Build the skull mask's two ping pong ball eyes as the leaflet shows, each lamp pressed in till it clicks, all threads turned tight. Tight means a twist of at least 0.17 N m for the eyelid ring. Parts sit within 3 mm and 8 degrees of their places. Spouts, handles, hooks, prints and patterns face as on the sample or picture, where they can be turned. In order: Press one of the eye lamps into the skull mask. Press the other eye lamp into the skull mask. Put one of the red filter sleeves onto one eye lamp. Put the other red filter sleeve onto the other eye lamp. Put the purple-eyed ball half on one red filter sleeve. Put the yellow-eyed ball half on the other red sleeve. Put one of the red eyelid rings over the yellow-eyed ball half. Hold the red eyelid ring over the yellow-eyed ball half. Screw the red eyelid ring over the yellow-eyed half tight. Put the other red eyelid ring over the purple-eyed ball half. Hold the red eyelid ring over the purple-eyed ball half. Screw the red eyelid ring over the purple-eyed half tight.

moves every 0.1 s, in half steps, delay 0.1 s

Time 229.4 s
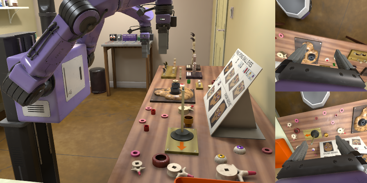C518 R525540489500600500516500599094e462503437 L511567613500600500516500599094e463492547

hold
B500500502
B500500508
B500500516
B500500526
L499500504 B500500534
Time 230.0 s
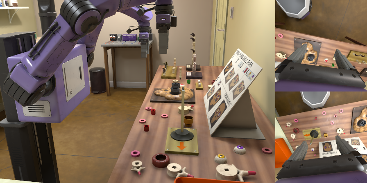C518 R526540491500600500514500599094e463503438 L509567615500600500514500599094e462492548

R499500504 B500500542
B500500549
L497500501 B500500557
B500500563
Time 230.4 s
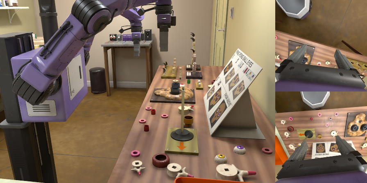C518 R526540505500600500503500600094e470503445 L496567626500600500503500600094e457492555

B500500569
R499500502 L497500501 B500500574
B500500579
B500500583
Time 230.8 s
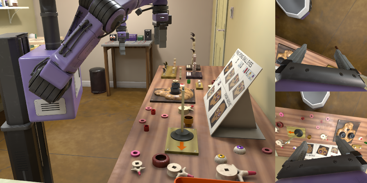C518 R524540528500600500484500599094e480503459 L471567641500600500484500599094e446492564

B500500586
B500500588
L498500499 B500500590
R500498500 B500500591
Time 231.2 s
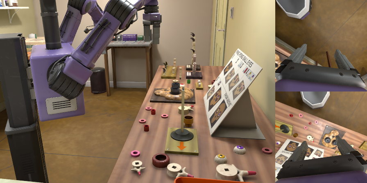C518 R515540555500600500462500592094e488503478 L437567653500600500461500592094e431492572

B500500591
B500500589
B500500588
B500500585
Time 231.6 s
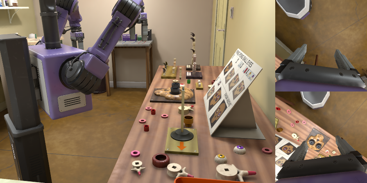C518 R498540582500600500440500580094e492503500 L398567657500600500440500580094e413492576

B500500582
B500500577
B500500572
R501500498 B500500566
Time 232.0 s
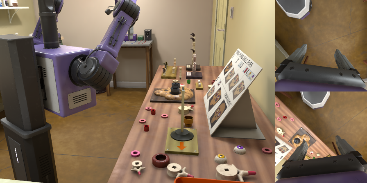C518 R478540601500600500423500564094e490503520 L363567651500600500423500564094e396492576

L503498499 B500500560
B500500553
B500500546
R503500499 B500500538
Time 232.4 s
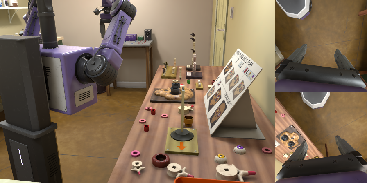C518 R460540612500600500413500550094e486503535 L338567642500600500413500549094e384492574

L502500501 B500500530
B500500522
R503500499 L504500501 B500500513
R503500499 B501500505
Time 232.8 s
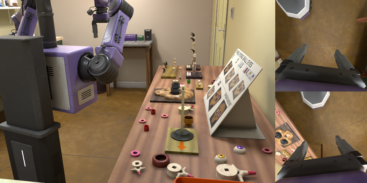C518 R450540617500600500409500542094e483503542 L326567635500600500409500541094e378492572

B507500500
R503500499 B517500499
L503500503 B530500499
B541500500
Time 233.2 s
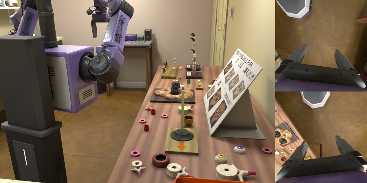C518 R450539619500600500409500541094e484503545 L326566636500600500409500541094e378492574

R504504508 B551500500
B559500500
B565500499
B569500499
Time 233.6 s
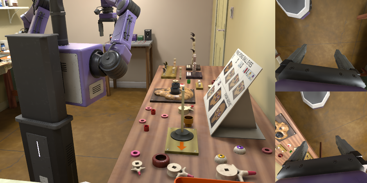C518 R458540637500600500409500541094e492503562 L334567654500600500409500541094e386492591

B572500499
B573500499
B571500499
B567500499
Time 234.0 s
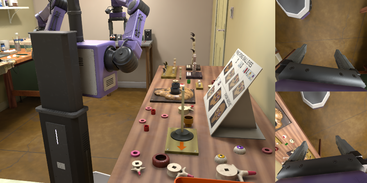C518 R470540663500600500409500541094e504503588 L346567681500600500409500541094e398492617

B562500500
B555500500
B546500500
B535500499
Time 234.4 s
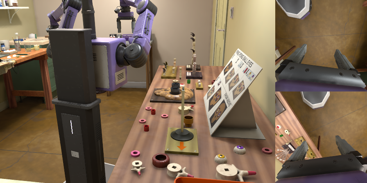C518 R481540686500600499409500541094e514503611 L357567704500600500409500541094e408492640

B524500500
B512500500
B503500498
B499500492
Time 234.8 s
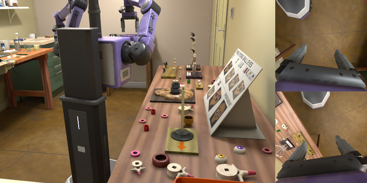C518 R486540696500600499409500541094e519503621 L362567715500600500409500541094e413492650

B499500484
B500500475
L505500504 B501500467
B501500460
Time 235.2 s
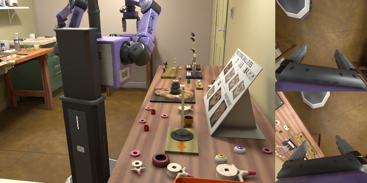C518 R489540694500600500410500545094e520503618 L366567716500600500410500544094e415492651

R503500499 B500500454
B499500447
R501498496 B500500440
B500500434
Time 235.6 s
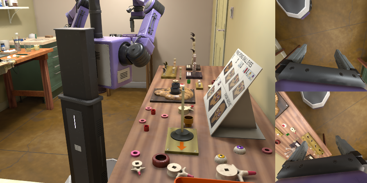C518 R503540687500600500417500555094e524503608 L384567725500600500417500555094e424492654

R503500499 L504500501 B500500429
B500500424
B500500420
B500500416
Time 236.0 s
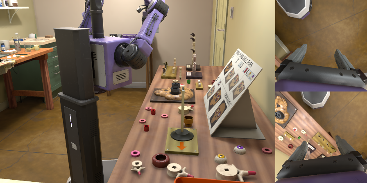C518 R522540672500600500429500570094e527503591 L413567733500600500429500570094e438492655

B500500413
R501500498 B500500411
B500500410
B500500409
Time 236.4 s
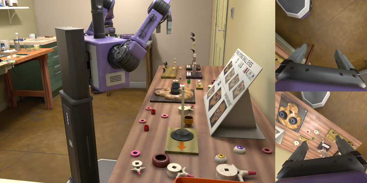C518 R541540650500600500448500585094e527503569 L449567735500600500448500585094e455492654

B500500409
B500500409
B500500410
B500500412
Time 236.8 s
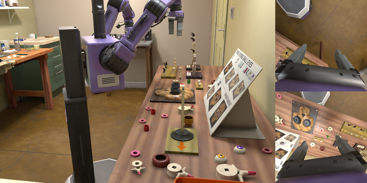C518 R555540622500600500471500596094e520503548 L487567728500600500471500596094e473492647

B500500416
B500500419
B500500423
B500500428
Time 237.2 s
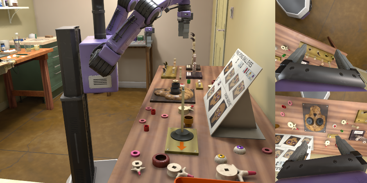C518 R561540594500600500494500600094e510503530 L520567712500600500494500600094e487492638

B500500434
B500500439
R499498502 B500500445
B500500452
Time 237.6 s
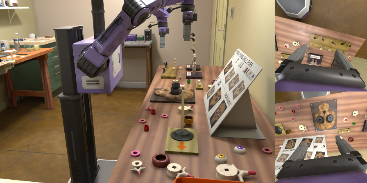C518 R561540570500600500513500599094e499503517 L543567694500600500513500599094e497492628

L497500501 B500500460
R499500502 B500500467
B500500474
B500500482
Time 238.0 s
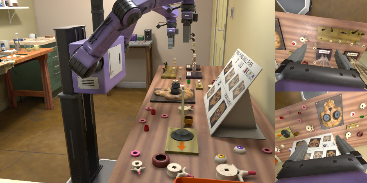C518 R559540556500600500525500597094e490503511 L556567681500600500525500597094e502492620

R501500503 L499500504 B500500490
hold
L499500504
R499500502
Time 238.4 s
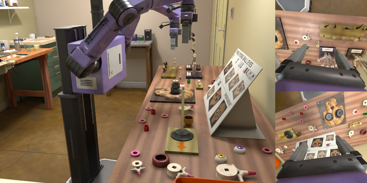C518 R558540552500600500529500596094e488503509 L559567677500600500528500596094e503492618

hold
hold
hold
R494500487500506500500 L501502498500508500460
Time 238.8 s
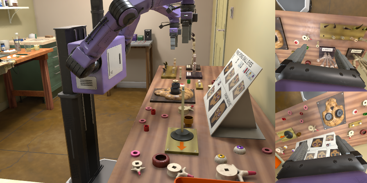C518 R558540552500600500529500596094e488503509 L559567678500600500528500596094e503492618

R489502469500514500500 L504504495500518500460
R477502436500524500500 L508508490500532500460
R466504405500532500500 L510510482500542500464
R455504380500536500500 L516514476500548500500
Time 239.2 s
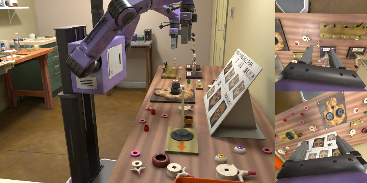C518 R556540549500600500534500594094e486502506 L559567677500600500535500594052e503492619

R448506365500538500500 L521520469500552500500
R445506360500538500500 L525526462500554500500e504502495
R444508357500538500500 L529530457501554498500
R445508355500538500500 L532534454501554498500
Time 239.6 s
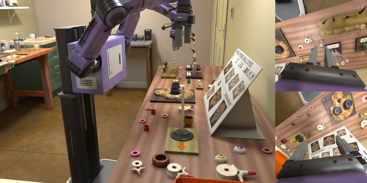C518 R550541530500600500551500586094e477501490 L562570673500600500558500581025e502491620

R445508353499540502500 L533534450501554498500
R445508355499540502500 L533536450500554500500
R445508355499540502500 L535536451500552500500
R445508355499540502500 L535536451500552500500
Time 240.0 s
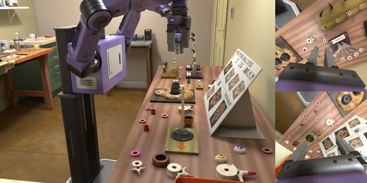C518 R542542508500600500568499574094e465503476 L567575666500600500579500562025e504492619

R445506353499540502500 L535536451500552500500e518510497
R445506353499540502500 L535536451500554500500e518512496
R445506353499540502500 L535536451500554500500
R445508355498538499500 L535534451498554499500
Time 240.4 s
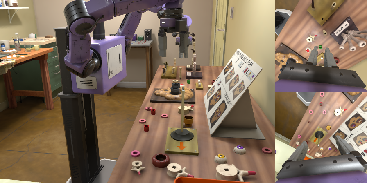C518 R533543486500600501581500558094e454507467 L573581659500600500593500538025e506493619

R446506358497538501500 L535534451498552499500
R449506367497540501500 L535536451498552499500
R455504382499538502500 L535536451501552498500
R466504406499536502500 L537536451501554498500e526516498
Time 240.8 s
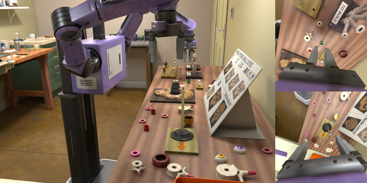C518 R526544465500600501591500541094e444511461 L578586651500600500599500511025e509495620

R476502433498528499500 L537536451501554498500e527518496
R485500461498520499500 L537536451500554500500e528520499
L535538452500552500500e529520501
L534538454498552499500e531520502
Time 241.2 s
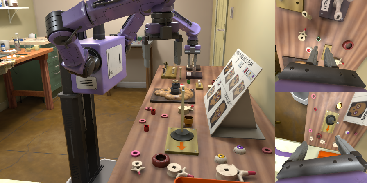C518 R521545453500600500597500525094e441514459 L584592644500600500598500482025e513498619

L533540456498554499500e531522502
L530540459498554499500e528522503
L526538465500554500500e527522507
L520536471500552500500e523518508
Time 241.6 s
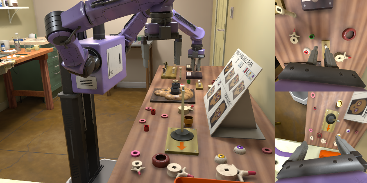C518 R521545452500600500597500523094e440514459 L589597637500600500590500456025e518501620

L518532478501552498500
L511530485501552498500
R500500500 L508526490501552498500
L504520493500546500500
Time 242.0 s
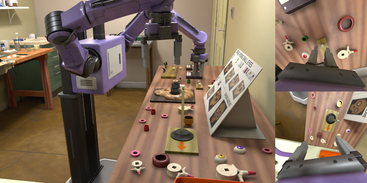C518 R521545452500600500597500523094e440514459 L592603633500600500574500433025e522504621

L501514496500538500500
L501508498498526499500
hold
hold
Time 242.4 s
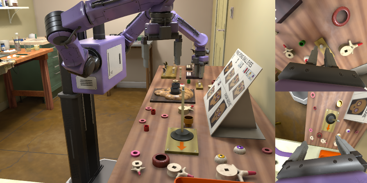C518 R521545452500600500597500523094e440514459 L592606632500600500557500418025e523504623

hold
hold
L500514500
L502528501
L502540501
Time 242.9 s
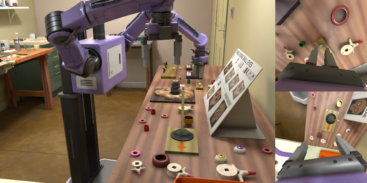C518 R521545452500600500597500523094e440514459 L592606632500600500555499417025e523504624

L502540501
L500530500502500501500
hold
hold
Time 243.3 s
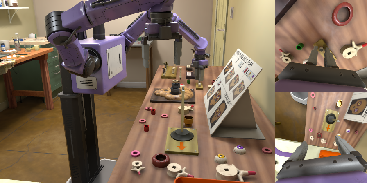C518 R521545452500600500597500523094e440514459 L593612632500600500555500417025e525507624

hold
hold
L499500502500500500475
hold
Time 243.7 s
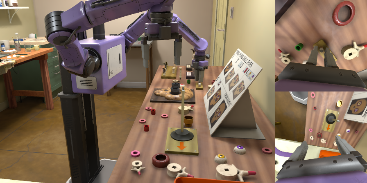C518 R521545452500600500597500523094e440514459 L593612632500600500555500417025e526507624

hold
hold
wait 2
L500492500
L500482500e493494496
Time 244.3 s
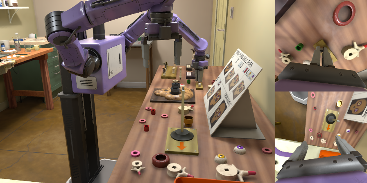C518 R521545452500600500597500523094e440514459 L592612632500600500555500417012e526507624

L500470500e487488494
L501460498e483484494
L496452494500508500500e477478499
L489446490500516500500e470472501
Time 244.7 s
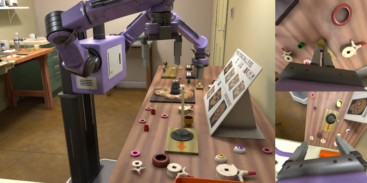C518 R521545452500600500597500523094e440514459 L593608632500600500555500417012e524506623

L470444475500528500500e456462498
L451444458500538500500e444456492
L433450442500546500500e432452488
L423456433499548502500e427454486
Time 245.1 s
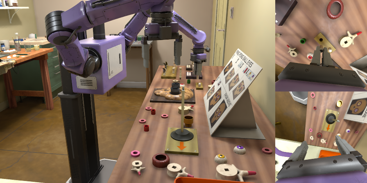C518 R521545452500600500597500523094e440514459 L588600628501600500543500410012e519501623

L418464429499548502500e425456486
L416468428499548502500
L414470427499550502500e428462508
L415470426499550502500e432464520
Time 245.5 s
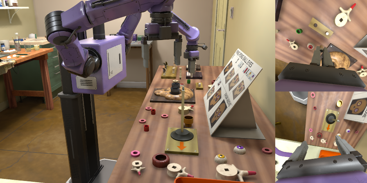C518 R521545452500600500597500523094e440514459 L576594618501600500519500402012e507494620

L413470425499550502500e437468536
L415472426499550502500e446470548
L417476426499550502500e458476558
L422482430500550500500e473482563
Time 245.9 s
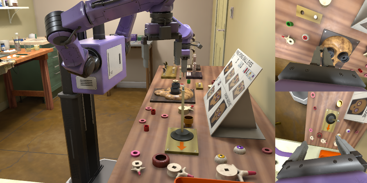C518 R521545452500600500597500523094e440514459 L563590606500600500493500400012e497488624

L432494439500548500500e491490560
L444504452498548499500e506498557
L463514467497542501500e523504552
L479516480499534502500e531510546
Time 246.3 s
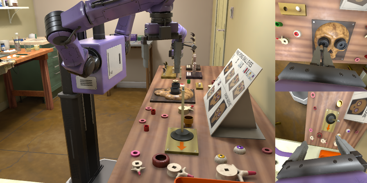C518 R521545452500600500597500523094e440514459 L553589597500600500468501405012e494486633

L492514491499522502500
L497508497500512500500
hold
hold
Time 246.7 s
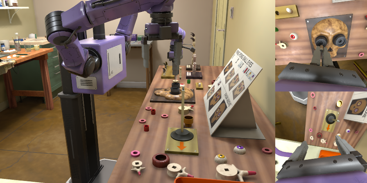C518 R521545452500600500597500523094e440514459 L551591595500600500456500410012e498487638

hold
hold
L502514501e515506507
L502530501e530512512
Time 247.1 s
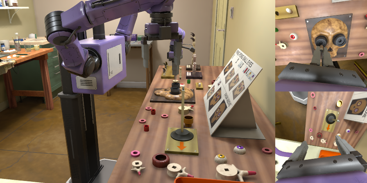C518 R521545452500600500597500523094e440514459 L551591595500600500456500410012e498487639

L500550500e546518515
L500560500e551522513
L500558500
L500550500
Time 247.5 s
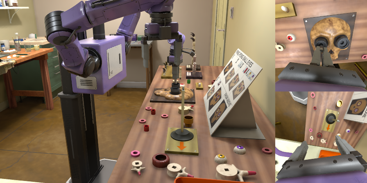C518 R521545452500600500597500523094e440514459 L551598595500600500456500410012e503490640

L500540500
L500534500
hold
hold
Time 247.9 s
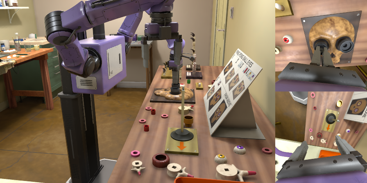C518 R521545452500600500597500523094e440514459 L552603595500600500456500410012e508492640

hold
hold
L499508502
L500502500
L500500500
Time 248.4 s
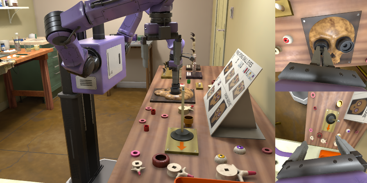C518 R520545452501600500597500523094e440514459 L552603595501600500456500410012e508492640

L500500500499500502514
hold
L500498500500500500500
hold
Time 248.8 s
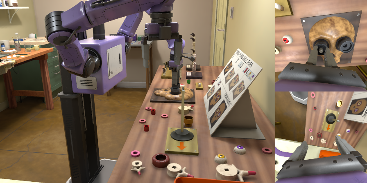C518 R521545452500600500597500523094e440514459 L552603595500600500456500410026e508492640

hold
hold
hold
L500494500
L499488502500502500500
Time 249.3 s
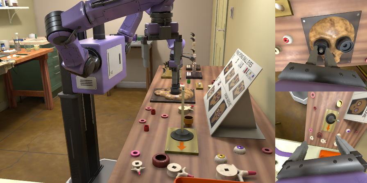C518 R521545452500600500597500523094e440514459 L552603595500600500456500410026e508492640

L503474503500508500500e496500526
L509464505500518500500e504506546
L523462514500528500500e519518565
L541470524500538500500e534532576
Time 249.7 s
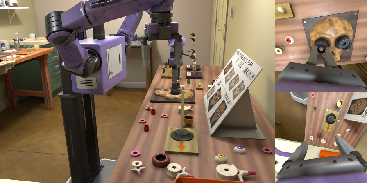C518 R521545452500600500597500523094e440514459 L552599596500600500451500413026e507492643

L560482535500544500500e550550586
L575492542500548500500e559566589
L584502547500550500500e563580588
L587508550500548500500e563588582
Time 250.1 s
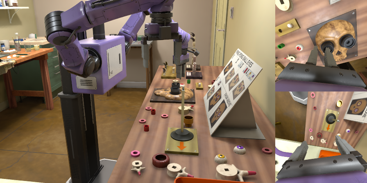C518 R521545452500600500597500523094e440514459 L561596600500600500433500426026e513498655

L588512552500548500500e558594574
L588514552501548498500e549588561
L588516552501548498500e544586550
L585518549501548498500e539584542
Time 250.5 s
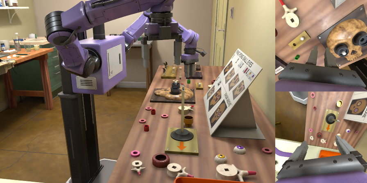C518 R521545452500600500597500523094e440514459 L574598608500600500416499446026e522511667

L575520540500548500500e542608544
L565524534500546500500e543640550
L552526528500542500500e539664549
L540526526501538498500e529672541
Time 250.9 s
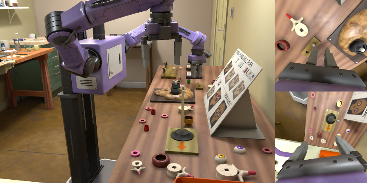C518 R521545452500600500597500523094e440514459 L585601613499600500405499469026e529526673

L530524525501534498500e518668527
Re500500500 L521522520501532498500e511650512
L514518515501526498500e504626501
L508512509498518499500e501588496
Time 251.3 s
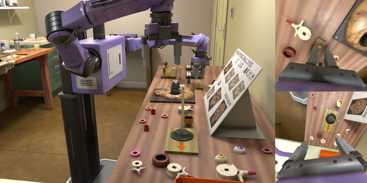C518 R521545452500600500597500523094e440514459 L590604617499600500401500488026e533552678

hold
hold
hold
hold
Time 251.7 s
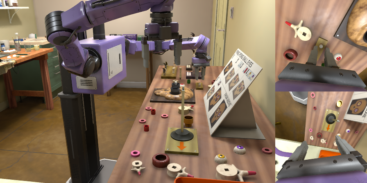C518 R521545452500600500597500523094e440514459 L590606618500600500400500493026e533562678

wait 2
L500500500
L500508500
L500522500e499522497
L500536500e497534497
L501542498e496546494
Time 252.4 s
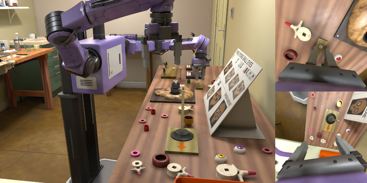C518 R521545452500600500597500523094e440514459 L590606618500600500400500493026e533563678

L500536500501500498500e495540496
hold
hold
L500504500
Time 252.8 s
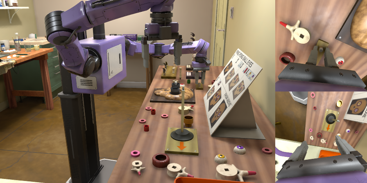C518 R521545452500600500597500523094e440514459 L590612617500600500400500494026e533569677

hold
hold
L500500500
L500500500500500500474
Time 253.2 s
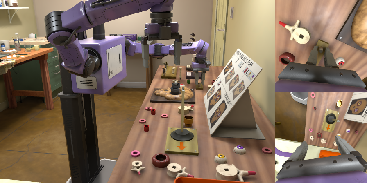C518 R521545452500600500597500523094e440514459 L590613617500600500400500494026e532570677

hold
hold
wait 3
L500488500
L500474500
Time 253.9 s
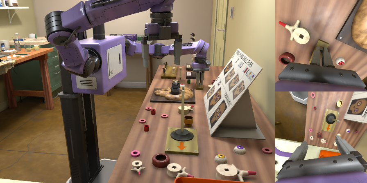C518 R521545452500600500597500523094e440514459 L590613617500600500400500494012e532570677

L498458499500494500500
L495444496502488501500
L478436478499478502500
L458430456499472502500
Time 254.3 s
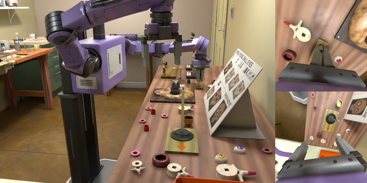C518 R521545452500600500597500523094e440514459 L590607617500600500400500490012e533567677

L432436431499466502500e513464487
L414444415500464500500e514468482
L403454405502464501500
L399460399502464501500
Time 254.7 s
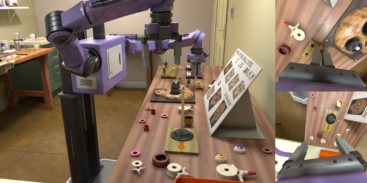C518 R521545452500600500597500523094e440514459 L581597607500600500404500473012e535562676

L397464398499462502500
L395464396499462502500
L395466398499462502500e526460446
Re502496507 L399468399500462500500
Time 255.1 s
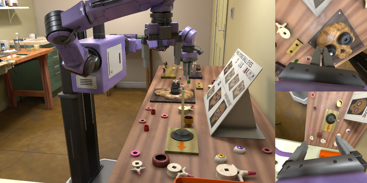C518 R521545452500600500597500523094e440513459 L565591592500600500411500455012e538556670

L406480408500462500500
L418496418500464500500
L441508443499468502500
L461518464499474502500
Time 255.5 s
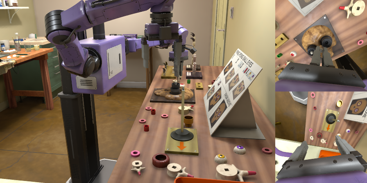C518 R521545452500600500597500523094e440513460 L551589577500600501421501439012e542550660

L480516483497482501500
L492512493
hold
hold
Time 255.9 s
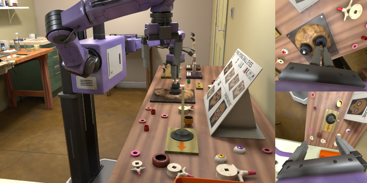C518 R521545452500600500597500523094e440513460 L548591574500600500427500431012e543549657

hold
L502514501
L502530501
L502548501
L502558501501500498500
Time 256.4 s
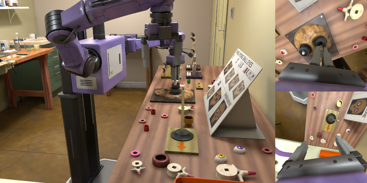C518 R521545452500600500597500523094e440513460 L548593574500600500427499431012e543550657

L500556500
L500550500
L500540500
L500534500500500500500
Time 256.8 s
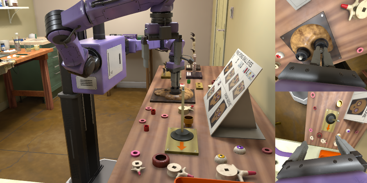C518 R521545452500600500597500523094e440513460 L548602574500600500427500431012e543555657

L500522500
hold
hold
hold
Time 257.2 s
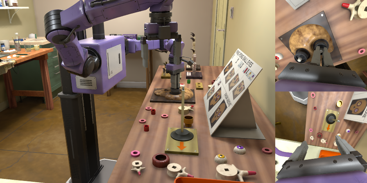C518 R520545452501600500597499523094e440513460 L548603574501600500427500431012e543556658

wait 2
L500508500
L500502500
L500500500
L500500500499500502513
Le499506497
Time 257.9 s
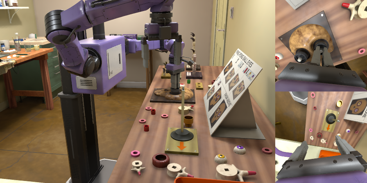C518 R521545452500600500597500523094e440513460 L548603574500600500427500431012e543556658

L500498500500500500500
L500498500
hold
hold
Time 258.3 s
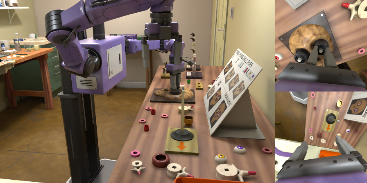C518 R521545452500600500597500523094e440513460 L548603574500600500427500431025e543556658

L500486500
L497474497
L487462481
L473460461500500500504
L454472430e514478431
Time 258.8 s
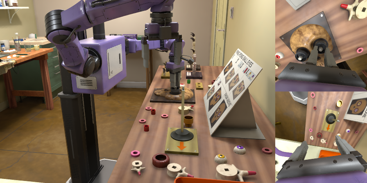C518 R521545452500600500597500523094e440513460 L548600574500600500427500431025e543554657

L436488405e516484402
L426506387e513490384
L419516381e507498376
L418522378e498498371
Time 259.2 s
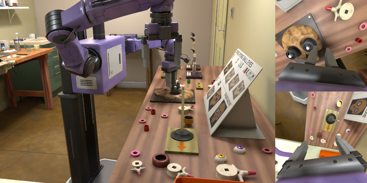C518 R521545452500600500597500523094e440513460 L540597561500600500427500431029e546551645

L418524378e490504366
L418526378e481506367
L419530381e473514371
L426538393
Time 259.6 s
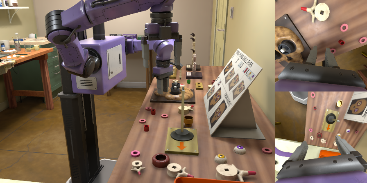C518 R521545452500600500597500523094e440513460 L528600543500600501427501431029e545551625

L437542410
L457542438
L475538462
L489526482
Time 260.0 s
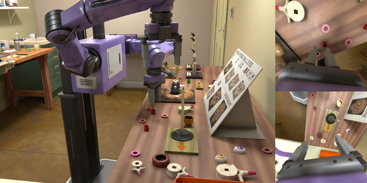C518 R521545452500600500597500523094e440513460 L518606528500600501427501431029e541553609

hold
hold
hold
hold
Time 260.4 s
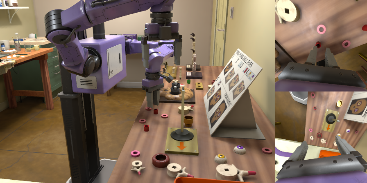C518 R521545452500600500597500523094e440513460 L517609526500600500427500431029e540555606

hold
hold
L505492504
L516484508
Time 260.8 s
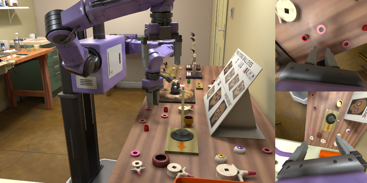C518 R521545452500600500597500523094e440513460 L517609526500600500427500431029e540555606

L541476518e511496525
L565476526
L576488531
L576506531
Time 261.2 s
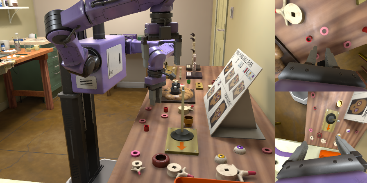C518 R521545452500600500597500523094e440513460 L521607528500600500427500431029e541554609

L555518525
L534524513
L515518507
L506512502
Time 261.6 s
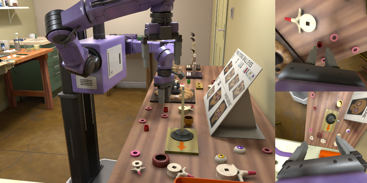C518 R521545452500600500597500523094e440513460 L531608532500600500427500431029e543556615

hold
hold
hold
hold
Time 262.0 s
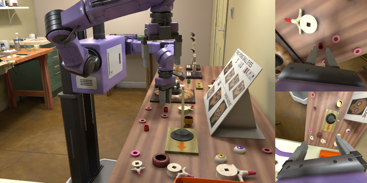C518 R521545452500600500597500523094e440513460 L531610532500600500427500431029e543557615

L502514501
L504528501e499526502
L503538503
L501538503
L500528500
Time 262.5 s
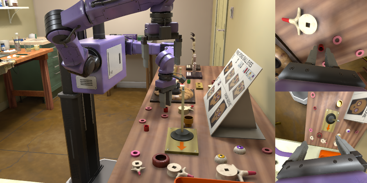C518 R521545452500600500597500523094e440513460 L532613532500600500427500431029e543559615

hold
L500506500
hold
hold
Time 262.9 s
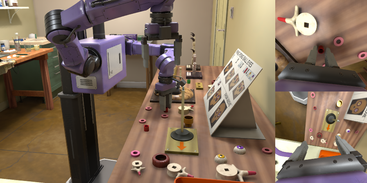C518 R521545452500600500597500523094e440513460 L532616532500600500427500431029e543561615

L500500500500500500471
hold
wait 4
L499488502
L501472504
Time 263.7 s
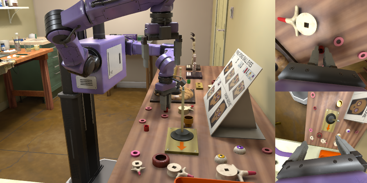C518 R521545452500600500597500523094e440513460 L532616532500600500427500431020e543561615

L508448521
L515430543e514460540
Re499500502 L522424573e517458571
L531426599e518460599
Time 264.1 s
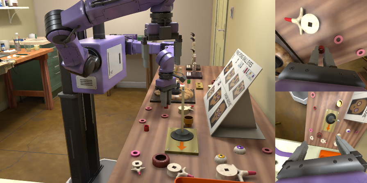C518 R521545452500600500597500523094e440513460 L532610534500600500427500431020e544558618

L537436618e515468614
L540446629
L542454634
L541462636e490482632
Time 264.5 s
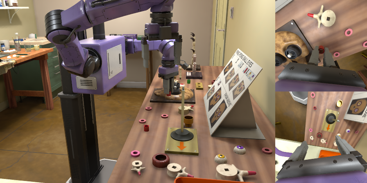C518 R521545452500600500597500523094e440513460 L537600550501600499427500431020e546552633

L543466636e481488633
L543468638e472492630
L543470638e464498629
L541474636
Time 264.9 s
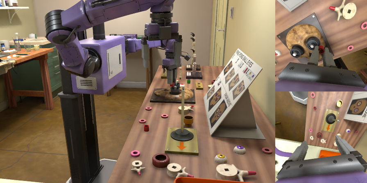C518 R521545452500600500597500523094e440513460 L544594570500600499427500431020e544550654

L539486624
L534498608
L525512578
L515520549
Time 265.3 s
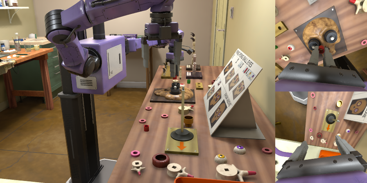C518 R521545452500600500597500523094e440513460 L550591589500600499427500431020e537551671

hold
hold
hold
L499502502
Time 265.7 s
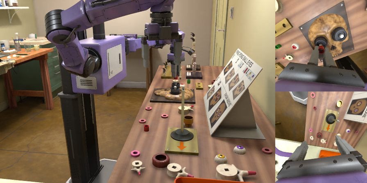C518 R521545452500600500597500523094e440513460 L552594595500600500427500431020e534552676

hold
hold
L500514500
L500528500500498500500
L500546500e501530503
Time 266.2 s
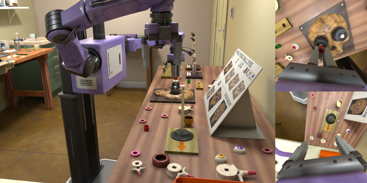C518 R521545452500600500597500523094e440513460 L551595595500600500427500431020e534552677

L500552500
L500546500
L500534500
L500520500
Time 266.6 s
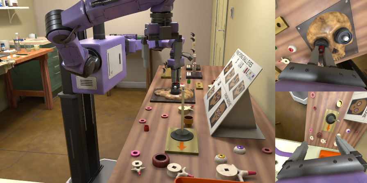C518 R521545452500600500597500523094e440513460 L552602595500600500428500431020e534556677

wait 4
L500500500500500500511
hold
hold
hold
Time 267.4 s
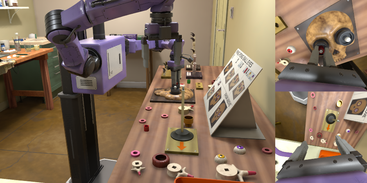C518 R521545452500600500597500523094e440513460 L552604595500600500428500431020e534558677

hold
hold
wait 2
R497512508500504500460 L500488500
R494530517499510502460e492526480 L501472503
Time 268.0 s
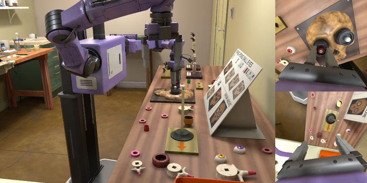C518 R521545452500600500597500523094e440513460 L552604595500600500428500431031e534558677

R487560534499516502460e485558461 L511446512500492500500
R480588548500522500465e482590448 L525424525500484500500
R474612561500524500500e479614443 L544412544500472500500
R471624568501528498500e476614450 L560408560500462500500
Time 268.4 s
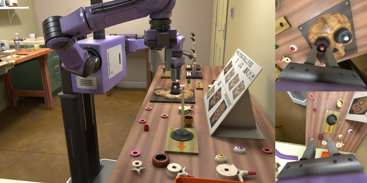C518 R519552456499600500599501517029e439519456 L553598597500600500430500429031e534554678

R470630572500528500500e477604461 L572410574500456500500
R469632574501528498500 L580414583500452500500
R469634576502528501500 L583418586500450500500
R469634576503528499500 L583418586500450500500
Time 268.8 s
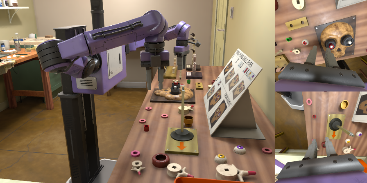C518 R515571466500600499600500503029e435535449 L563584607500600500446500416031e530548682

R469636574502528501500 L584418585500452500500
R472634573503528499500 L584418585500452500500
R475626563502528501500 L583420586502452501500
R479614552503528499500 L583420586502450501500
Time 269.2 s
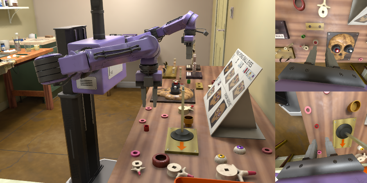C518 R510592477500600499599500488029e433545447 L575572620500600499470499405031e528543684

R486590537502526501500 L584420585502450501500
R491564522501520498500 L582420582501450498500
R494538511500514500500 L575426578501452498500e501442471
L566436568501452498500e500442468
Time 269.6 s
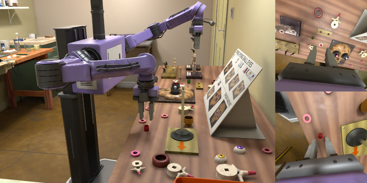C518 R508607484499600500597501474029e433548447 L588559632499600500495499400031e528536681

L548452552501458498500e499448472
L534466537503466499500e499462477
L521480520503478499500
hold
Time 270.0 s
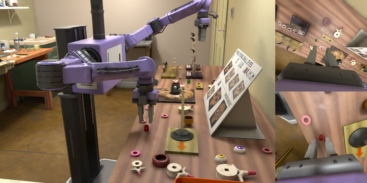C518 R507610484499600500596500471029e433548446 L596551642499600499518499402031e528528677

L503496503501494498500
hold
hold
L500500500
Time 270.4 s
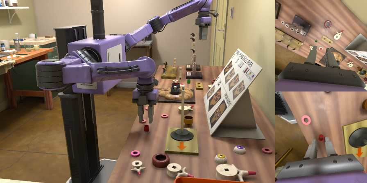C518 R507610484500600500596500471029e433548446 L598550643500600500524500403031e528527676

R500502500
R500514500
R501528498
R500536500
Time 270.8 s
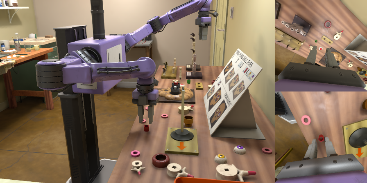C518 R507610484500600500596500471029e433548446 L598550643500600500524500403031e528527676

R500538500
R500528500501500498500
hold
hold
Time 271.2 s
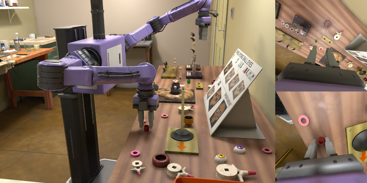C518 R508616484500600500596500471029e434549446 L598550643500600500524500403031e528527676

hold
hold
R500500500500500500471
hold
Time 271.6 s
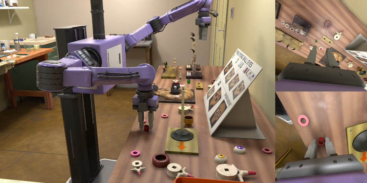C518 R507616484500600500596500471029e433549446 L598550643500600500524500403031e528527676

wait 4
R500486500500504500500
R502470507500508500500
R511448529500516500500
R525434557500520500500
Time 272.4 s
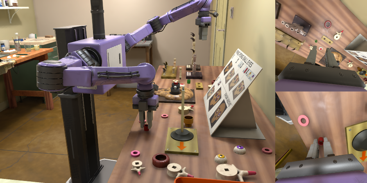C518 R508615484500600500595500470020e433549446 L598550643500600500524500403031e528527676

R540432589500524500500
R552440612502526501500
R559452629502526501500
R562462638502526501500
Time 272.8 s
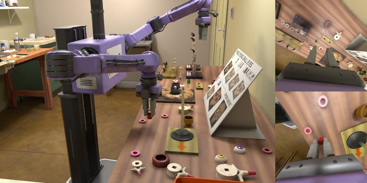C518 R512605494500600499591500459020e443539448 L598550643500600500524500403031e528527676

R562470643502526501500
R562472645503526499500
R564474645503526499500
R564474645503526499500
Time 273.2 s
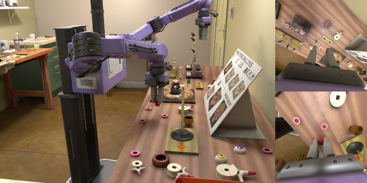C518 R521600515499600499585500447020e464528456 L598550643500600500524500403031e528527676

R564474645503526499500
R564474645503526499500
R564474645503526499500
R564474643503526499500
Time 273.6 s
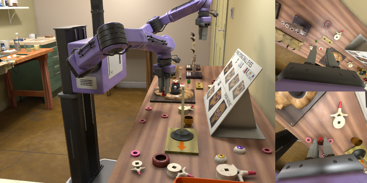C518 R531596536500600499577500436020e483523471 L598550643500600500524500403031e528527676

R564474643503526499500
R563476641503526499500
R558488631503526499500
R553500614501526498500
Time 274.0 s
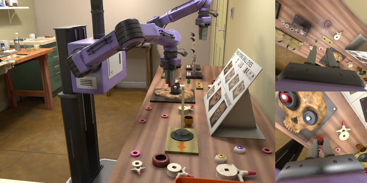C518 R541592558499600500568500426020e496522489 L598550643500600500524500403031e528527676

R538514584501524498500
R525522552501520498500
R513518525
hold
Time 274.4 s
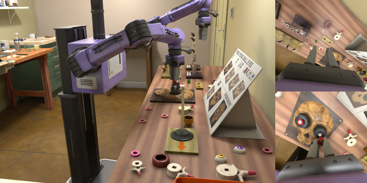C518 R547592573500600500558500418020e502524503 L598550643500600500524500403031e528527676

hold
hold
hold
R500514500
R500528500
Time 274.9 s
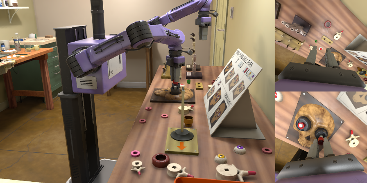C518 R548594574500600500555500417020e503525504 L598550643500600500524500403031e528527676

R500546500
R500554500
R500548500
R500534500
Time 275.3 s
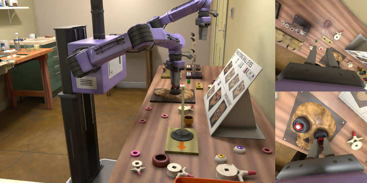C518 R548600574500600500555500417020e504528504 L598550643500600500524500403031e528527676

R500520500
hold
hold
hold
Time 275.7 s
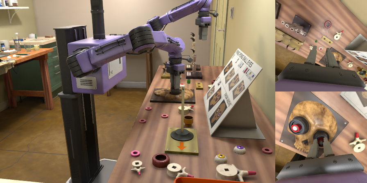C518 R548604574500600500555500417020e505530504 L598550643500600500524500403031e528527676

R500500500500500500511
hold
hold
hold
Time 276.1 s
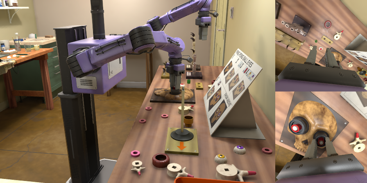C518 R548604574500600500555500417031e505530504 L598550643500600500524500403031e528527676

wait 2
R500484500
R500466500
R500438500
R498420499
R498422499
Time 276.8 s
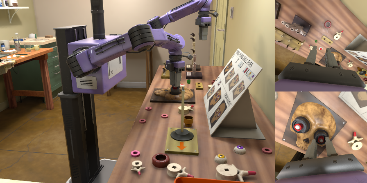C518 R548598574500600500555500417031e504528504 L598550643500600500524500403031e528527676

R498438499
R500462500
hold
hold
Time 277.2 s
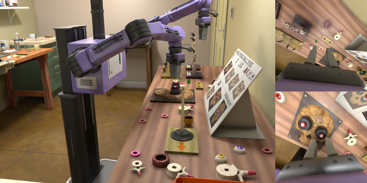C518 R548589574500600500555500417031e502523504 L598550643500600500524500403031e528527676

hold
hold
B501500501
B507500511
B519500528
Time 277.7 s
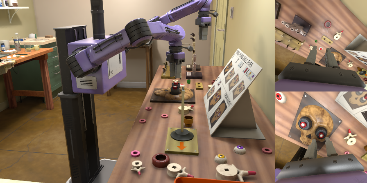C518 R548589574500600500555500417031e502523504 L598550643500600500524500403031e528527676

L503502503 B530501546
B536502555
R505502504 B533502552
L497500503 B524501536
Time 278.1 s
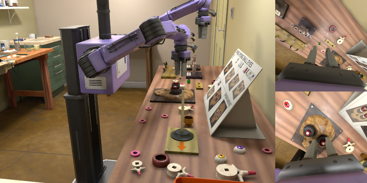C518 R558589583500600500564500423031e520523509 L600550657500600500534500406031e527527683

R494496500 L492494497 B511500515
R494496494 L492492493
hold
hold
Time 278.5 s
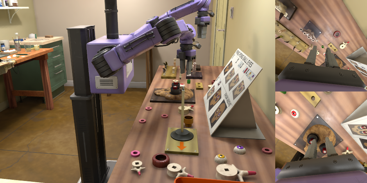C518 R564589590500600500569500427031e531523513 L601550666500600500540500409031e526527687

R502502501
hold
hold
hold
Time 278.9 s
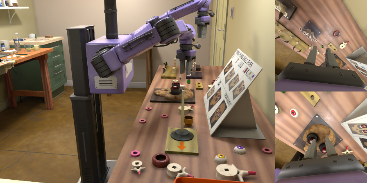C518 R564589589500600500569500427031e530523513 L601550666500600500540500408031e526527686

L499498497
hold
hold
hold
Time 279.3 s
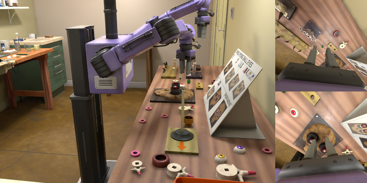C518 R564589589500600500569500427031e530523513 L601550666500600500540500408031e526527686

R499500497500502500520
R499500485500506500500
R499502466500514500500
R499504432500522500500
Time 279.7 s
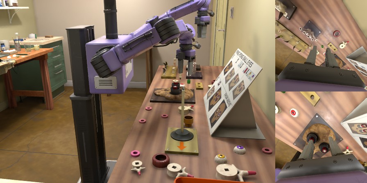C518 R563589589500600500568500427051e530523512 L601550666500600500540500408031e526527686

R498504398500530500500
R496506370500536500500
R495506355500538500500
R496508347500540500500
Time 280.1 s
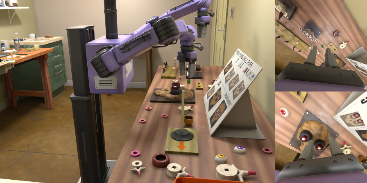C518 R564589577500600500558500418051e528522501 L601550666500600500540500408031e526527686

R495508344499540502500
R495508343499540502500
R495508343499540502500
R495508343500540500500
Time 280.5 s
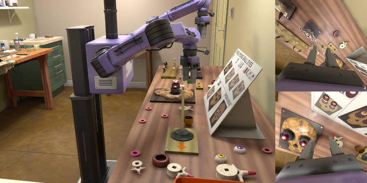C518 R563591554500600501540500408051e521523482 L601550666500600500540500408031e526527686

R495508343500540500500
R495508343499540502500
R495508343497540501500
R497508343497540501500
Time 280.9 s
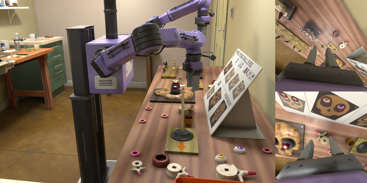C518 R563592530501600501520501402051e508526466 L601550666500600500540500408031e526527686

R497508343497540501500
R500508342497540501500
R501508343500538500500
R504508341500538500500
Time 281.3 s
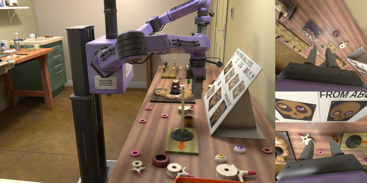C518 R562593506500600501499501400051e496530455 L601550666500600500540500408031e526527686

R506508342498540499500
R508508341497540501500
R512508342497540501500
R520508342497540501500
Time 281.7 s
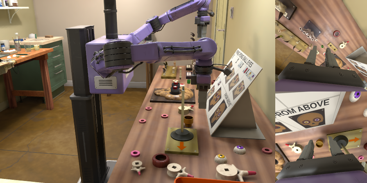C518 R563594483501600501479501402051e486535449 L601550666500600500540500408031e526527686

R529508343497540501500
R543508350498540499500
R560508362498540499500
R584516385498540499500
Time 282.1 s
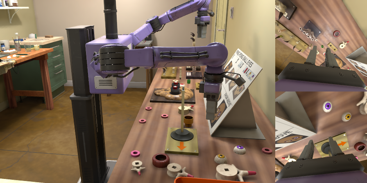C518 R567596460500600501459501409051e484538448 L601550666500600500540500408031e526527686

R600530409498540499500
R595552436498540499500
R575570457498538499500
R548570476498534499500
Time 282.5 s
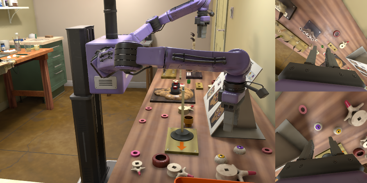C518 R580599444500600501441500419051e497537453 L601550666500600500540500408031e526527686

R525558487499528497500
R512536496499518497500
R504518499499510497500
hold
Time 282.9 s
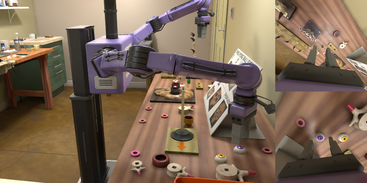C518 R586609441500600500429500430051e504541456 L601550666500600500540500408031e526527686

hold
hold
hold
R502508501500500500492
R503518503
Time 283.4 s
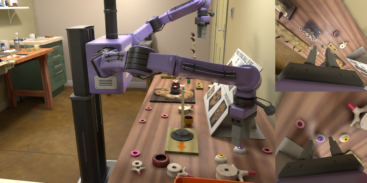C518 R586610441500600500427500431051e504541456 L601550666500600500540500408031e526527686

R503534503
R501546503
R499546502
R499536502
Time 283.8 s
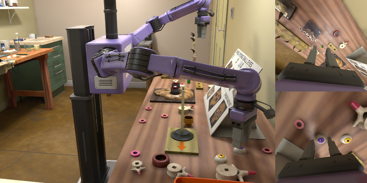C518 R586614442500600500427500431043e505543456 L601550666500600500540500408031e526527686

R499522502
hold
hold
hold
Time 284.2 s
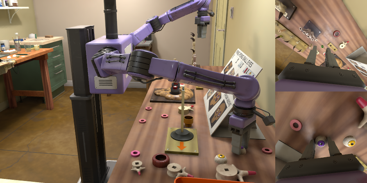C518 R586618442500600500427500431043e506545456 L601550666500600500540500408031e526527686

hold
R500500500500500500494
hold
hold
hold
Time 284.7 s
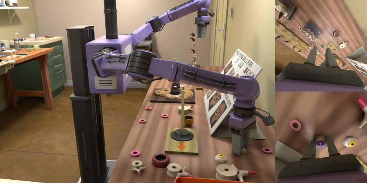C518 R586618442500600500427500431038e506545456 L601550666500600500540500408031e526527686

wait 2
R500486500
R498468499
R496434501
R488406504
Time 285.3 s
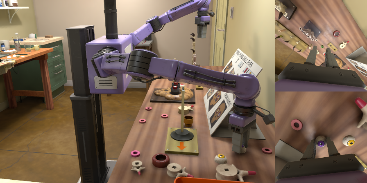C518 R586616442500600500427500431037e505544456 L601550666500600500540500408031e526527686

R472388516
R451386526
R426410545
R411440565
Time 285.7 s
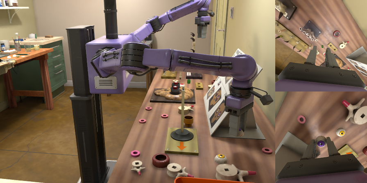C518 R582600444501600500427500431037e500538455 L601550666500600500540500408031e526527686

R410468593
R420486615
R435492634
R446496644
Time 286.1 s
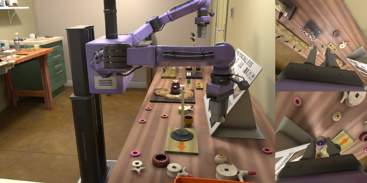C518 R569594457501600500427500431037e486537449 L601550665500600500540500408031e526527686

R455496649
R461496651
R466496653
R470496654
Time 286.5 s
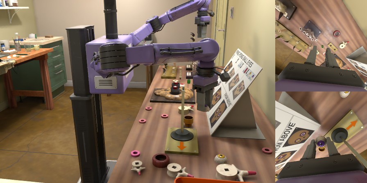C518 R562594479501600499427500431037e484536448 L601550666500600500540500408031e526527686

R472498655
R472498655e558476530
R474496656
R476496656
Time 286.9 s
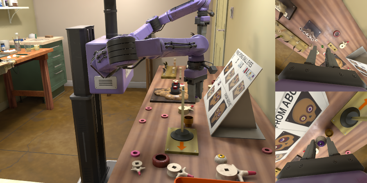C518 R558593502500600499427500431037e490532452 L601550666500600500540500408031e526527686

R478496655
R478498657
R478498657
R478498657
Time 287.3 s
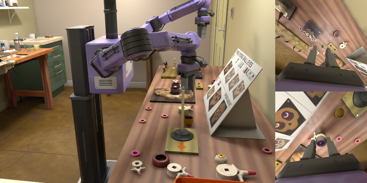C518 R555592525500600499427499431037e501528459 L601550666500600500540500408031e526527686

R478496657
R478496657
R478498657
R478502655
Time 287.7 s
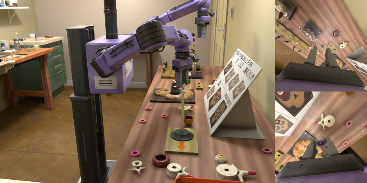C518 R552591548500600499427499431037e514523472 L601550666500600500540500408031e526527686

R480510643
R482520625
R485528590
R489530558
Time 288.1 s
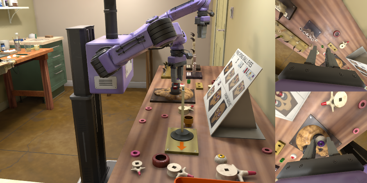C518 R549593569500600499427499431037e524522488 L601550666500600500540500408031e526527686

R494524530
hold
hold
hold
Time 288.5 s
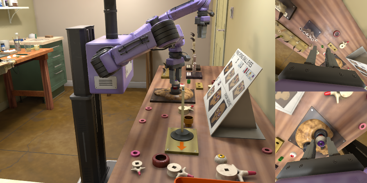C518 R548596574500600499427500431037e527524494 L601550666500600500540500408031e526527686

hold
R500512500
R500526500
R501538498
R500540500
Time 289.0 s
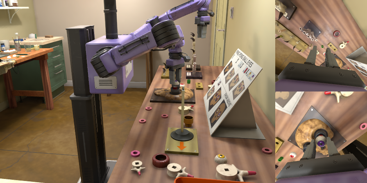C518 R548598574500600500427500431037e528525494 L601550666500600500540500408031e526527686

R500534500
R500524500
hold
hold
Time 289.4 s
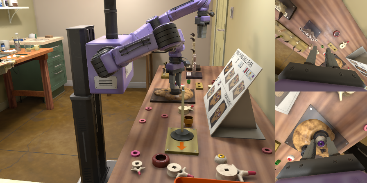C518 R548603574500600500427500431037e529527495 L601550666500600500540500408031e526527686

hold
hold
R500500500500500500508
hold
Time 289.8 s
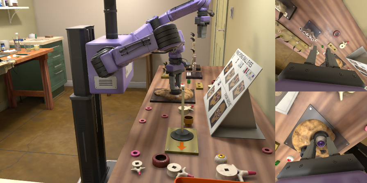C518 R548604574500600500427500431037e529528495 L601550666500600500540500408031e526527686

hold
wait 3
R500484500
R499470497
R501452484
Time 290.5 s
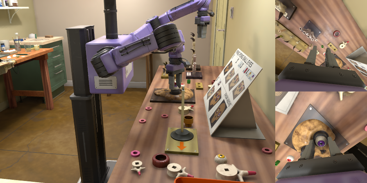C518 R548603574500600500427500431045e529527495 L601550666500600500540500408031e526527686

R504444461500500500505
R512454424
R518470388
R522490362
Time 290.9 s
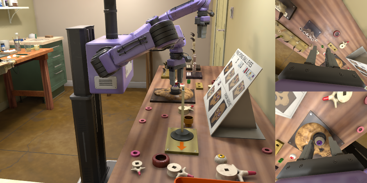C518 R549596568500600500427500431050e526524490 L601550666500600500540500408031e526527686

R523502348
R522508343
R523510341
R523512341
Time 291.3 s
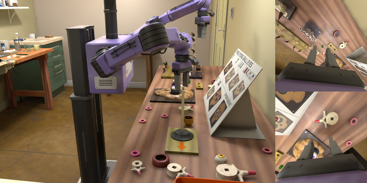C518 R553595545500600500427500431050e516525474 L601550666500600500540500408031e526527686

R523512341
R523514341
R523512341
R521512341
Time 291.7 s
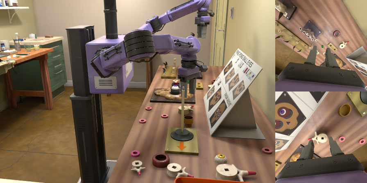C518 R557597522500600501427501431050e503529460 L601550666500600500540500408031e526527686

R521512341
R522512339
R519514340
R520512338
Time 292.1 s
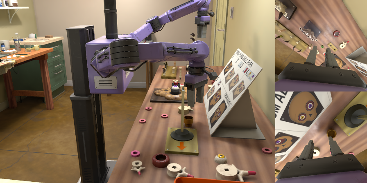C518 R560599498500600501427501431050e492534452 L601550666500600500540500408031e526527686

R517514339
R515512339
R513512338
R513512338
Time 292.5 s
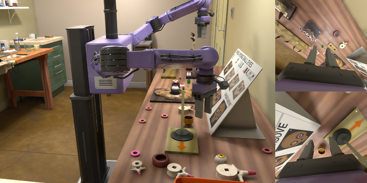C518 R563601474500600501427501431050e484539448 L601550666500600500540500408031e526527686

R512512337
R512514337
R511516339
R509524351
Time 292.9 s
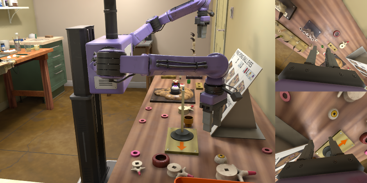C518 R565603450500600501427501431050e481541447 L601550666500600500540500408031e526527686

R509530370
R505536407
R505534441
R504524470
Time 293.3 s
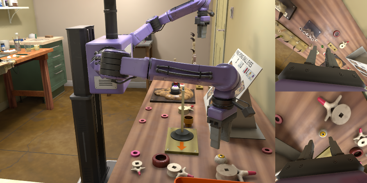C518 R566607431500600501427501431050e484542447 L601550666500600500540500408031e526527686

R502514488
hold
hold
hold
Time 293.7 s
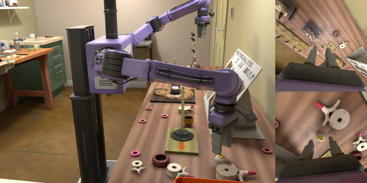C518 R567609429500600500427500431050e485542447 L601550666500600500540500408031e526527686

hold
R500508500500500500492
R500518500
R498534499
R500546500
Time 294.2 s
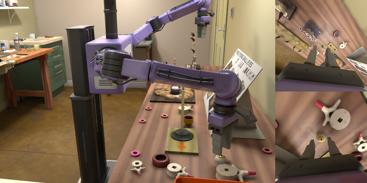C518 R566611429500600500427500431042e485543447 L601550666500600500540500408031e526527686

R500544500
R500536500
R500522500
hold
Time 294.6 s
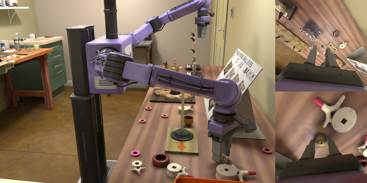C518 R567617429500600500427500431042e486544447 L601550666500600500540500408031e526527686

hold
hold
hold
R500500500500500500494
hold
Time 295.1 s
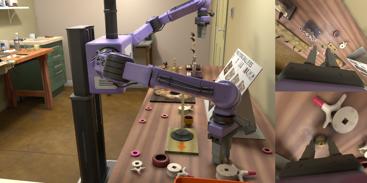C518 R566618429500600500427500431042e486545447 L601550666500600500540500408031e526527686

hold
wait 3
R499486502
R498470506
R497448528
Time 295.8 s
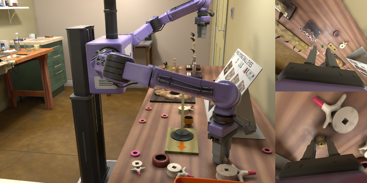C518 R566618429500600500427500431037e486545447 L601550666500600500540500408031e526527686

R494432555
R493430592
R490438619
R490454638
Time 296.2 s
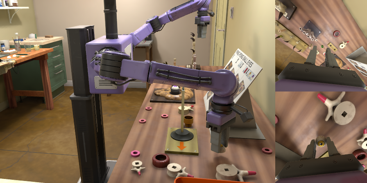C518 R566610435500600500427500431037e483543447 L601550666500600500540500408031e526527686

R489466648
R488476652
R487482654
R485486655e522484509
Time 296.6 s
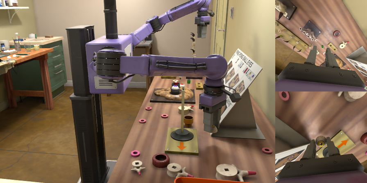C518 R564603456501600499427500431037e481541447 L601550666500600500540500408031e526527686

R487486656e532482513
R487486656e539482515
R487486656e549474523
R487486656e556470527
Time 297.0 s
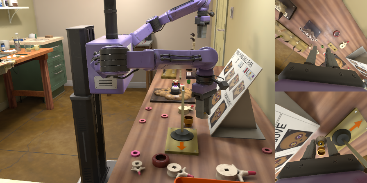C518 R562601479500600499427500431037e485538448 L601550666500600500540500408031e526527686

R487488656
R487488656
R486488658
R486488658
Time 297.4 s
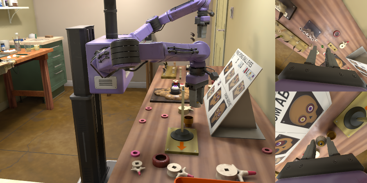C518 R560599502500600499427500431037e493533453 L601550666500600500540500408031e526527686

R486488658
R486488658
R486488658
R486486658
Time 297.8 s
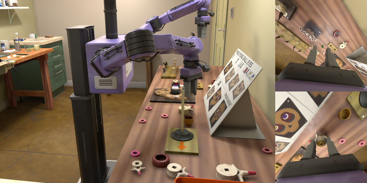C518 R558597526500600499427499431037e506528462 L601550666500600500540500408031e526527686

R486486658
R486486658
R484488657
R484488657
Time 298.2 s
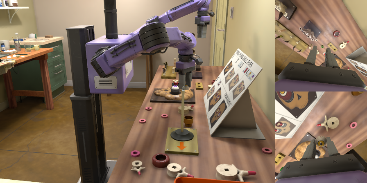C518 R556595549500600499427499431037e518524476 L601550666500600500540500408031e526527686

R483488659
R485488659
R486490658
R486500645
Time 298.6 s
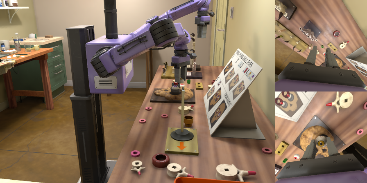C518 R554593572500600499427499431037e527523494 L601550666500600500540500408031e526527686

R488512625
R491522590
R494528557
R496522530
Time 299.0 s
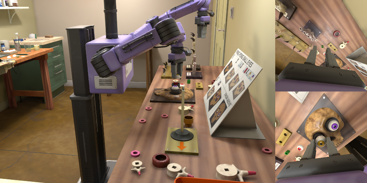C518 R552593591500600499427499431037e531524512 L601550666500600500540500408031e526527686

hold
R500506506502500501500
R499502502
hold
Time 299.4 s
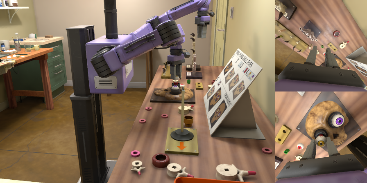C518 R551596595500600500427500431037e532526515 L601550666500600500540500408031e526527686

hold
R500512500
R500526500
R500538500
R500540500
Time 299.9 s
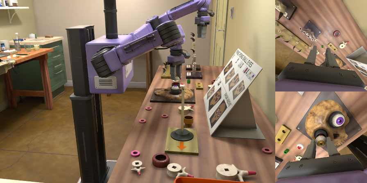C518 R551597595500600500427500431037e532527515 L601550666500600500540500408031e526527686

R500534500
R500524500
hold
hold
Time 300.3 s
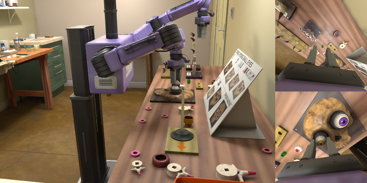C518 R551603595500600500427500431037e533529515 L601550666500600500540500408031e526527686

hold
hold
R500500500500500500508
hold
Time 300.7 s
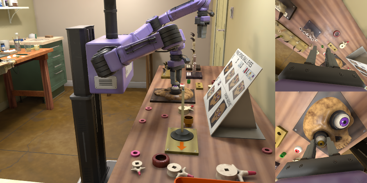C518 R552604595500600500427500431037e534530515 L601550666500600500540500408031e526527686

hold
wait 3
R498486499 L504508495500492500535
R499470496 L508520490500484500500
R497448478 L516544478500470500500
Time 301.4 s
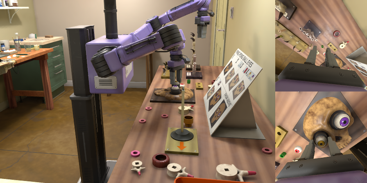C518 R552603595500600500427500431045e534530515 L601550666500600500541500409039e526527686

R496436454 L523564468500462500500
R492436417 L531586458500454500500
R486446384 L536600449500452500500
R484458358 L539608446500452500500
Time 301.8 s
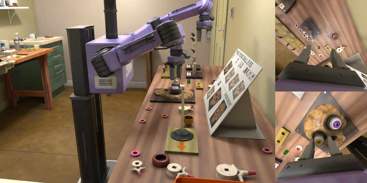C518 R551595590500600500427500431045e531525510 L604558662500600500556500417066e528529686

R483468347 L540610444500452500500e532534479
R482472343 L542610444501452498500e536534474
R481476342 L542612444501450498500e537536470
R481476340 L542612444499450497500e538534466
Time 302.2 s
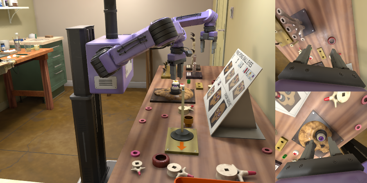C518 R549589568500600501427501431045e524522489 L610574654499600500575501434066e533533683

R479476339 L540612444498450499500e538534462
R481476340 L538612447498452499500e539536458
R481476340 L535610451500452500500e535536457
R481476340 L530602459501452498500
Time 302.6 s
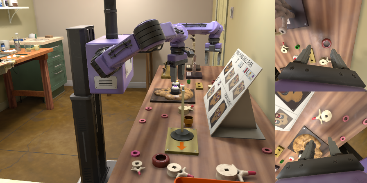C518 R547585544500600501427501431045e510523469 L616591645499600500589500455066e539538677

R481476342 L523588468501452498500
R481478353 L515566480501456498500
R482480370 L508546488501464498500
R487486399 L503526497
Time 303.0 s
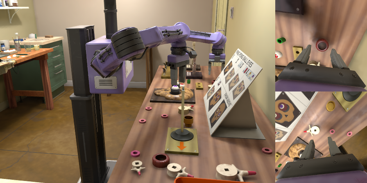C518 R544582521500600501427501431045e492528454 L621606640500600500598500479066e543543671

R490490427 L502514501498488499500
R495496458 L500504500
R499498478
hold
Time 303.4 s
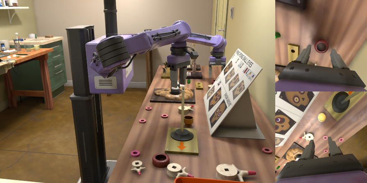C518 R542580508500600501427501431045e482533449 L621609639500600500599500489066e544544671

hold
hold
hold
L502508501
L502518501
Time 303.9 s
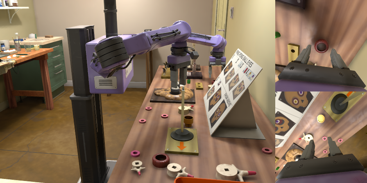C518 R542580506500600500427500431045e482533449 L621609639500600500599500489066e544544671

L502536501
L500546500
L500546500
L500536500
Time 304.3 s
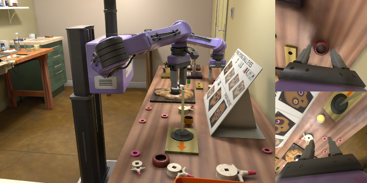C518 R542580506500600500427500431045e482533449 L621614639500600500599500489066e544545670

L500522500
hold
hold
hold
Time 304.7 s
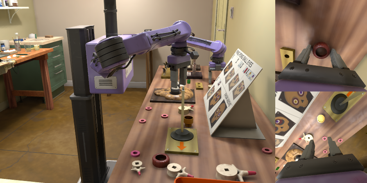C518 R542580506500600500427500431045e482533449 L621618639500600500599500489066e545547670

hold
L500500500502500501460
L500500500502500501460
L500500500500500500460
L500500500500500500490
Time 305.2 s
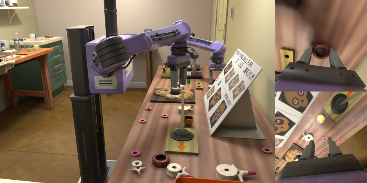C518 R542580506500600500427500431045e482533449 L621618639500600500599500489055e545547670

L500500500500500500490
L500500500500500500490
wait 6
L498486499500492500500
L493470496500484500500e493488508
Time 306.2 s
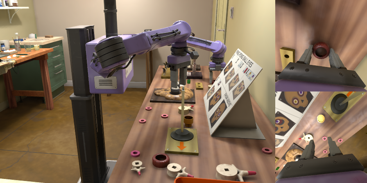C518 R542580506500600500427500431045e482533449 L621618639500600500599500489055e545547670

L474446483500474500500e485472520
L447430468500466500500
L420422450500460500500
L398424439500458500500
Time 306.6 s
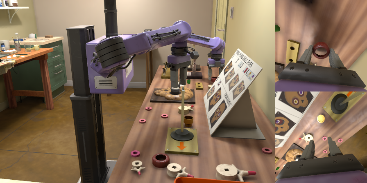C518 R543580506500600500427500431045e482533449 L617610636500600500600500502055e543544672

L386428431499456502500
L379434426499456502500e461442529
L377436426501456503500e464446520
L375438425501456503500
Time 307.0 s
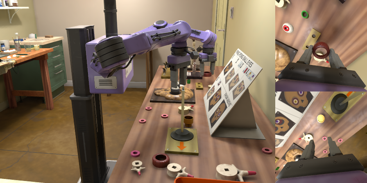C518 R542580506500600500427500431045e482533449 L601600626501600500597499525055e537534678

L375438425501456503500
L375438425499456502500
L375436425499456502500
L375438425499456502500e467436485
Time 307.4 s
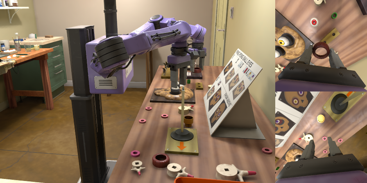C518 R542580506500600500427500431045e482533449 L583590614501600500589499546055e531525680

L375438425499456502500e467434479
L375442425499456502500e467436472
L383452428499456502500e468436468
L395468436499458502500
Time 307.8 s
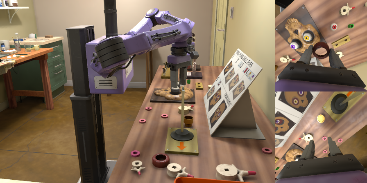C518 R543580506500600500427500431045e482533449 L564581603501600500576499565055e526515677

L423490453499462502500
L449508469499468502500
hold
L489510494499488502500
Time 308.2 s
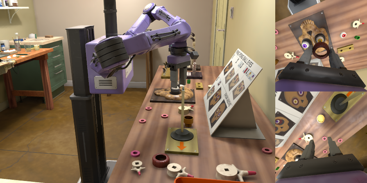C518 R542580506500600500427500431045e482533449 L552579596500600500562499579055e522508673

hold
hold
hold
hold
L501500498500460500500
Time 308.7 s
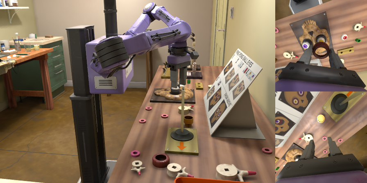C518 R542580506500600500427500431045e482533449 L551580595500600500559500581055e522507672

L501500498500420500500e478470482
L500500500500384500500
L500500500500368500500e459452470
L500500500500362500500
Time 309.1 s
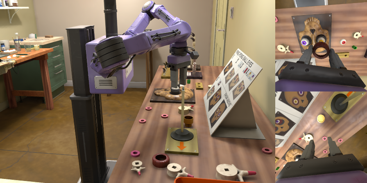C518 R543580506500600500427500431045e482533449 L552580595499600500532500595055e520504670

L500498500500360500500e461458466
L500498500500360500500e467468472
L500500500500368500500e482482484
L500514500500402500500
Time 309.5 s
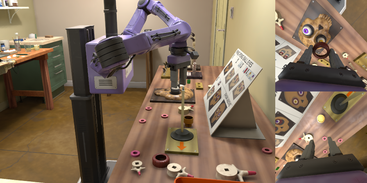C518 R542580506500600500427500431045e482533449 L552580595499600500461500592055e514497664

L500534500500442500500e508500490
L500562500e523508489
L499584502e535516484
L499590502e538518481
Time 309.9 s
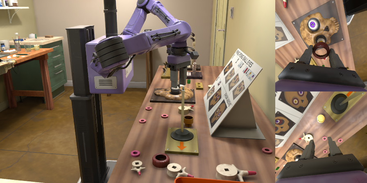C518 R542580506500600500427500431045e482533449 L552584595499600500427500568055e514496662

L499586502e536516480
L500574500e532514481
L500562500e527514482
L500546500e521510486
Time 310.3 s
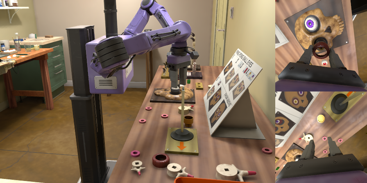C518 R543580506500600500427500431045e482533449 L552597595499600500426499568055e519498659

L500534500501506498500e518510491
L500520500501546498500e523522512
L500512500500590500500e527532526
L498504499500630500500e531544540
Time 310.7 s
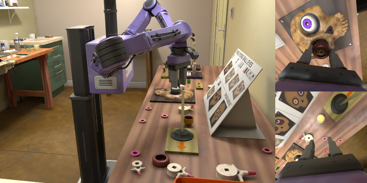C518 R543580506500600500427500431045e482533449 L552603595500600500429500571055e523500658

L498504499500648500500
L498504499500656500500e537560548
L498506499499660502500
L498504499499660502500e537568542
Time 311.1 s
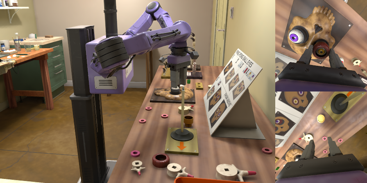C518 R543580507500600500427500431045e482533449 L552603595500600500491500600055e527507664

L498504499499660502500
L499504497500660500500e531566533
L499504497500662500500
L499504497500662500500e525562525
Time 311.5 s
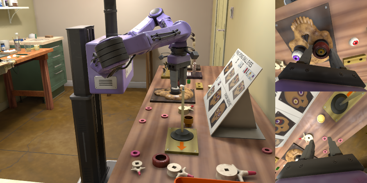C518 R542580507500600500427500431045e482533449 L552603595500600500567500574055e532516670

L499504497500660500500
L499504497500660500500e520560521
L499504497500660500500
L499504497500660500500e518560516
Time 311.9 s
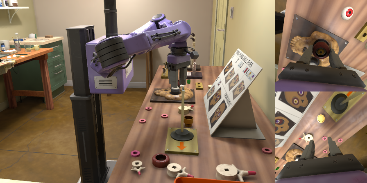C518 R542580507500600500427500431045e482533449 L552603595500600500600500500055e535525674

L499504497500660500500
L499504497500662500500
L496504499500662500500e513556513
L496504499500662500500
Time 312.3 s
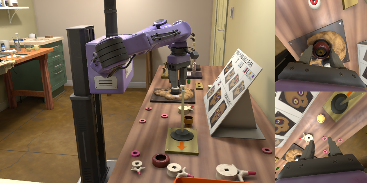C518 R542580507500600500427500431045e482533449 L552603595500600500567500426055e537533676

L496504499500660500500
L496504499500660500500e509550505
L496504499500660500500
L496504499500662500500e507550504
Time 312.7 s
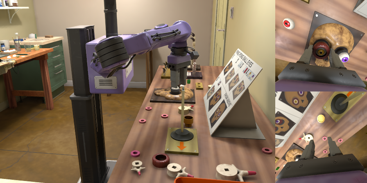C518 R543580507500600500427500431045e482533449 L552604595501600500490500400055e539540678

L498504499500662500500
L498504499500662500500e506550502
L498504499500660500500e507556498
L498504499500660500500e506564500
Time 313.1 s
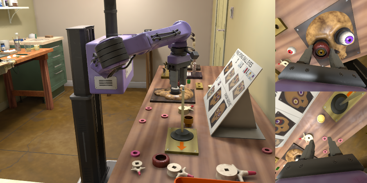C518 R543580507500600500427500431045e482533449 L552604595500600500420500440055e540547678

L498504499500654500500
L498504499500616500500
hold
hold
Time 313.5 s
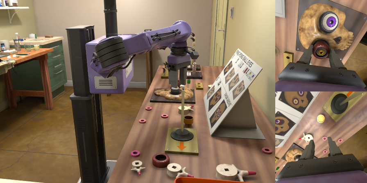C518 R542580507500600500427500431045e482533449 L552604595500600500401500515055e541555678

L498504499
hold
hold
L498502499500502500510
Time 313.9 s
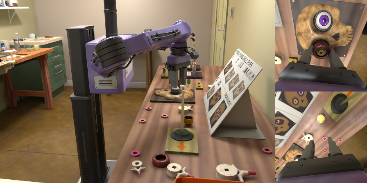C518 R542580507500600500427500431045e482533449 L552604595500600500404500527055e541556678

L498500499500494500509
L500498500500454500500
L500496500500408500500e498472499
L500498500500370500500
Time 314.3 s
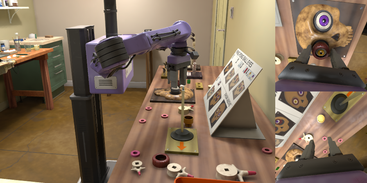C518 R542580506500600500427500431045e482533449 L552604595500600500403500524064e541555678

L500498500500352500500e497464503
L500498500500344500500
L500498500500342500500
L499500502500342500500e494458498
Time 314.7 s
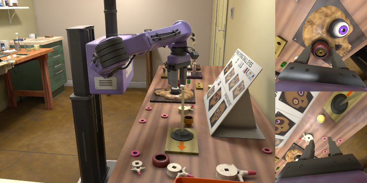C518 R543579506500600500427500431045e482533449 L552604595500600500411500455064e540550678

L500500500500342500500
L500500500500340500500
R500498500 L500500500500340500500e493458496
L500498500500340500500
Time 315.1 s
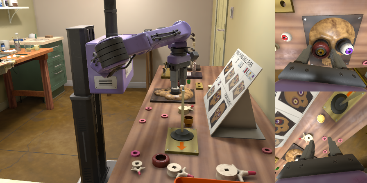C518 R542580506500600500427500431045e482533449 L552604595500600500473500404064e539543678

L500500500500342500500
L500498500500342500500e491452489
L500500500500340500500
L500500500500340500500e489454488
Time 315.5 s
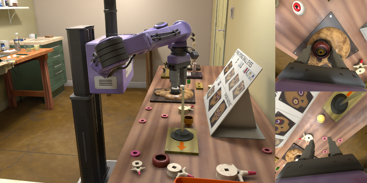C518 R542580506500600500427500431045e482533449 L552604595500600500553500415064e538536677

L500500500500340500500
L500500500499342502500e486452485
L500498500499342502500
L500498500500342500500e484450484
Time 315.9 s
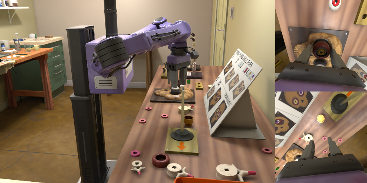C518 R542580506500600500427500431045e482533449 L552604595500600500598500482064e536528675

L500498500500340500500
L500500500500340500500
L500500500500340500500e477444473
L500500500500340500500
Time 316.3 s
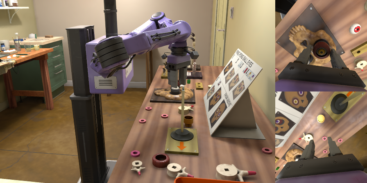C518 R542580506500600500427500431045e482533449 L552604595500600500579500561064e534520672

L499500502500342500500e473444468
L499500502500342500500
L500500500500342500500e468440458
L500498500500340500500
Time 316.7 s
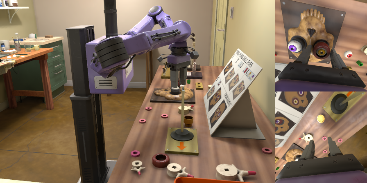C518 R542580506500600500427500431045e482533449 L551604595500600500509500600064e530511667

L502498501500348500500e462444450
L502498501500386500500
hold
hold
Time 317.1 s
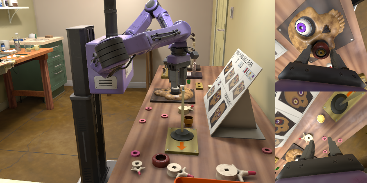C518 R542580506500600500427500431045e482533449 L552604595500600500435500576064e524502659

L500500500498490499487
hold
L500500500500500500500
hold
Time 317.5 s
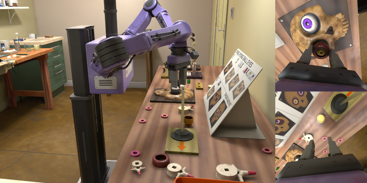C518 R542580506500600500427500431045e482533449 L552604595500600500426500567055e523501658

L500500500500508500494
L500500500500546500500
L500502500500592500500e528536537
L500502500500630500500
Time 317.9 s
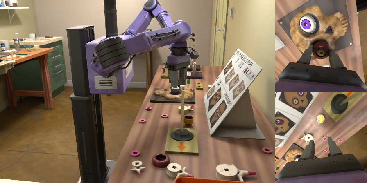C518 R542580506500600500427500431045e482533449 L552604595500600500433500574055e523501658

L500502500500650500500e541564554
L500502500500656500500
L500502500500658500500e535568547
L500502500500658500500
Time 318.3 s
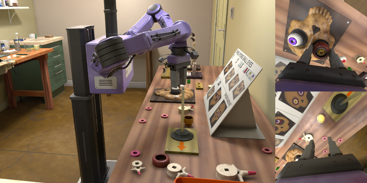C518 R542580507500600500427500431045e482533449 L552604595500600500502500600055e529509665

L501502498500660500500e530566537
L501502498500660500500
L501502498500660500500e525562527
L499502497500660500500
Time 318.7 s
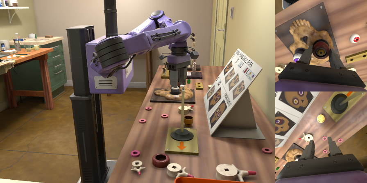C518 R542580507500600500427500431045e482533449 L552604596500600500575500566055e533519671

L499502497500658500500e520558521
L499502497500658500500
L499502497500660500500e517560518
L499502497500660500500
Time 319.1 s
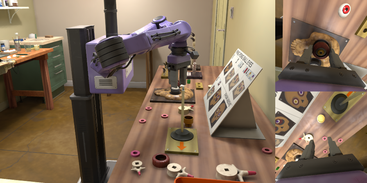C518 R543580507500600500427500431045e482533449 L552604596500600500599500489055e536527675

L497502497500660500500
L497502497499660502500e512550508
L497502497499660502500
L497502497499660502500e511550506
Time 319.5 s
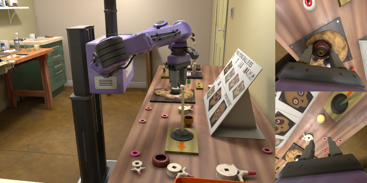C518 R543580507500600500427500431045e482533449 L552604595501600500558500419055e538534677

L497502497500660500500
L496502499500660500500e509552505
L496502499500660500500
L496502499500660500500e507552504
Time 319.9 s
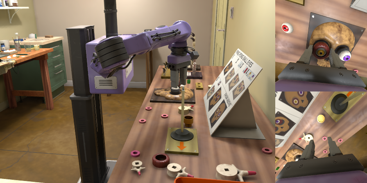C518 R543580506500600500427500431045e482533449 L552604595501600500479500402055e539541678

L496502499500660500500
L496502499500660500500e506550502
L496502501500660500500
L496502501500660500500e505550497
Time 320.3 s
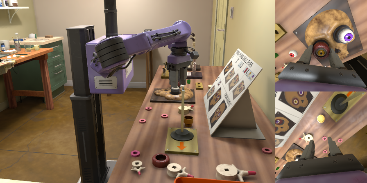C518 R543580506500600500427500431045e482533449 L552604595500600499414500450055e540549678

L497502501500652500500
L497502501500612500500
L497500501500568500500
hold
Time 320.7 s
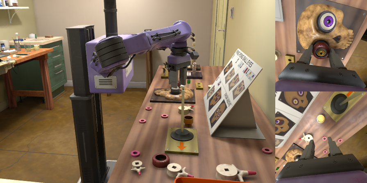C518 R542580506500600500427500431045e482533449 L552604595500600500402500521055e541555678

hold
hold
hold
L497500501500500500510
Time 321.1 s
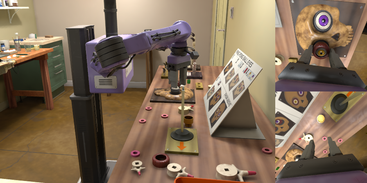C518 R542580506500600500427500431045e482532449 L552604595500600500404500529055e541556678

L497500501500498500509
L500500500500492500500
L501498498500452500500
L501498498500408500500e499478502
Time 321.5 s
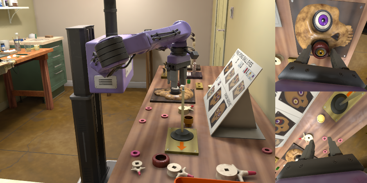C518 R542580507500600500427500431045e482532449 L551604595500600500404500527064e540556678

L500498500500370500500
L500500500500352500500
L499500502500344500500e496458501
L500500500500342500500
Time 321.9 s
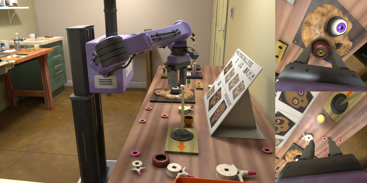C518 R542580506500600500427500431045e482532449 L552604595500600500406500465064e540552679

L500500500500340500500
L500500500500340500500e495456496
L500500500500340500500
L500500500500342500500e494456492
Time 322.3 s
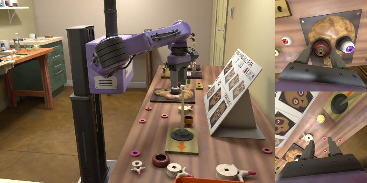C518 R542580506500600500427500431045e482533449 L552604595500600500463500407064e540545678

L500498500500342500500
L500498500500342500500e492456493
L500498500500340500500
L500500500500340500500e491454489
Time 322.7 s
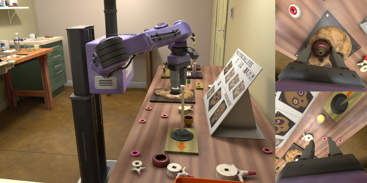C518 R542580506500600500427500431045e482533449 L552604595501600500544500410064e539538677

L500500500500340500500
L500500500500340500500e489454488
L499500502500340500500
L499500502500342500500
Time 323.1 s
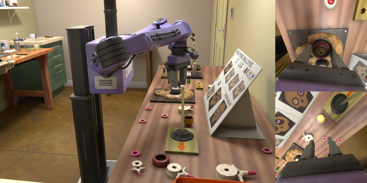C518 R542580506500600500427500431045e482533449 L552604595500600500596500472064e537530675

L500500500500342500500e485450482
L500498500500342500500
L500498500500340500500e482448479
L500498500500340500500
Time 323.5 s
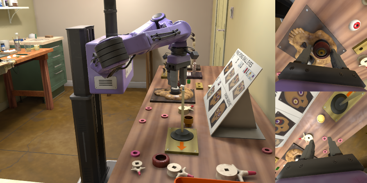C518 R542580506500600500427500431045e482533449 L551604595500600501585500552064e535523673

L500500500500340500500e476444471
L500500500498340499500
L500500500500342500500e470442465
L500500500500342500500
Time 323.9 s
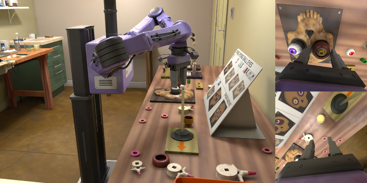C518 R542580506500600500427500431045e482533449 L551604595500600500518500598064e531514668

L500500500500342500500e465440453
L502498501500348500500
L502498501500386500500
hold
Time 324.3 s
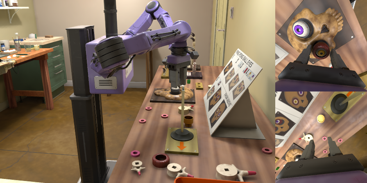C518 R542580506500600500427500431045e482533449 L551604595499600500441500581064e526505661

hold
L500500500500492500486
hold
L500500500501500498500
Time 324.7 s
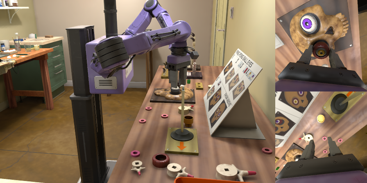C518 R542580506500600500427500431045e482533449 L552604595499600500426499567055e524501658

hold
L500500500500508500495
L500500500500546500500e517522525
L500500500500592500500
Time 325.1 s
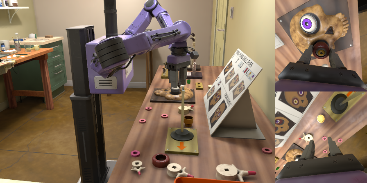C518 R542580506500600500427500431045e482533449 L552604595500600500427500568055e523501658

L500502500498630499500e536556552
L500502500498648499500
L500502500500656500500e536566550
L500502500500658500500
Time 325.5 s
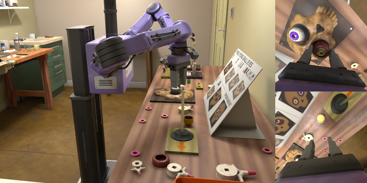C518 R542580506500600500427500431045e482533449 L551604595500600500482500598055e528507664

L501502498500658500500e533568540
L501502498499658502500
L501502498499658502500e527566532
L501502498500660500500
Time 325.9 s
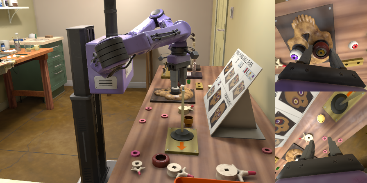C518 R542580507500600500427500431045e482533449 L552604596500600500560500580055e532517670

L499502497500660500500e521560526
L499502497500660500500
L499502497499658502500e517556518
L499502497499658502500
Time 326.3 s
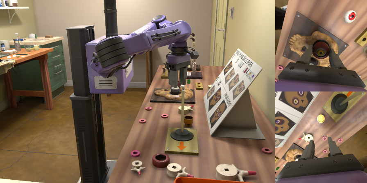C518 R543580507500600500427500431045e482533449 L552604596500600501600500509055e536526674

L497502497499658502500e514554515
L497502497499660502500
L497502497499660502500e513554513
L497502497499660502500
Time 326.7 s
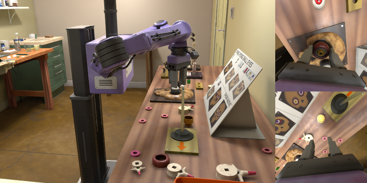C518 R543580507500600500427500431045e482533449 L552605596501600500574500433055e538533676

L497502497499660502500e510552508
L497502497499660502500
L496502499500660500500e507548504
L496502499500658500500
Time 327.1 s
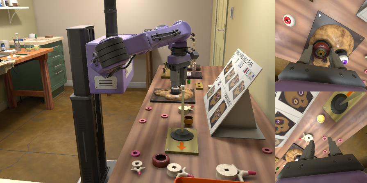C518 R543580506500600500427500431045e482533449 L552605595500600500500500400055e539541678

L496502499500658500500e507550504
L496502499500658500500
L496502501500660500500
L496502501500660500500e504548501
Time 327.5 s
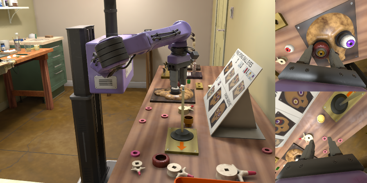C518 R543580506500600500427500431045e482533449 L552605595500600499426500433055e540548678

L496502501502660501500
L497502501502652501500
L497500501500614500500e503532497
L497500501500568500500
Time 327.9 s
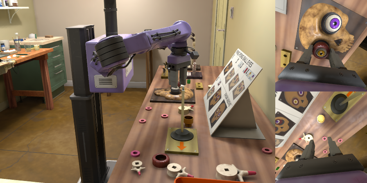C518 R542580506500600500427500431045e482532449 L552605595500600500400500508055e541554678

hold
hold
hold
hold
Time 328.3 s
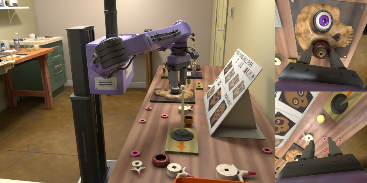C518 R543580506500600500427500431045e482533449 L552605595500600500404500528055e541557678

L497500501500500500510
L497500501500500500509
hold
L500500500
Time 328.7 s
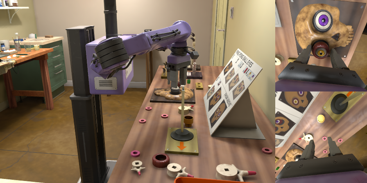C518 R542580506500600500427500431045e482533449 L551605595500600500404500528064e541557678

L501500498500492500500
L501500498500454500500
L500498500500410500500e499478502
L500498500500372500500
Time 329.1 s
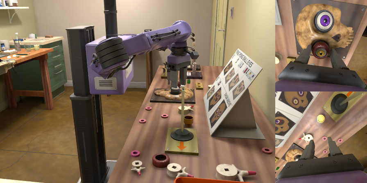C518 R542580506500600500427500431045e482533449 L552605595500600500402500518064e541556678

L500498500500352500500
L500502500500344500500e496454499
L500500500500342500500
L500500500500342500500e495458496
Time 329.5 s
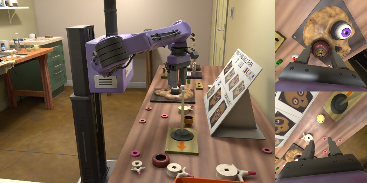C518 R542580506500600500427500431045e482532449 L552605595500600500416500447064e540550678

L500498500500342500500
L500498500500342500500e495460496
L500500500500348500500
L500500500500386500500
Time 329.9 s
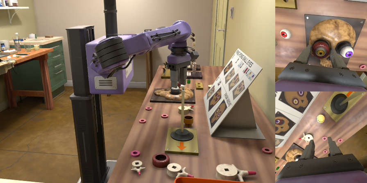C518 R542580506500600500427500431045e482533449 L552605595500600500482500402064e539544678

hold
hold
L499500502500490500486
hold
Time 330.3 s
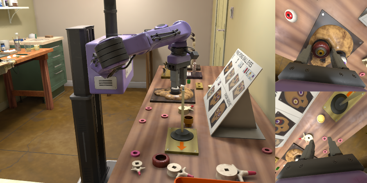C518 R542580506500600500427500431045e482533449 L552605595500600500521500402063e539539677

hold
hold
L500500500500508500495
L500500500500546500500e504518501
L500500500500584500500
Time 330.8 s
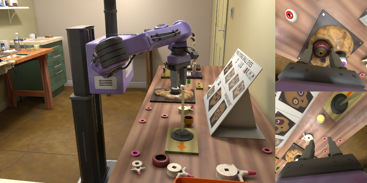C518 R542580506500600500427500431045e482533449 L552605595500600500521500402055e539539678

L500500500500584500500
L501500498500558500500
L501500498500528500500
hold
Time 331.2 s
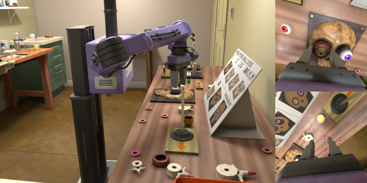C518 R542580506500600500427500431045e482533449 L552605595500600500484500401056e539542678

hold
L499500497500502500504
hold
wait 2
L498500499500502500490
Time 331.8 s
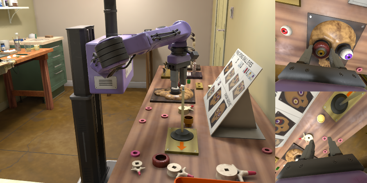C518 R542580507500600500427500431045e482533449 L552605595500600500481500402055e539543678

hold
L498500499500526500500
L498500499500570500500e503526503
L499500497500590500500
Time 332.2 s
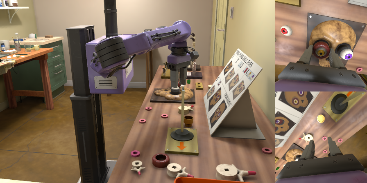C518 R542580506500600500427500431045e482533449 L552605595500600500480500402055e539543678

L501500498500576500500
hold
hold
hold
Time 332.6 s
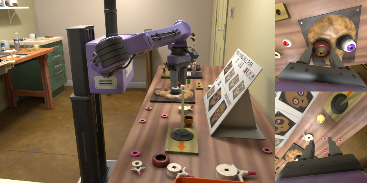C518 R542580507500600500427500431045e482533449 L552605595500600500446500416055e540546678

hold
hold
L499500497499502502510
hold
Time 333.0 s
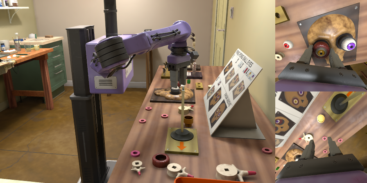C518 R542580507500600500427500431045e482533449 L552605595501600500443501418054e540546678

hold
hold
hold
hold
R493504489500498500521 L499486502
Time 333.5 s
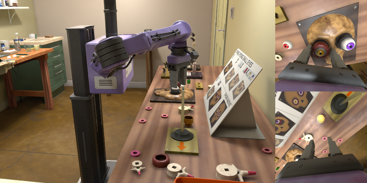C518 R542580506500600500427500431045e482533449 L552605595500600500442500418065e540547678

R485508474500494500500 L501470503
R469516446500492500500 L505444504
R455524420500488500500 L514424509
R443532397500488500500 L537408523e483462513
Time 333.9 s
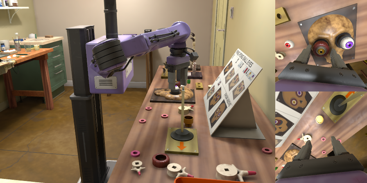C518 R541581503500600500429500430066e479535448 L552602595500600500442500418065e540545678

R435538386500486500500 L559398538e479468520
R432542381500486500500 L577396553
R433542379497484501500 L589398561500500500500
R436542376497486501500 L594400565
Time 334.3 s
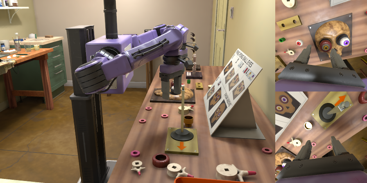C518 R532585487501600501434501425066e464554443 L559587600500600500442500418065e537539681

R440542371497486501500 L598402566
R445542366497486501500 L598404566
R451542362497486501500 L598404566
R460542358497486503500 L598404566
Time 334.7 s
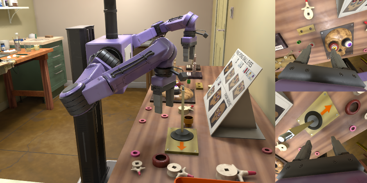C518 R523592468501600501440501420066e449571447 L573572610500600500442499418065e534534682

R472542356497486503500 L598406566
R483544355497486501500 L591414562
R490546358497486501500 L579424554
R493550374498486499500 L560440541e510482470
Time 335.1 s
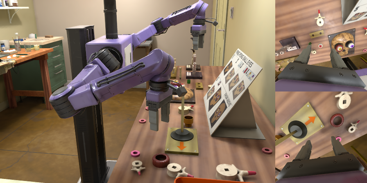C518 R519598447500600501446501416066e440573450 L588558620499600500442499418065e534529679

R495552395498486499500 L543458529
R497548427498486499500 L524476516
R500540456
R501526477498492499500
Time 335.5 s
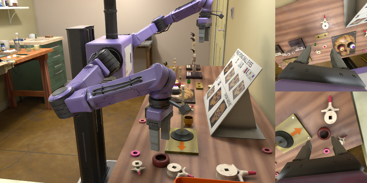C518 R518606430500600501452501412066e440574451 L596550625499600500442499418065e536526674

hold
hold
hold
hold
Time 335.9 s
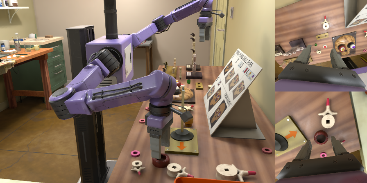C518 R518609427500600500455500411066e440574451 L596549625500600500442500418065e536526674

R499508502
R499520502
R499536502
R500546500
R500544500
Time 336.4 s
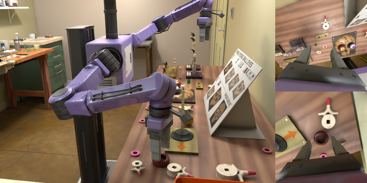C518 R518611428500600500455500410066e439575451 L596549626500600500442500418065e536526674

R500536500
hold
hold
R500504500
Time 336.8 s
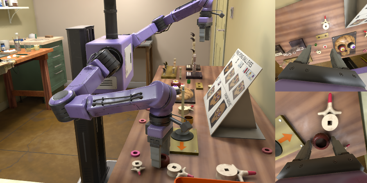C518 R518617428500600500455500410066e439577452 L596549625500600500442500418065e536526674

hold
hold
hold
R500500500499500502460
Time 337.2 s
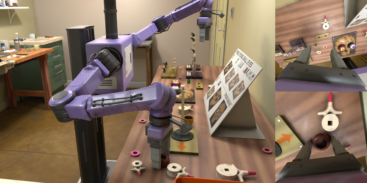C518 R518618427500600500455500411066e439578452 L596549625500600500442500418065e536526674

R500500500499500502460
R500500500499500502460
R500500500500500500490
R500500500500500500490
R500500500500500500490
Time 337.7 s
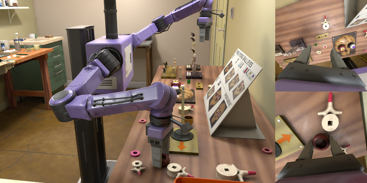C518 R518618427500600500455500411054e439577452 L596549626500600500442500418065e536526674

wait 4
R499486502500492500500
R499468502500482500500
R501432511500470500500
R503402522500460500500
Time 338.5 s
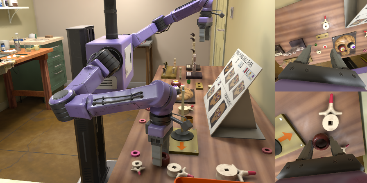C518 R518615428500600500460500409054e439577452 L597549625500600500442500418065e536526674

R508384547500452500500
R513380574500448500500
R519392601500446500500
R523410621502446501500
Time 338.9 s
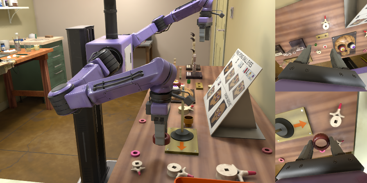C518 R519599434500600499483499402054e440570450 L596549625500600500442500418065e536526674

R524430637501448503500
R526446645501448503500
R528462652502448501500
R529474655502446501500
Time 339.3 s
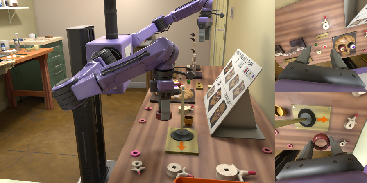C518 R523588454500600499510499401054e445565447 L596549625500600500442500418065e536526674

R528484659502446501500
R528492659500448500500
R528498659501448498500
R528502659503448499500
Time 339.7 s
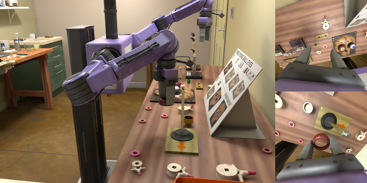C518 R527585478500600499538499407054e455560444 L596549625500600500442500418065e536526674

R528506659503448499500
R528508659504448501500
R528510659502448501500
R529510661504448501500
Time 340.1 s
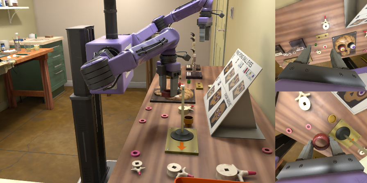C518 R532586501500600498561499421054e470548444 L596549625500600500442500418065e536526674

R529508661503448499500
R529510661504448499500e645438571
R531508660504448499500e643450583
R531510660504446499500e641462597
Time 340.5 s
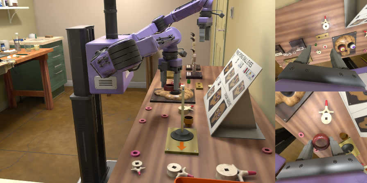C518 R536587525500600498581499441054e491535451 L596549626500600500442500418065e536526674

R533508661503448499500e634468610
R533510661503448499500
R536510659503448499500
R537512655502446501500
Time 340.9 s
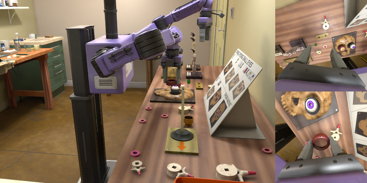C518 R541588549500600499594499465054e512529467 L597550626500600500442500418065e536526674

R538520641502446501500
R536528619503448499500
R529534585503454499500
R519536551503464499500
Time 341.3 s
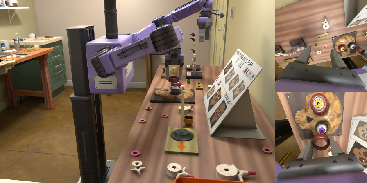C518 R546591569499600499600500492054e526528487 L597550626500600500442500418065e536526674

R511526525503476499500
hold
R503506503
hold
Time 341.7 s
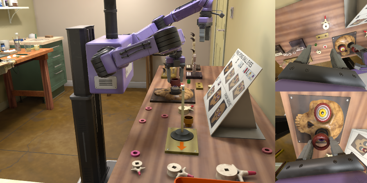C518 R548595574500600500600500506054e529530493 L597549625500600500442500418065e536526674

hold
hold
R500500500498462499500 L500500500
R500500500498422499500
R500500500498388499500
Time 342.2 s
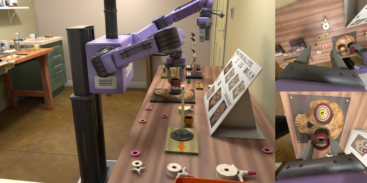C518 R548595574500600500600500508054e529530493 L597550626500600500442500418065e536526674

R500500500500374500500
R500500500500370500500
R498500499500368500500
R498500499500368500500
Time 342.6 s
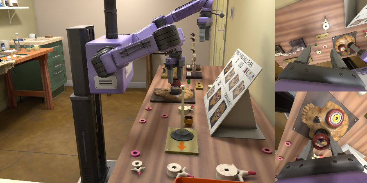C518 R548595574500600500577500564054e529528493 L597550626500600500442500418065e536526674

R500500500500368500500
R500498500500366500500
R500498500500366500500
R500498500498366499500
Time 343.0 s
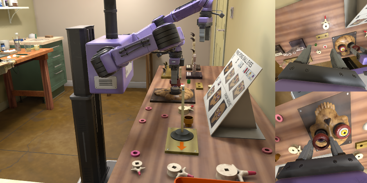C518 R548595574500600500519500598054e528527493 L597550626500600500442500418065e536526674

R500502500498374499500
R500514500498406499500
R500526500500444500500
R499538497
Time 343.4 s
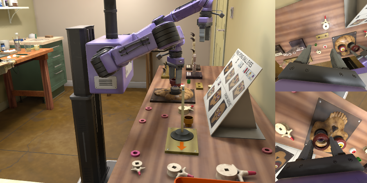C518 R548595574500600500455500589054e528526494 L597550626500600500442500418065e536526674

R501542498
R501538498
R500528500500506500500
R500518500500544500500
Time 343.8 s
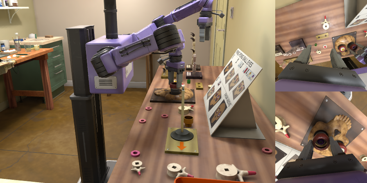C518 R548601574500600500445500584054e529528494 L597550626500600500442500418065e536526674

R498510499500586500500
R497504501502624501500
R497506501502644501500
R497506501502650501500
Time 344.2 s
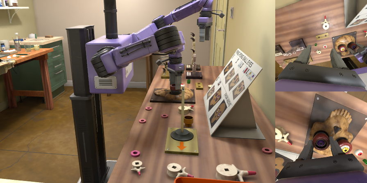C518 R548603574501600500475501597054e530529494 L596549626500600500442500418065e536526674

R497506501502654501500e506524494
R497506501502654501500
R498506499502654501500
R498506499503654499500
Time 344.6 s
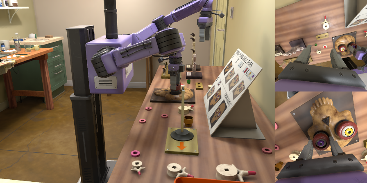C518 R548603574500600499550501586054e531532494 L597550626500600500442500418065e536526674

R498506499503654499500
R498506499503654499500
R498506499503654499500
R498506499503654499500
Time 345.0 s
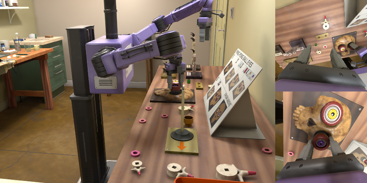C518 R548603574500600499597501524054e531534493 L597550626500600500442500418065e536526674

R498506499501654498500
R498506499501654498500
R498506499501654498500
R498506499501656498500e505532491
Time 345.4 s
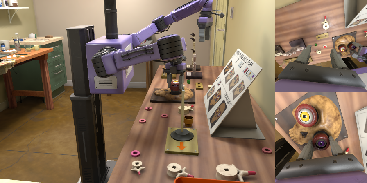C518 R548603574500600500585500448054e532537493 L597550626500600500442500418065e536526674

R498506499500654500500
R498506499500656500500
R498506499500654500500
R498506499500654500500
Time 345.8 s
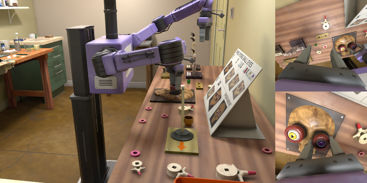C518 R548603574500600500522500402054e533541492 L597550626500600500442500418065e536526674

R496506499500654500500
R496506499502654501500
R496506499502656501500
R496506499502654501500
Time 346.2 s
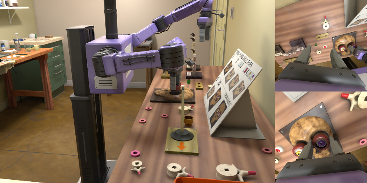C518 R548604574500600500446500416054e533545491 L597550626500600500442500418065e536526674

R496506499502654501500
R498506499502654501500
R498506499502648501500
R498506499502610501500
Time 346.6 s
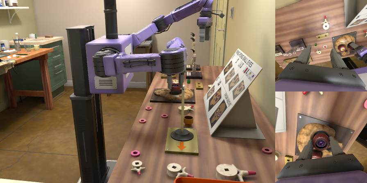C518 R548604574500600500402500480054e534550491 L597550626500600500442500418065e536526674

R498504499502568501500
hold
hold
hold
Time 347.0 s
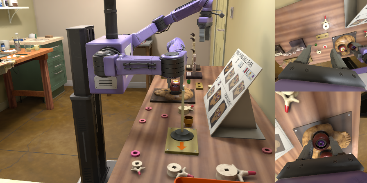C518 R548604574500600500404500527054e534554491 L597550626500600500442500418065e536526674

hold
R498502499500500500510
R498500499500492500500
R498500499500456500500
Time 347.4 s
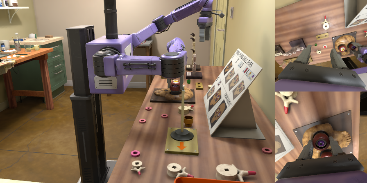C518 R548604574500600500404500529056e534554491 L597550626500600500442500418065e536526674

R500498500500412500500
R500498500500376500500
R500500500500358500500
R500498500500352500500
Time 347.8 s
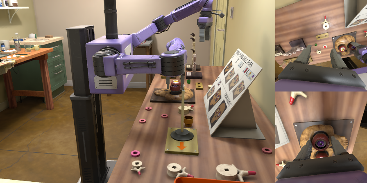C518 R548604574500600500400500496064e534551491 L597550626500600500442500418065e536526674

R500500500500348500500
R500500500500348500500
R500500500500348500500
R500500500500348500500e497476503
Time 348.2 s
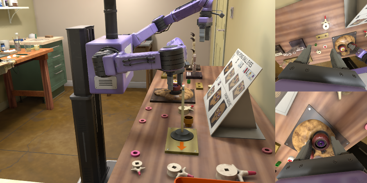C518 R548604574500600500432500426064e533546491 L597550626500600500442500418065e536526674

R500498500500348500500
R500500500500348500500
R500498500500348500500
R500500500500348500500
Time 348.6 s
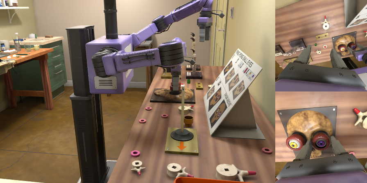C518 R548604574500600500505500400064e533542492 L597550626500600500442500418065e536526674

R500500500500346500500
R500500500500346500500
R500500500500346500500
R500498500500348500500
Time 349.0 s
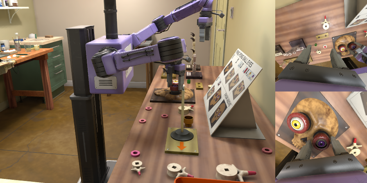C518 R548604574500600500575500434064e532538492 L597550626500600500442500418065e536526674

R500500500500348500500
R498500499500348500500
R500500500501348498500
R498500499500348500500
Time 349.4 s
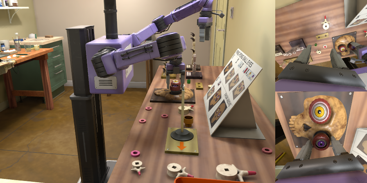C518 R548604574500600500600500508064e531535493 L597550626500600500442500418065e536526674

R500500500500348500500
R500498500500348500500
R500500500500346500500
R500500500500346500500
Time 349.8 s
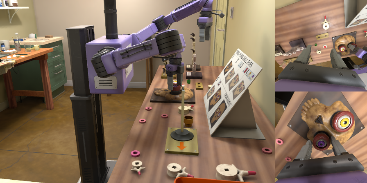C518 R548604574500600500564500577064e530532493 L597550626500600500442500418065e536526674

R498500499500346500500
R500500500500348500500
R500500500500356500500
R500500500498392499500
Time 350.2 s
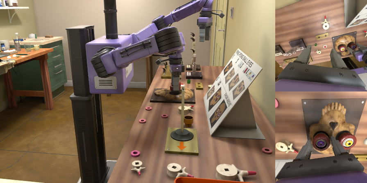C518 R548604574500600500489500599064e530530494 L597550626500600500442500418065e536526674

hold
R500498500501472498500
R500500500500490500486
hold
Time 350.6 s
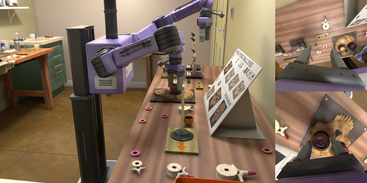C518 R548604574500600500446500584064e530529494 L597550626500600500442500418065e536526674

R500500500
hold
R497500501500508500500
R497500501500544500494
R497500501500588500500e504514495
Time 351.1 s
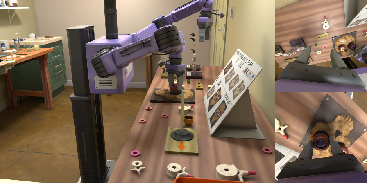C518 R548604574500600500445500584055e529529494 L597550626500600500442500418065e536526674

R500500500500624500500
R500500500502644501500
R500500500502650501500
R500500500500652500500
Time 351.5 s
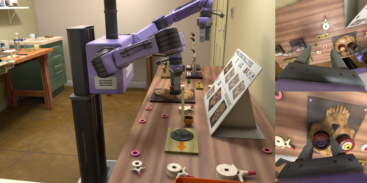C518 R548604574500600500494500600055e530531494 L597550626500600500442500418065e536526674

R498500499500652500500
R498500499500654500500
R498500499502654501500
R498500499500654500500
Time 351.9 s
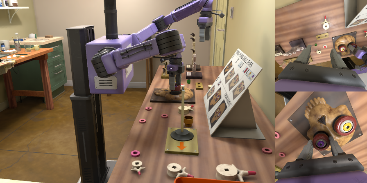C518 R548604574500600500567500574055e531533493 L597550626500600500442500418065e536526674

R498500499500652500500
R498500499500652500500
R498500499500652500500
R498500499500652500500
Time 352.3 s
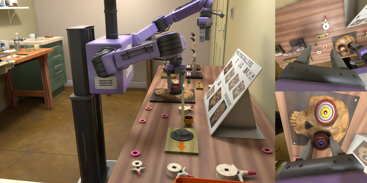C518 R548604574500600500600500504055e531535493 L597550626500600500442500418065e536526674

R498500499501652498500e505526491
R496500499501652498500
R496500499500654500500
R496500499500654500500
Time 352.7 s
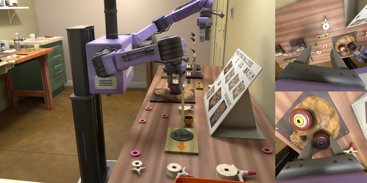C518 R548604574500600500573500432055e532538492 L597550626500600500442500418065e536526674

R496500499500654500500
R496500499500652500500
R496500499500652500500
R496500499502652501500
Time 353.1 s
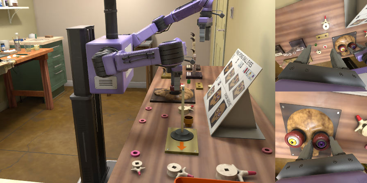C518 R548604574500600500501500400055e533542492 L597550626500600500442500418065e536526674

R496500501502652501500
R496500501502652501500
R496500501502654501500
R497500501502654501500
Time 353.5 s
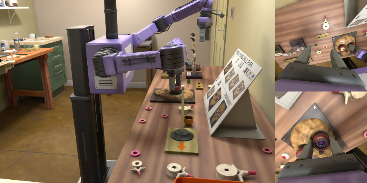C518 R548604574500600499430500429055e533546491 L597550626500600500442500418065e536526674

R497500501502654501500
R497500501502644501500
R497500501502608501500
hold
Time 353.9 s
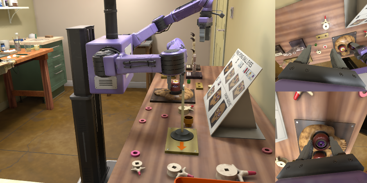C518 R548604574500600500400500501055e534551491 L597550626500600500442500418065e536526674

hold
R497500501500510500500
hold
hold
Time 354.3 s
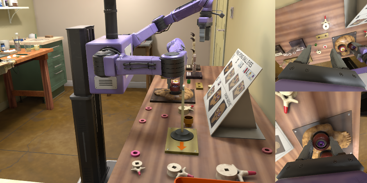C518 R548604574500600500404500528055e534553491 L597550626500600500442500418065e536526674

hold
R497500501500498500510
R497500501500498500509
hold
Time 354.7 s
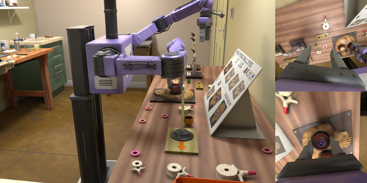C518 R548604574500600500404500529057e534554491 L597550625500600500442500418065e536526674

R500500500
R501500498500492500500
R501500498500456500500
R500500500500412500500
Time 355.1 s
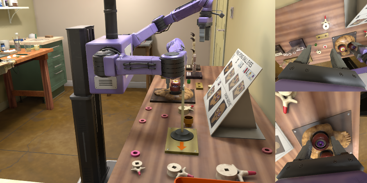C518 R548604574500600500404500528064e534554491 L597550626500600500442500418065e536526674

R500500500500376500500
R500500500500358500500
R500500500500352500500
R500498500500348500500
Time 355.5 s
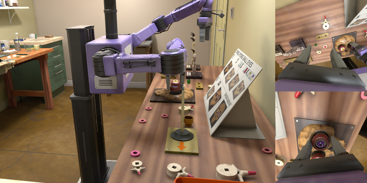C518 R548605574500600500403500477064e534550491 L597550626500600500442500418065e536526674

R500500500500348500500
R500498500500348500500e497478501
R500500500500348500500
R500500500500348500500
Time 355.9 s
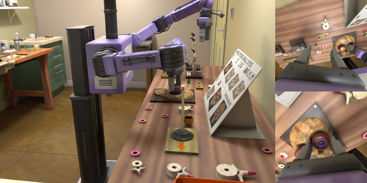C518 R548604574500600500448500415064e533545492 L597550626500600500442500418065e536526674

R500500500500348500500
R500498500500346500500
R500500500500346500500
R500500500500346500500
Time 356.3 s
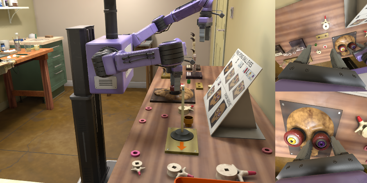C518 R548605574500600500525500403064e533541492 L597550626500600500442500418065e536526674

R500500500500348500500
R500500500500348500500
R498498499500348500500
R500500500500348500500
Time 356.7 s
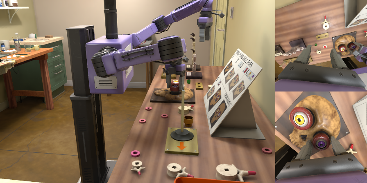C518 R548605574500600500587500450064e532537493 L597550626500600500442500418065e536526674

R500500500500348500500
R500500500500348500500
R500500500500348500500
R500498500500346500500
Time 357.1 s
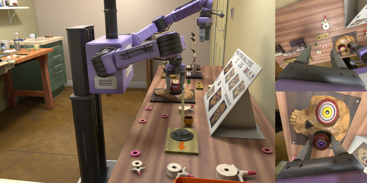C518 R548605574500600500596500527064e531534493 L597550626500600500442500418065e536526674

R500498500500346500500
R500500500500346500500
R498500499500348500500
R500500500500348500500
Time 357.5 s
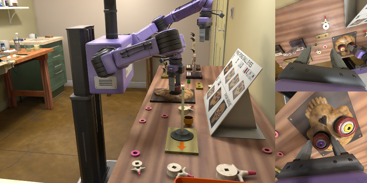C518 R548604574500600500547500588064e530532494 L597550626500600500442500418065e536526674

R500500500500348500500
R500500500500356500500
R500500500500392500500
hold
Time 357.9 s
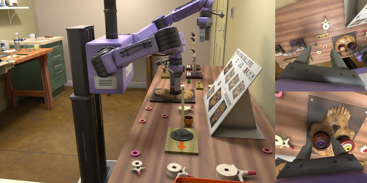C518 R548605574500600500471500596064e530530494 L597550626500600500442500418065e536526674

R500498500500472500500
R500498500500490500486
hold
R498500499
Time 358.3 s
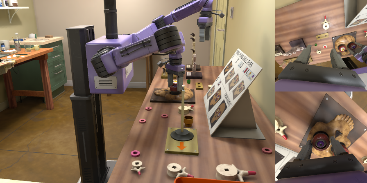C518 R548604574500600500445500584055e530529494 L597550626500600500442500418065e536526674

hold
R498500499500508500494
R498500499500544500500
R498500499500588500500
R498500499500624500500
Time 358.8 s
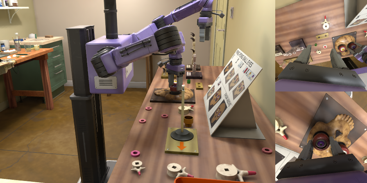C518 R548604574500600500449500586055e530529494 L597550626500600500442500418065e536526674

R498500499500642500500e506518496
R498500499500650500500
R498500499500652500500
R498500499500654500500
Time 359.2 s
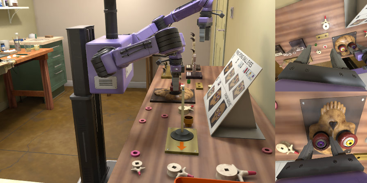C518 R548605574500600500513500599055e530531494 L597550626500600500442500418065e536526674

R498500499500654500500
R498500499500654500500
R498500499502654501500
R498500499502654501500
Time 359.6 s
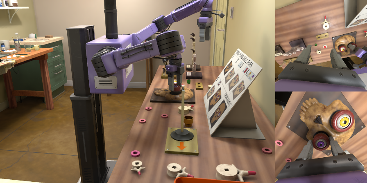C518 R548605574500600500580500560055e531533493 L597550626500600500442500418065e536526674

R498500499502654501500
R498500499500654500500
R498500499500654500500
R498500499500654500500
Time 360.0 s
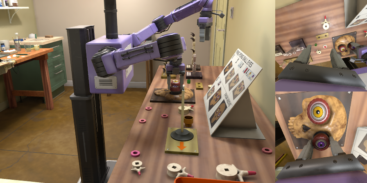C518 R548605574500600500599500485055e532536493 L597550626500600500442500418065e536526674

R498500499500654500500
R496500499500654500500
R496500499502654501500
R496500499502654501500e504534493
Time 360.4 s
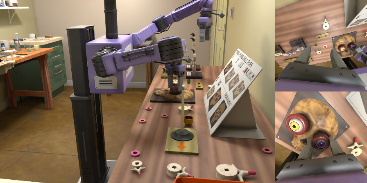C518 R548605574500600500558499418055e532539492 L597550626500600500442500418065e536526674

R496500499502654501500
R496500499502654501500
R496500499502654501500
R496500501502654501500
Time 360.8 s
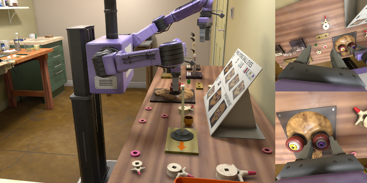C518 R548605574500600499482499402055e533543492 L597550626500600500442500418065e536526674

R497500501502654501500
R497500501502654501500
R497500501502654501500
R497500501503654499500
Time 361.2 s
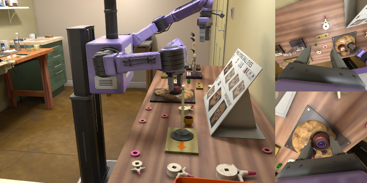C518 R548605574500600499417499444055e534548492 L597550626500600500442500418065e536526674

R497500501503646499500
R497500501503608499500
R497500501503566499500
hold
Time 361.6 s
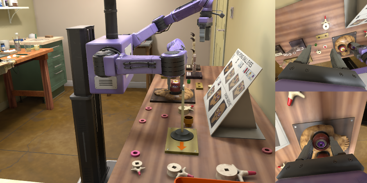C518 R548605574500600500401500516055e534553491 L597550626500600500442500418065e536526674

hold
hold
hold
R498500499500500500510
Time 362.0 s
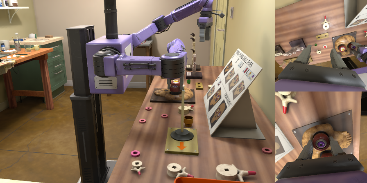C518 R548605574500600500404500529055e534554491 L597550626500600500442500418065e536526674

R498500499500500500509
hold
R500500500
R500500500500492500500
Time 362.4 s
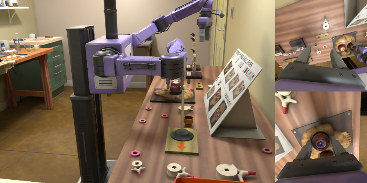C518 R548605574500600500404500529064e534554491 L596550626500600500442500418065e536526674

R500500500500458500500
R500500500500416500500
R500500500500382500500
R500500500500364500500
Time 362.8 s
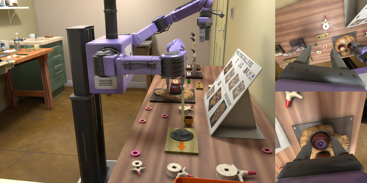C518 R548605574500600500400499506064e534553491 L597550626500600500442500418065e536526674

R500500500500360500500
R500500500501358498500
R500500500501356498500
R500500500501356498500
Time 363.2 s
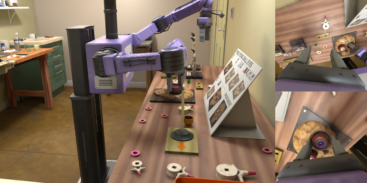C518 R548605574499600500422500438064e533548491 L597550626500600500442500418065e536526674

R500498500498356499500
R500498500498356499500
R500498500498356499500
R500500500500356500500
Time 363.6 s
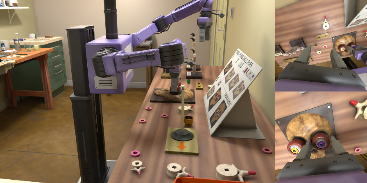C518 R548605574500600500485500401064e533543492 L597550626500600500442500418065e536526674

R500500500500356500500
R500500500500356500500
R498500499500356500500
R500498500500362500500
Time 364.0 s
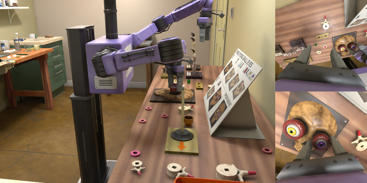C518 R548605574500600499557500418064e532539492 L597550626500600500442500418065e536526674

R498500499500398500500
R500500500500438500500
R500500500
R500500500500492500486
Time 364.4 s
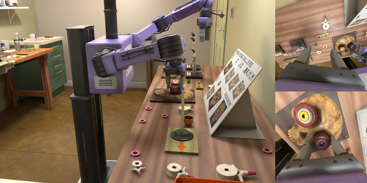C518 R548605574500600500591500458064e532536493 L597550626500600500442500418065e536526674

R500500500500498500500
hold
hold
R498500499500506500495
R498500499500538500500e503514497
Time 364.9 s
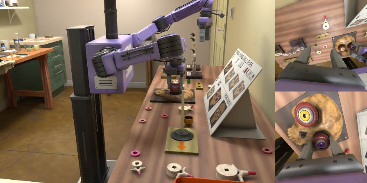C518 R548605574500600500592500460055e532536493 L597550626500600500442500418065e536526674

R498500499500576500500
R498500499500606500500
R498500499500622500500
R498500499502628501500
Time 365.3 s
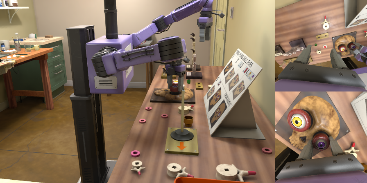C518 R548605574500600500572500430055e532538492 L597550626500600500442500418065e536526674

R498500499502630501500
R498500499502632501500
R498500499502626501500
R498500499502594501500
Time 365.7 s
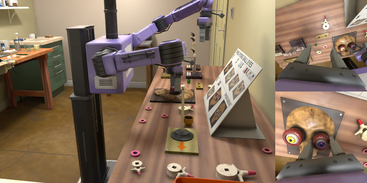C518 R548605574500600500513500401055e533541492 L597550626500600500442500418065e536526674

R498500499500560500500
hold
hold
hold
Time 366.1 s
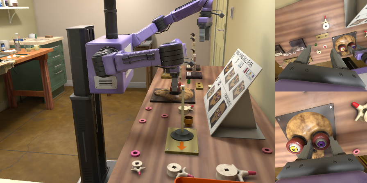C518 R548605574500600500481500402055e533543492 L597550626500600500442500418065e536526674

hold
R501500498500548500500
R501500498500586500500
R501500498500588500500
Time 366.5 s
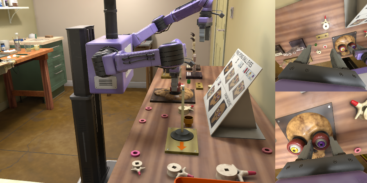C518 R548605574500600500472500404055e533544492 L597550626500600500442500418065e536526674

R501500498500562500500
hold
hold
hold
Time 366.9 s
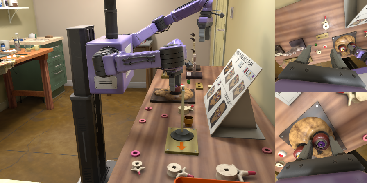C518 R548605574500600500443500418055e533546491 L597550626500600500442500418065e536526674

hold
R501500498500502500490
hold
hold
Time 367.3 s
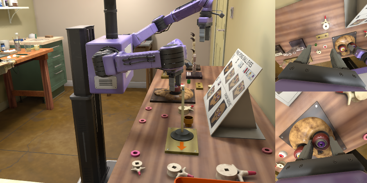C518 R548605574500600500442500419054e533546491 L597550626500600500442500418065e536526674

hold
R499500497500508500500
R499500497500546500500
R499502497500584500500
R498502499500586500500
R501502498500566500490
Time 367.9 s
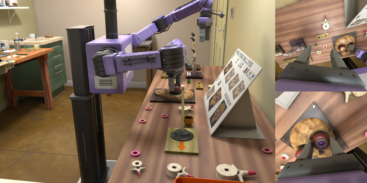C518 R548605574500600500432500427056e533546491 L597550626500600500442500418065e536526674

R499500497502534501490
R499500497500516500490
hold
hold
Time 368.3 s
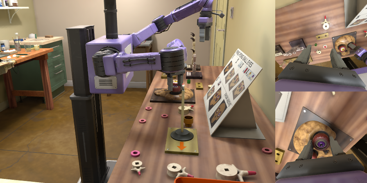C518 R548605574500600500414500448055e533548491 L597550626500600500442500418065e536526674

hold
hold
R498500499500502500510
hold
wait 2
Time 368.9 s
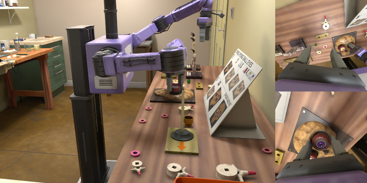C518 R548605574500600500414500449064e533548491 L597550626500600500442500418065e536526674

R500500500
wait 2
R500488500
R500474500
R500446500
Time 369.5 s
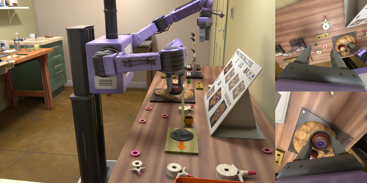C518 R548605574500600500414500449064e533548491 L597550626500600500442500418065e536526674

R497420501
R489396501
R478386501
R470392503
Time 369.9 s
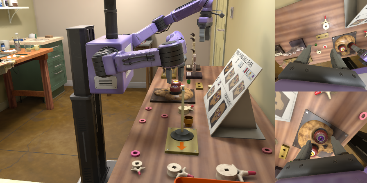C518 R547593574500600500414500449064e533543491 L597550626500600500442500418065e536526674

R466406501
R470430501
R478452501
R487472500
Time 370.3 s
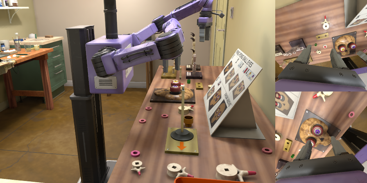C518 R543579574500600500414500449064e531535492 L596550626500600500442500418065e536526674

hold
hold
hold
hold
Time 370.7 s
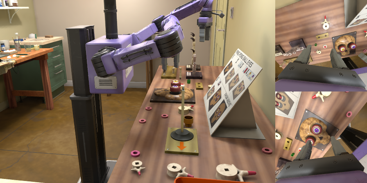C518 R541577574500600500414500449064e530533492 L597550626500600500442500418065e536526674

hold
hold
hold
hold
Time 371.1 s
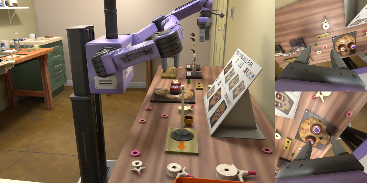C518 R541577574500600500414500449064e530533492 L597550626500600500442500418065e536526674

hold
hold
hold
hold
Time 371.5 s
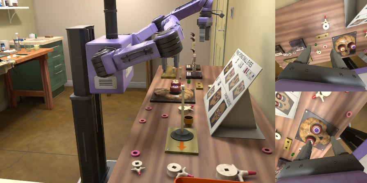C518 R541577574500600500414500449064e530533492 L597550626500600500442500418065e536526674

done
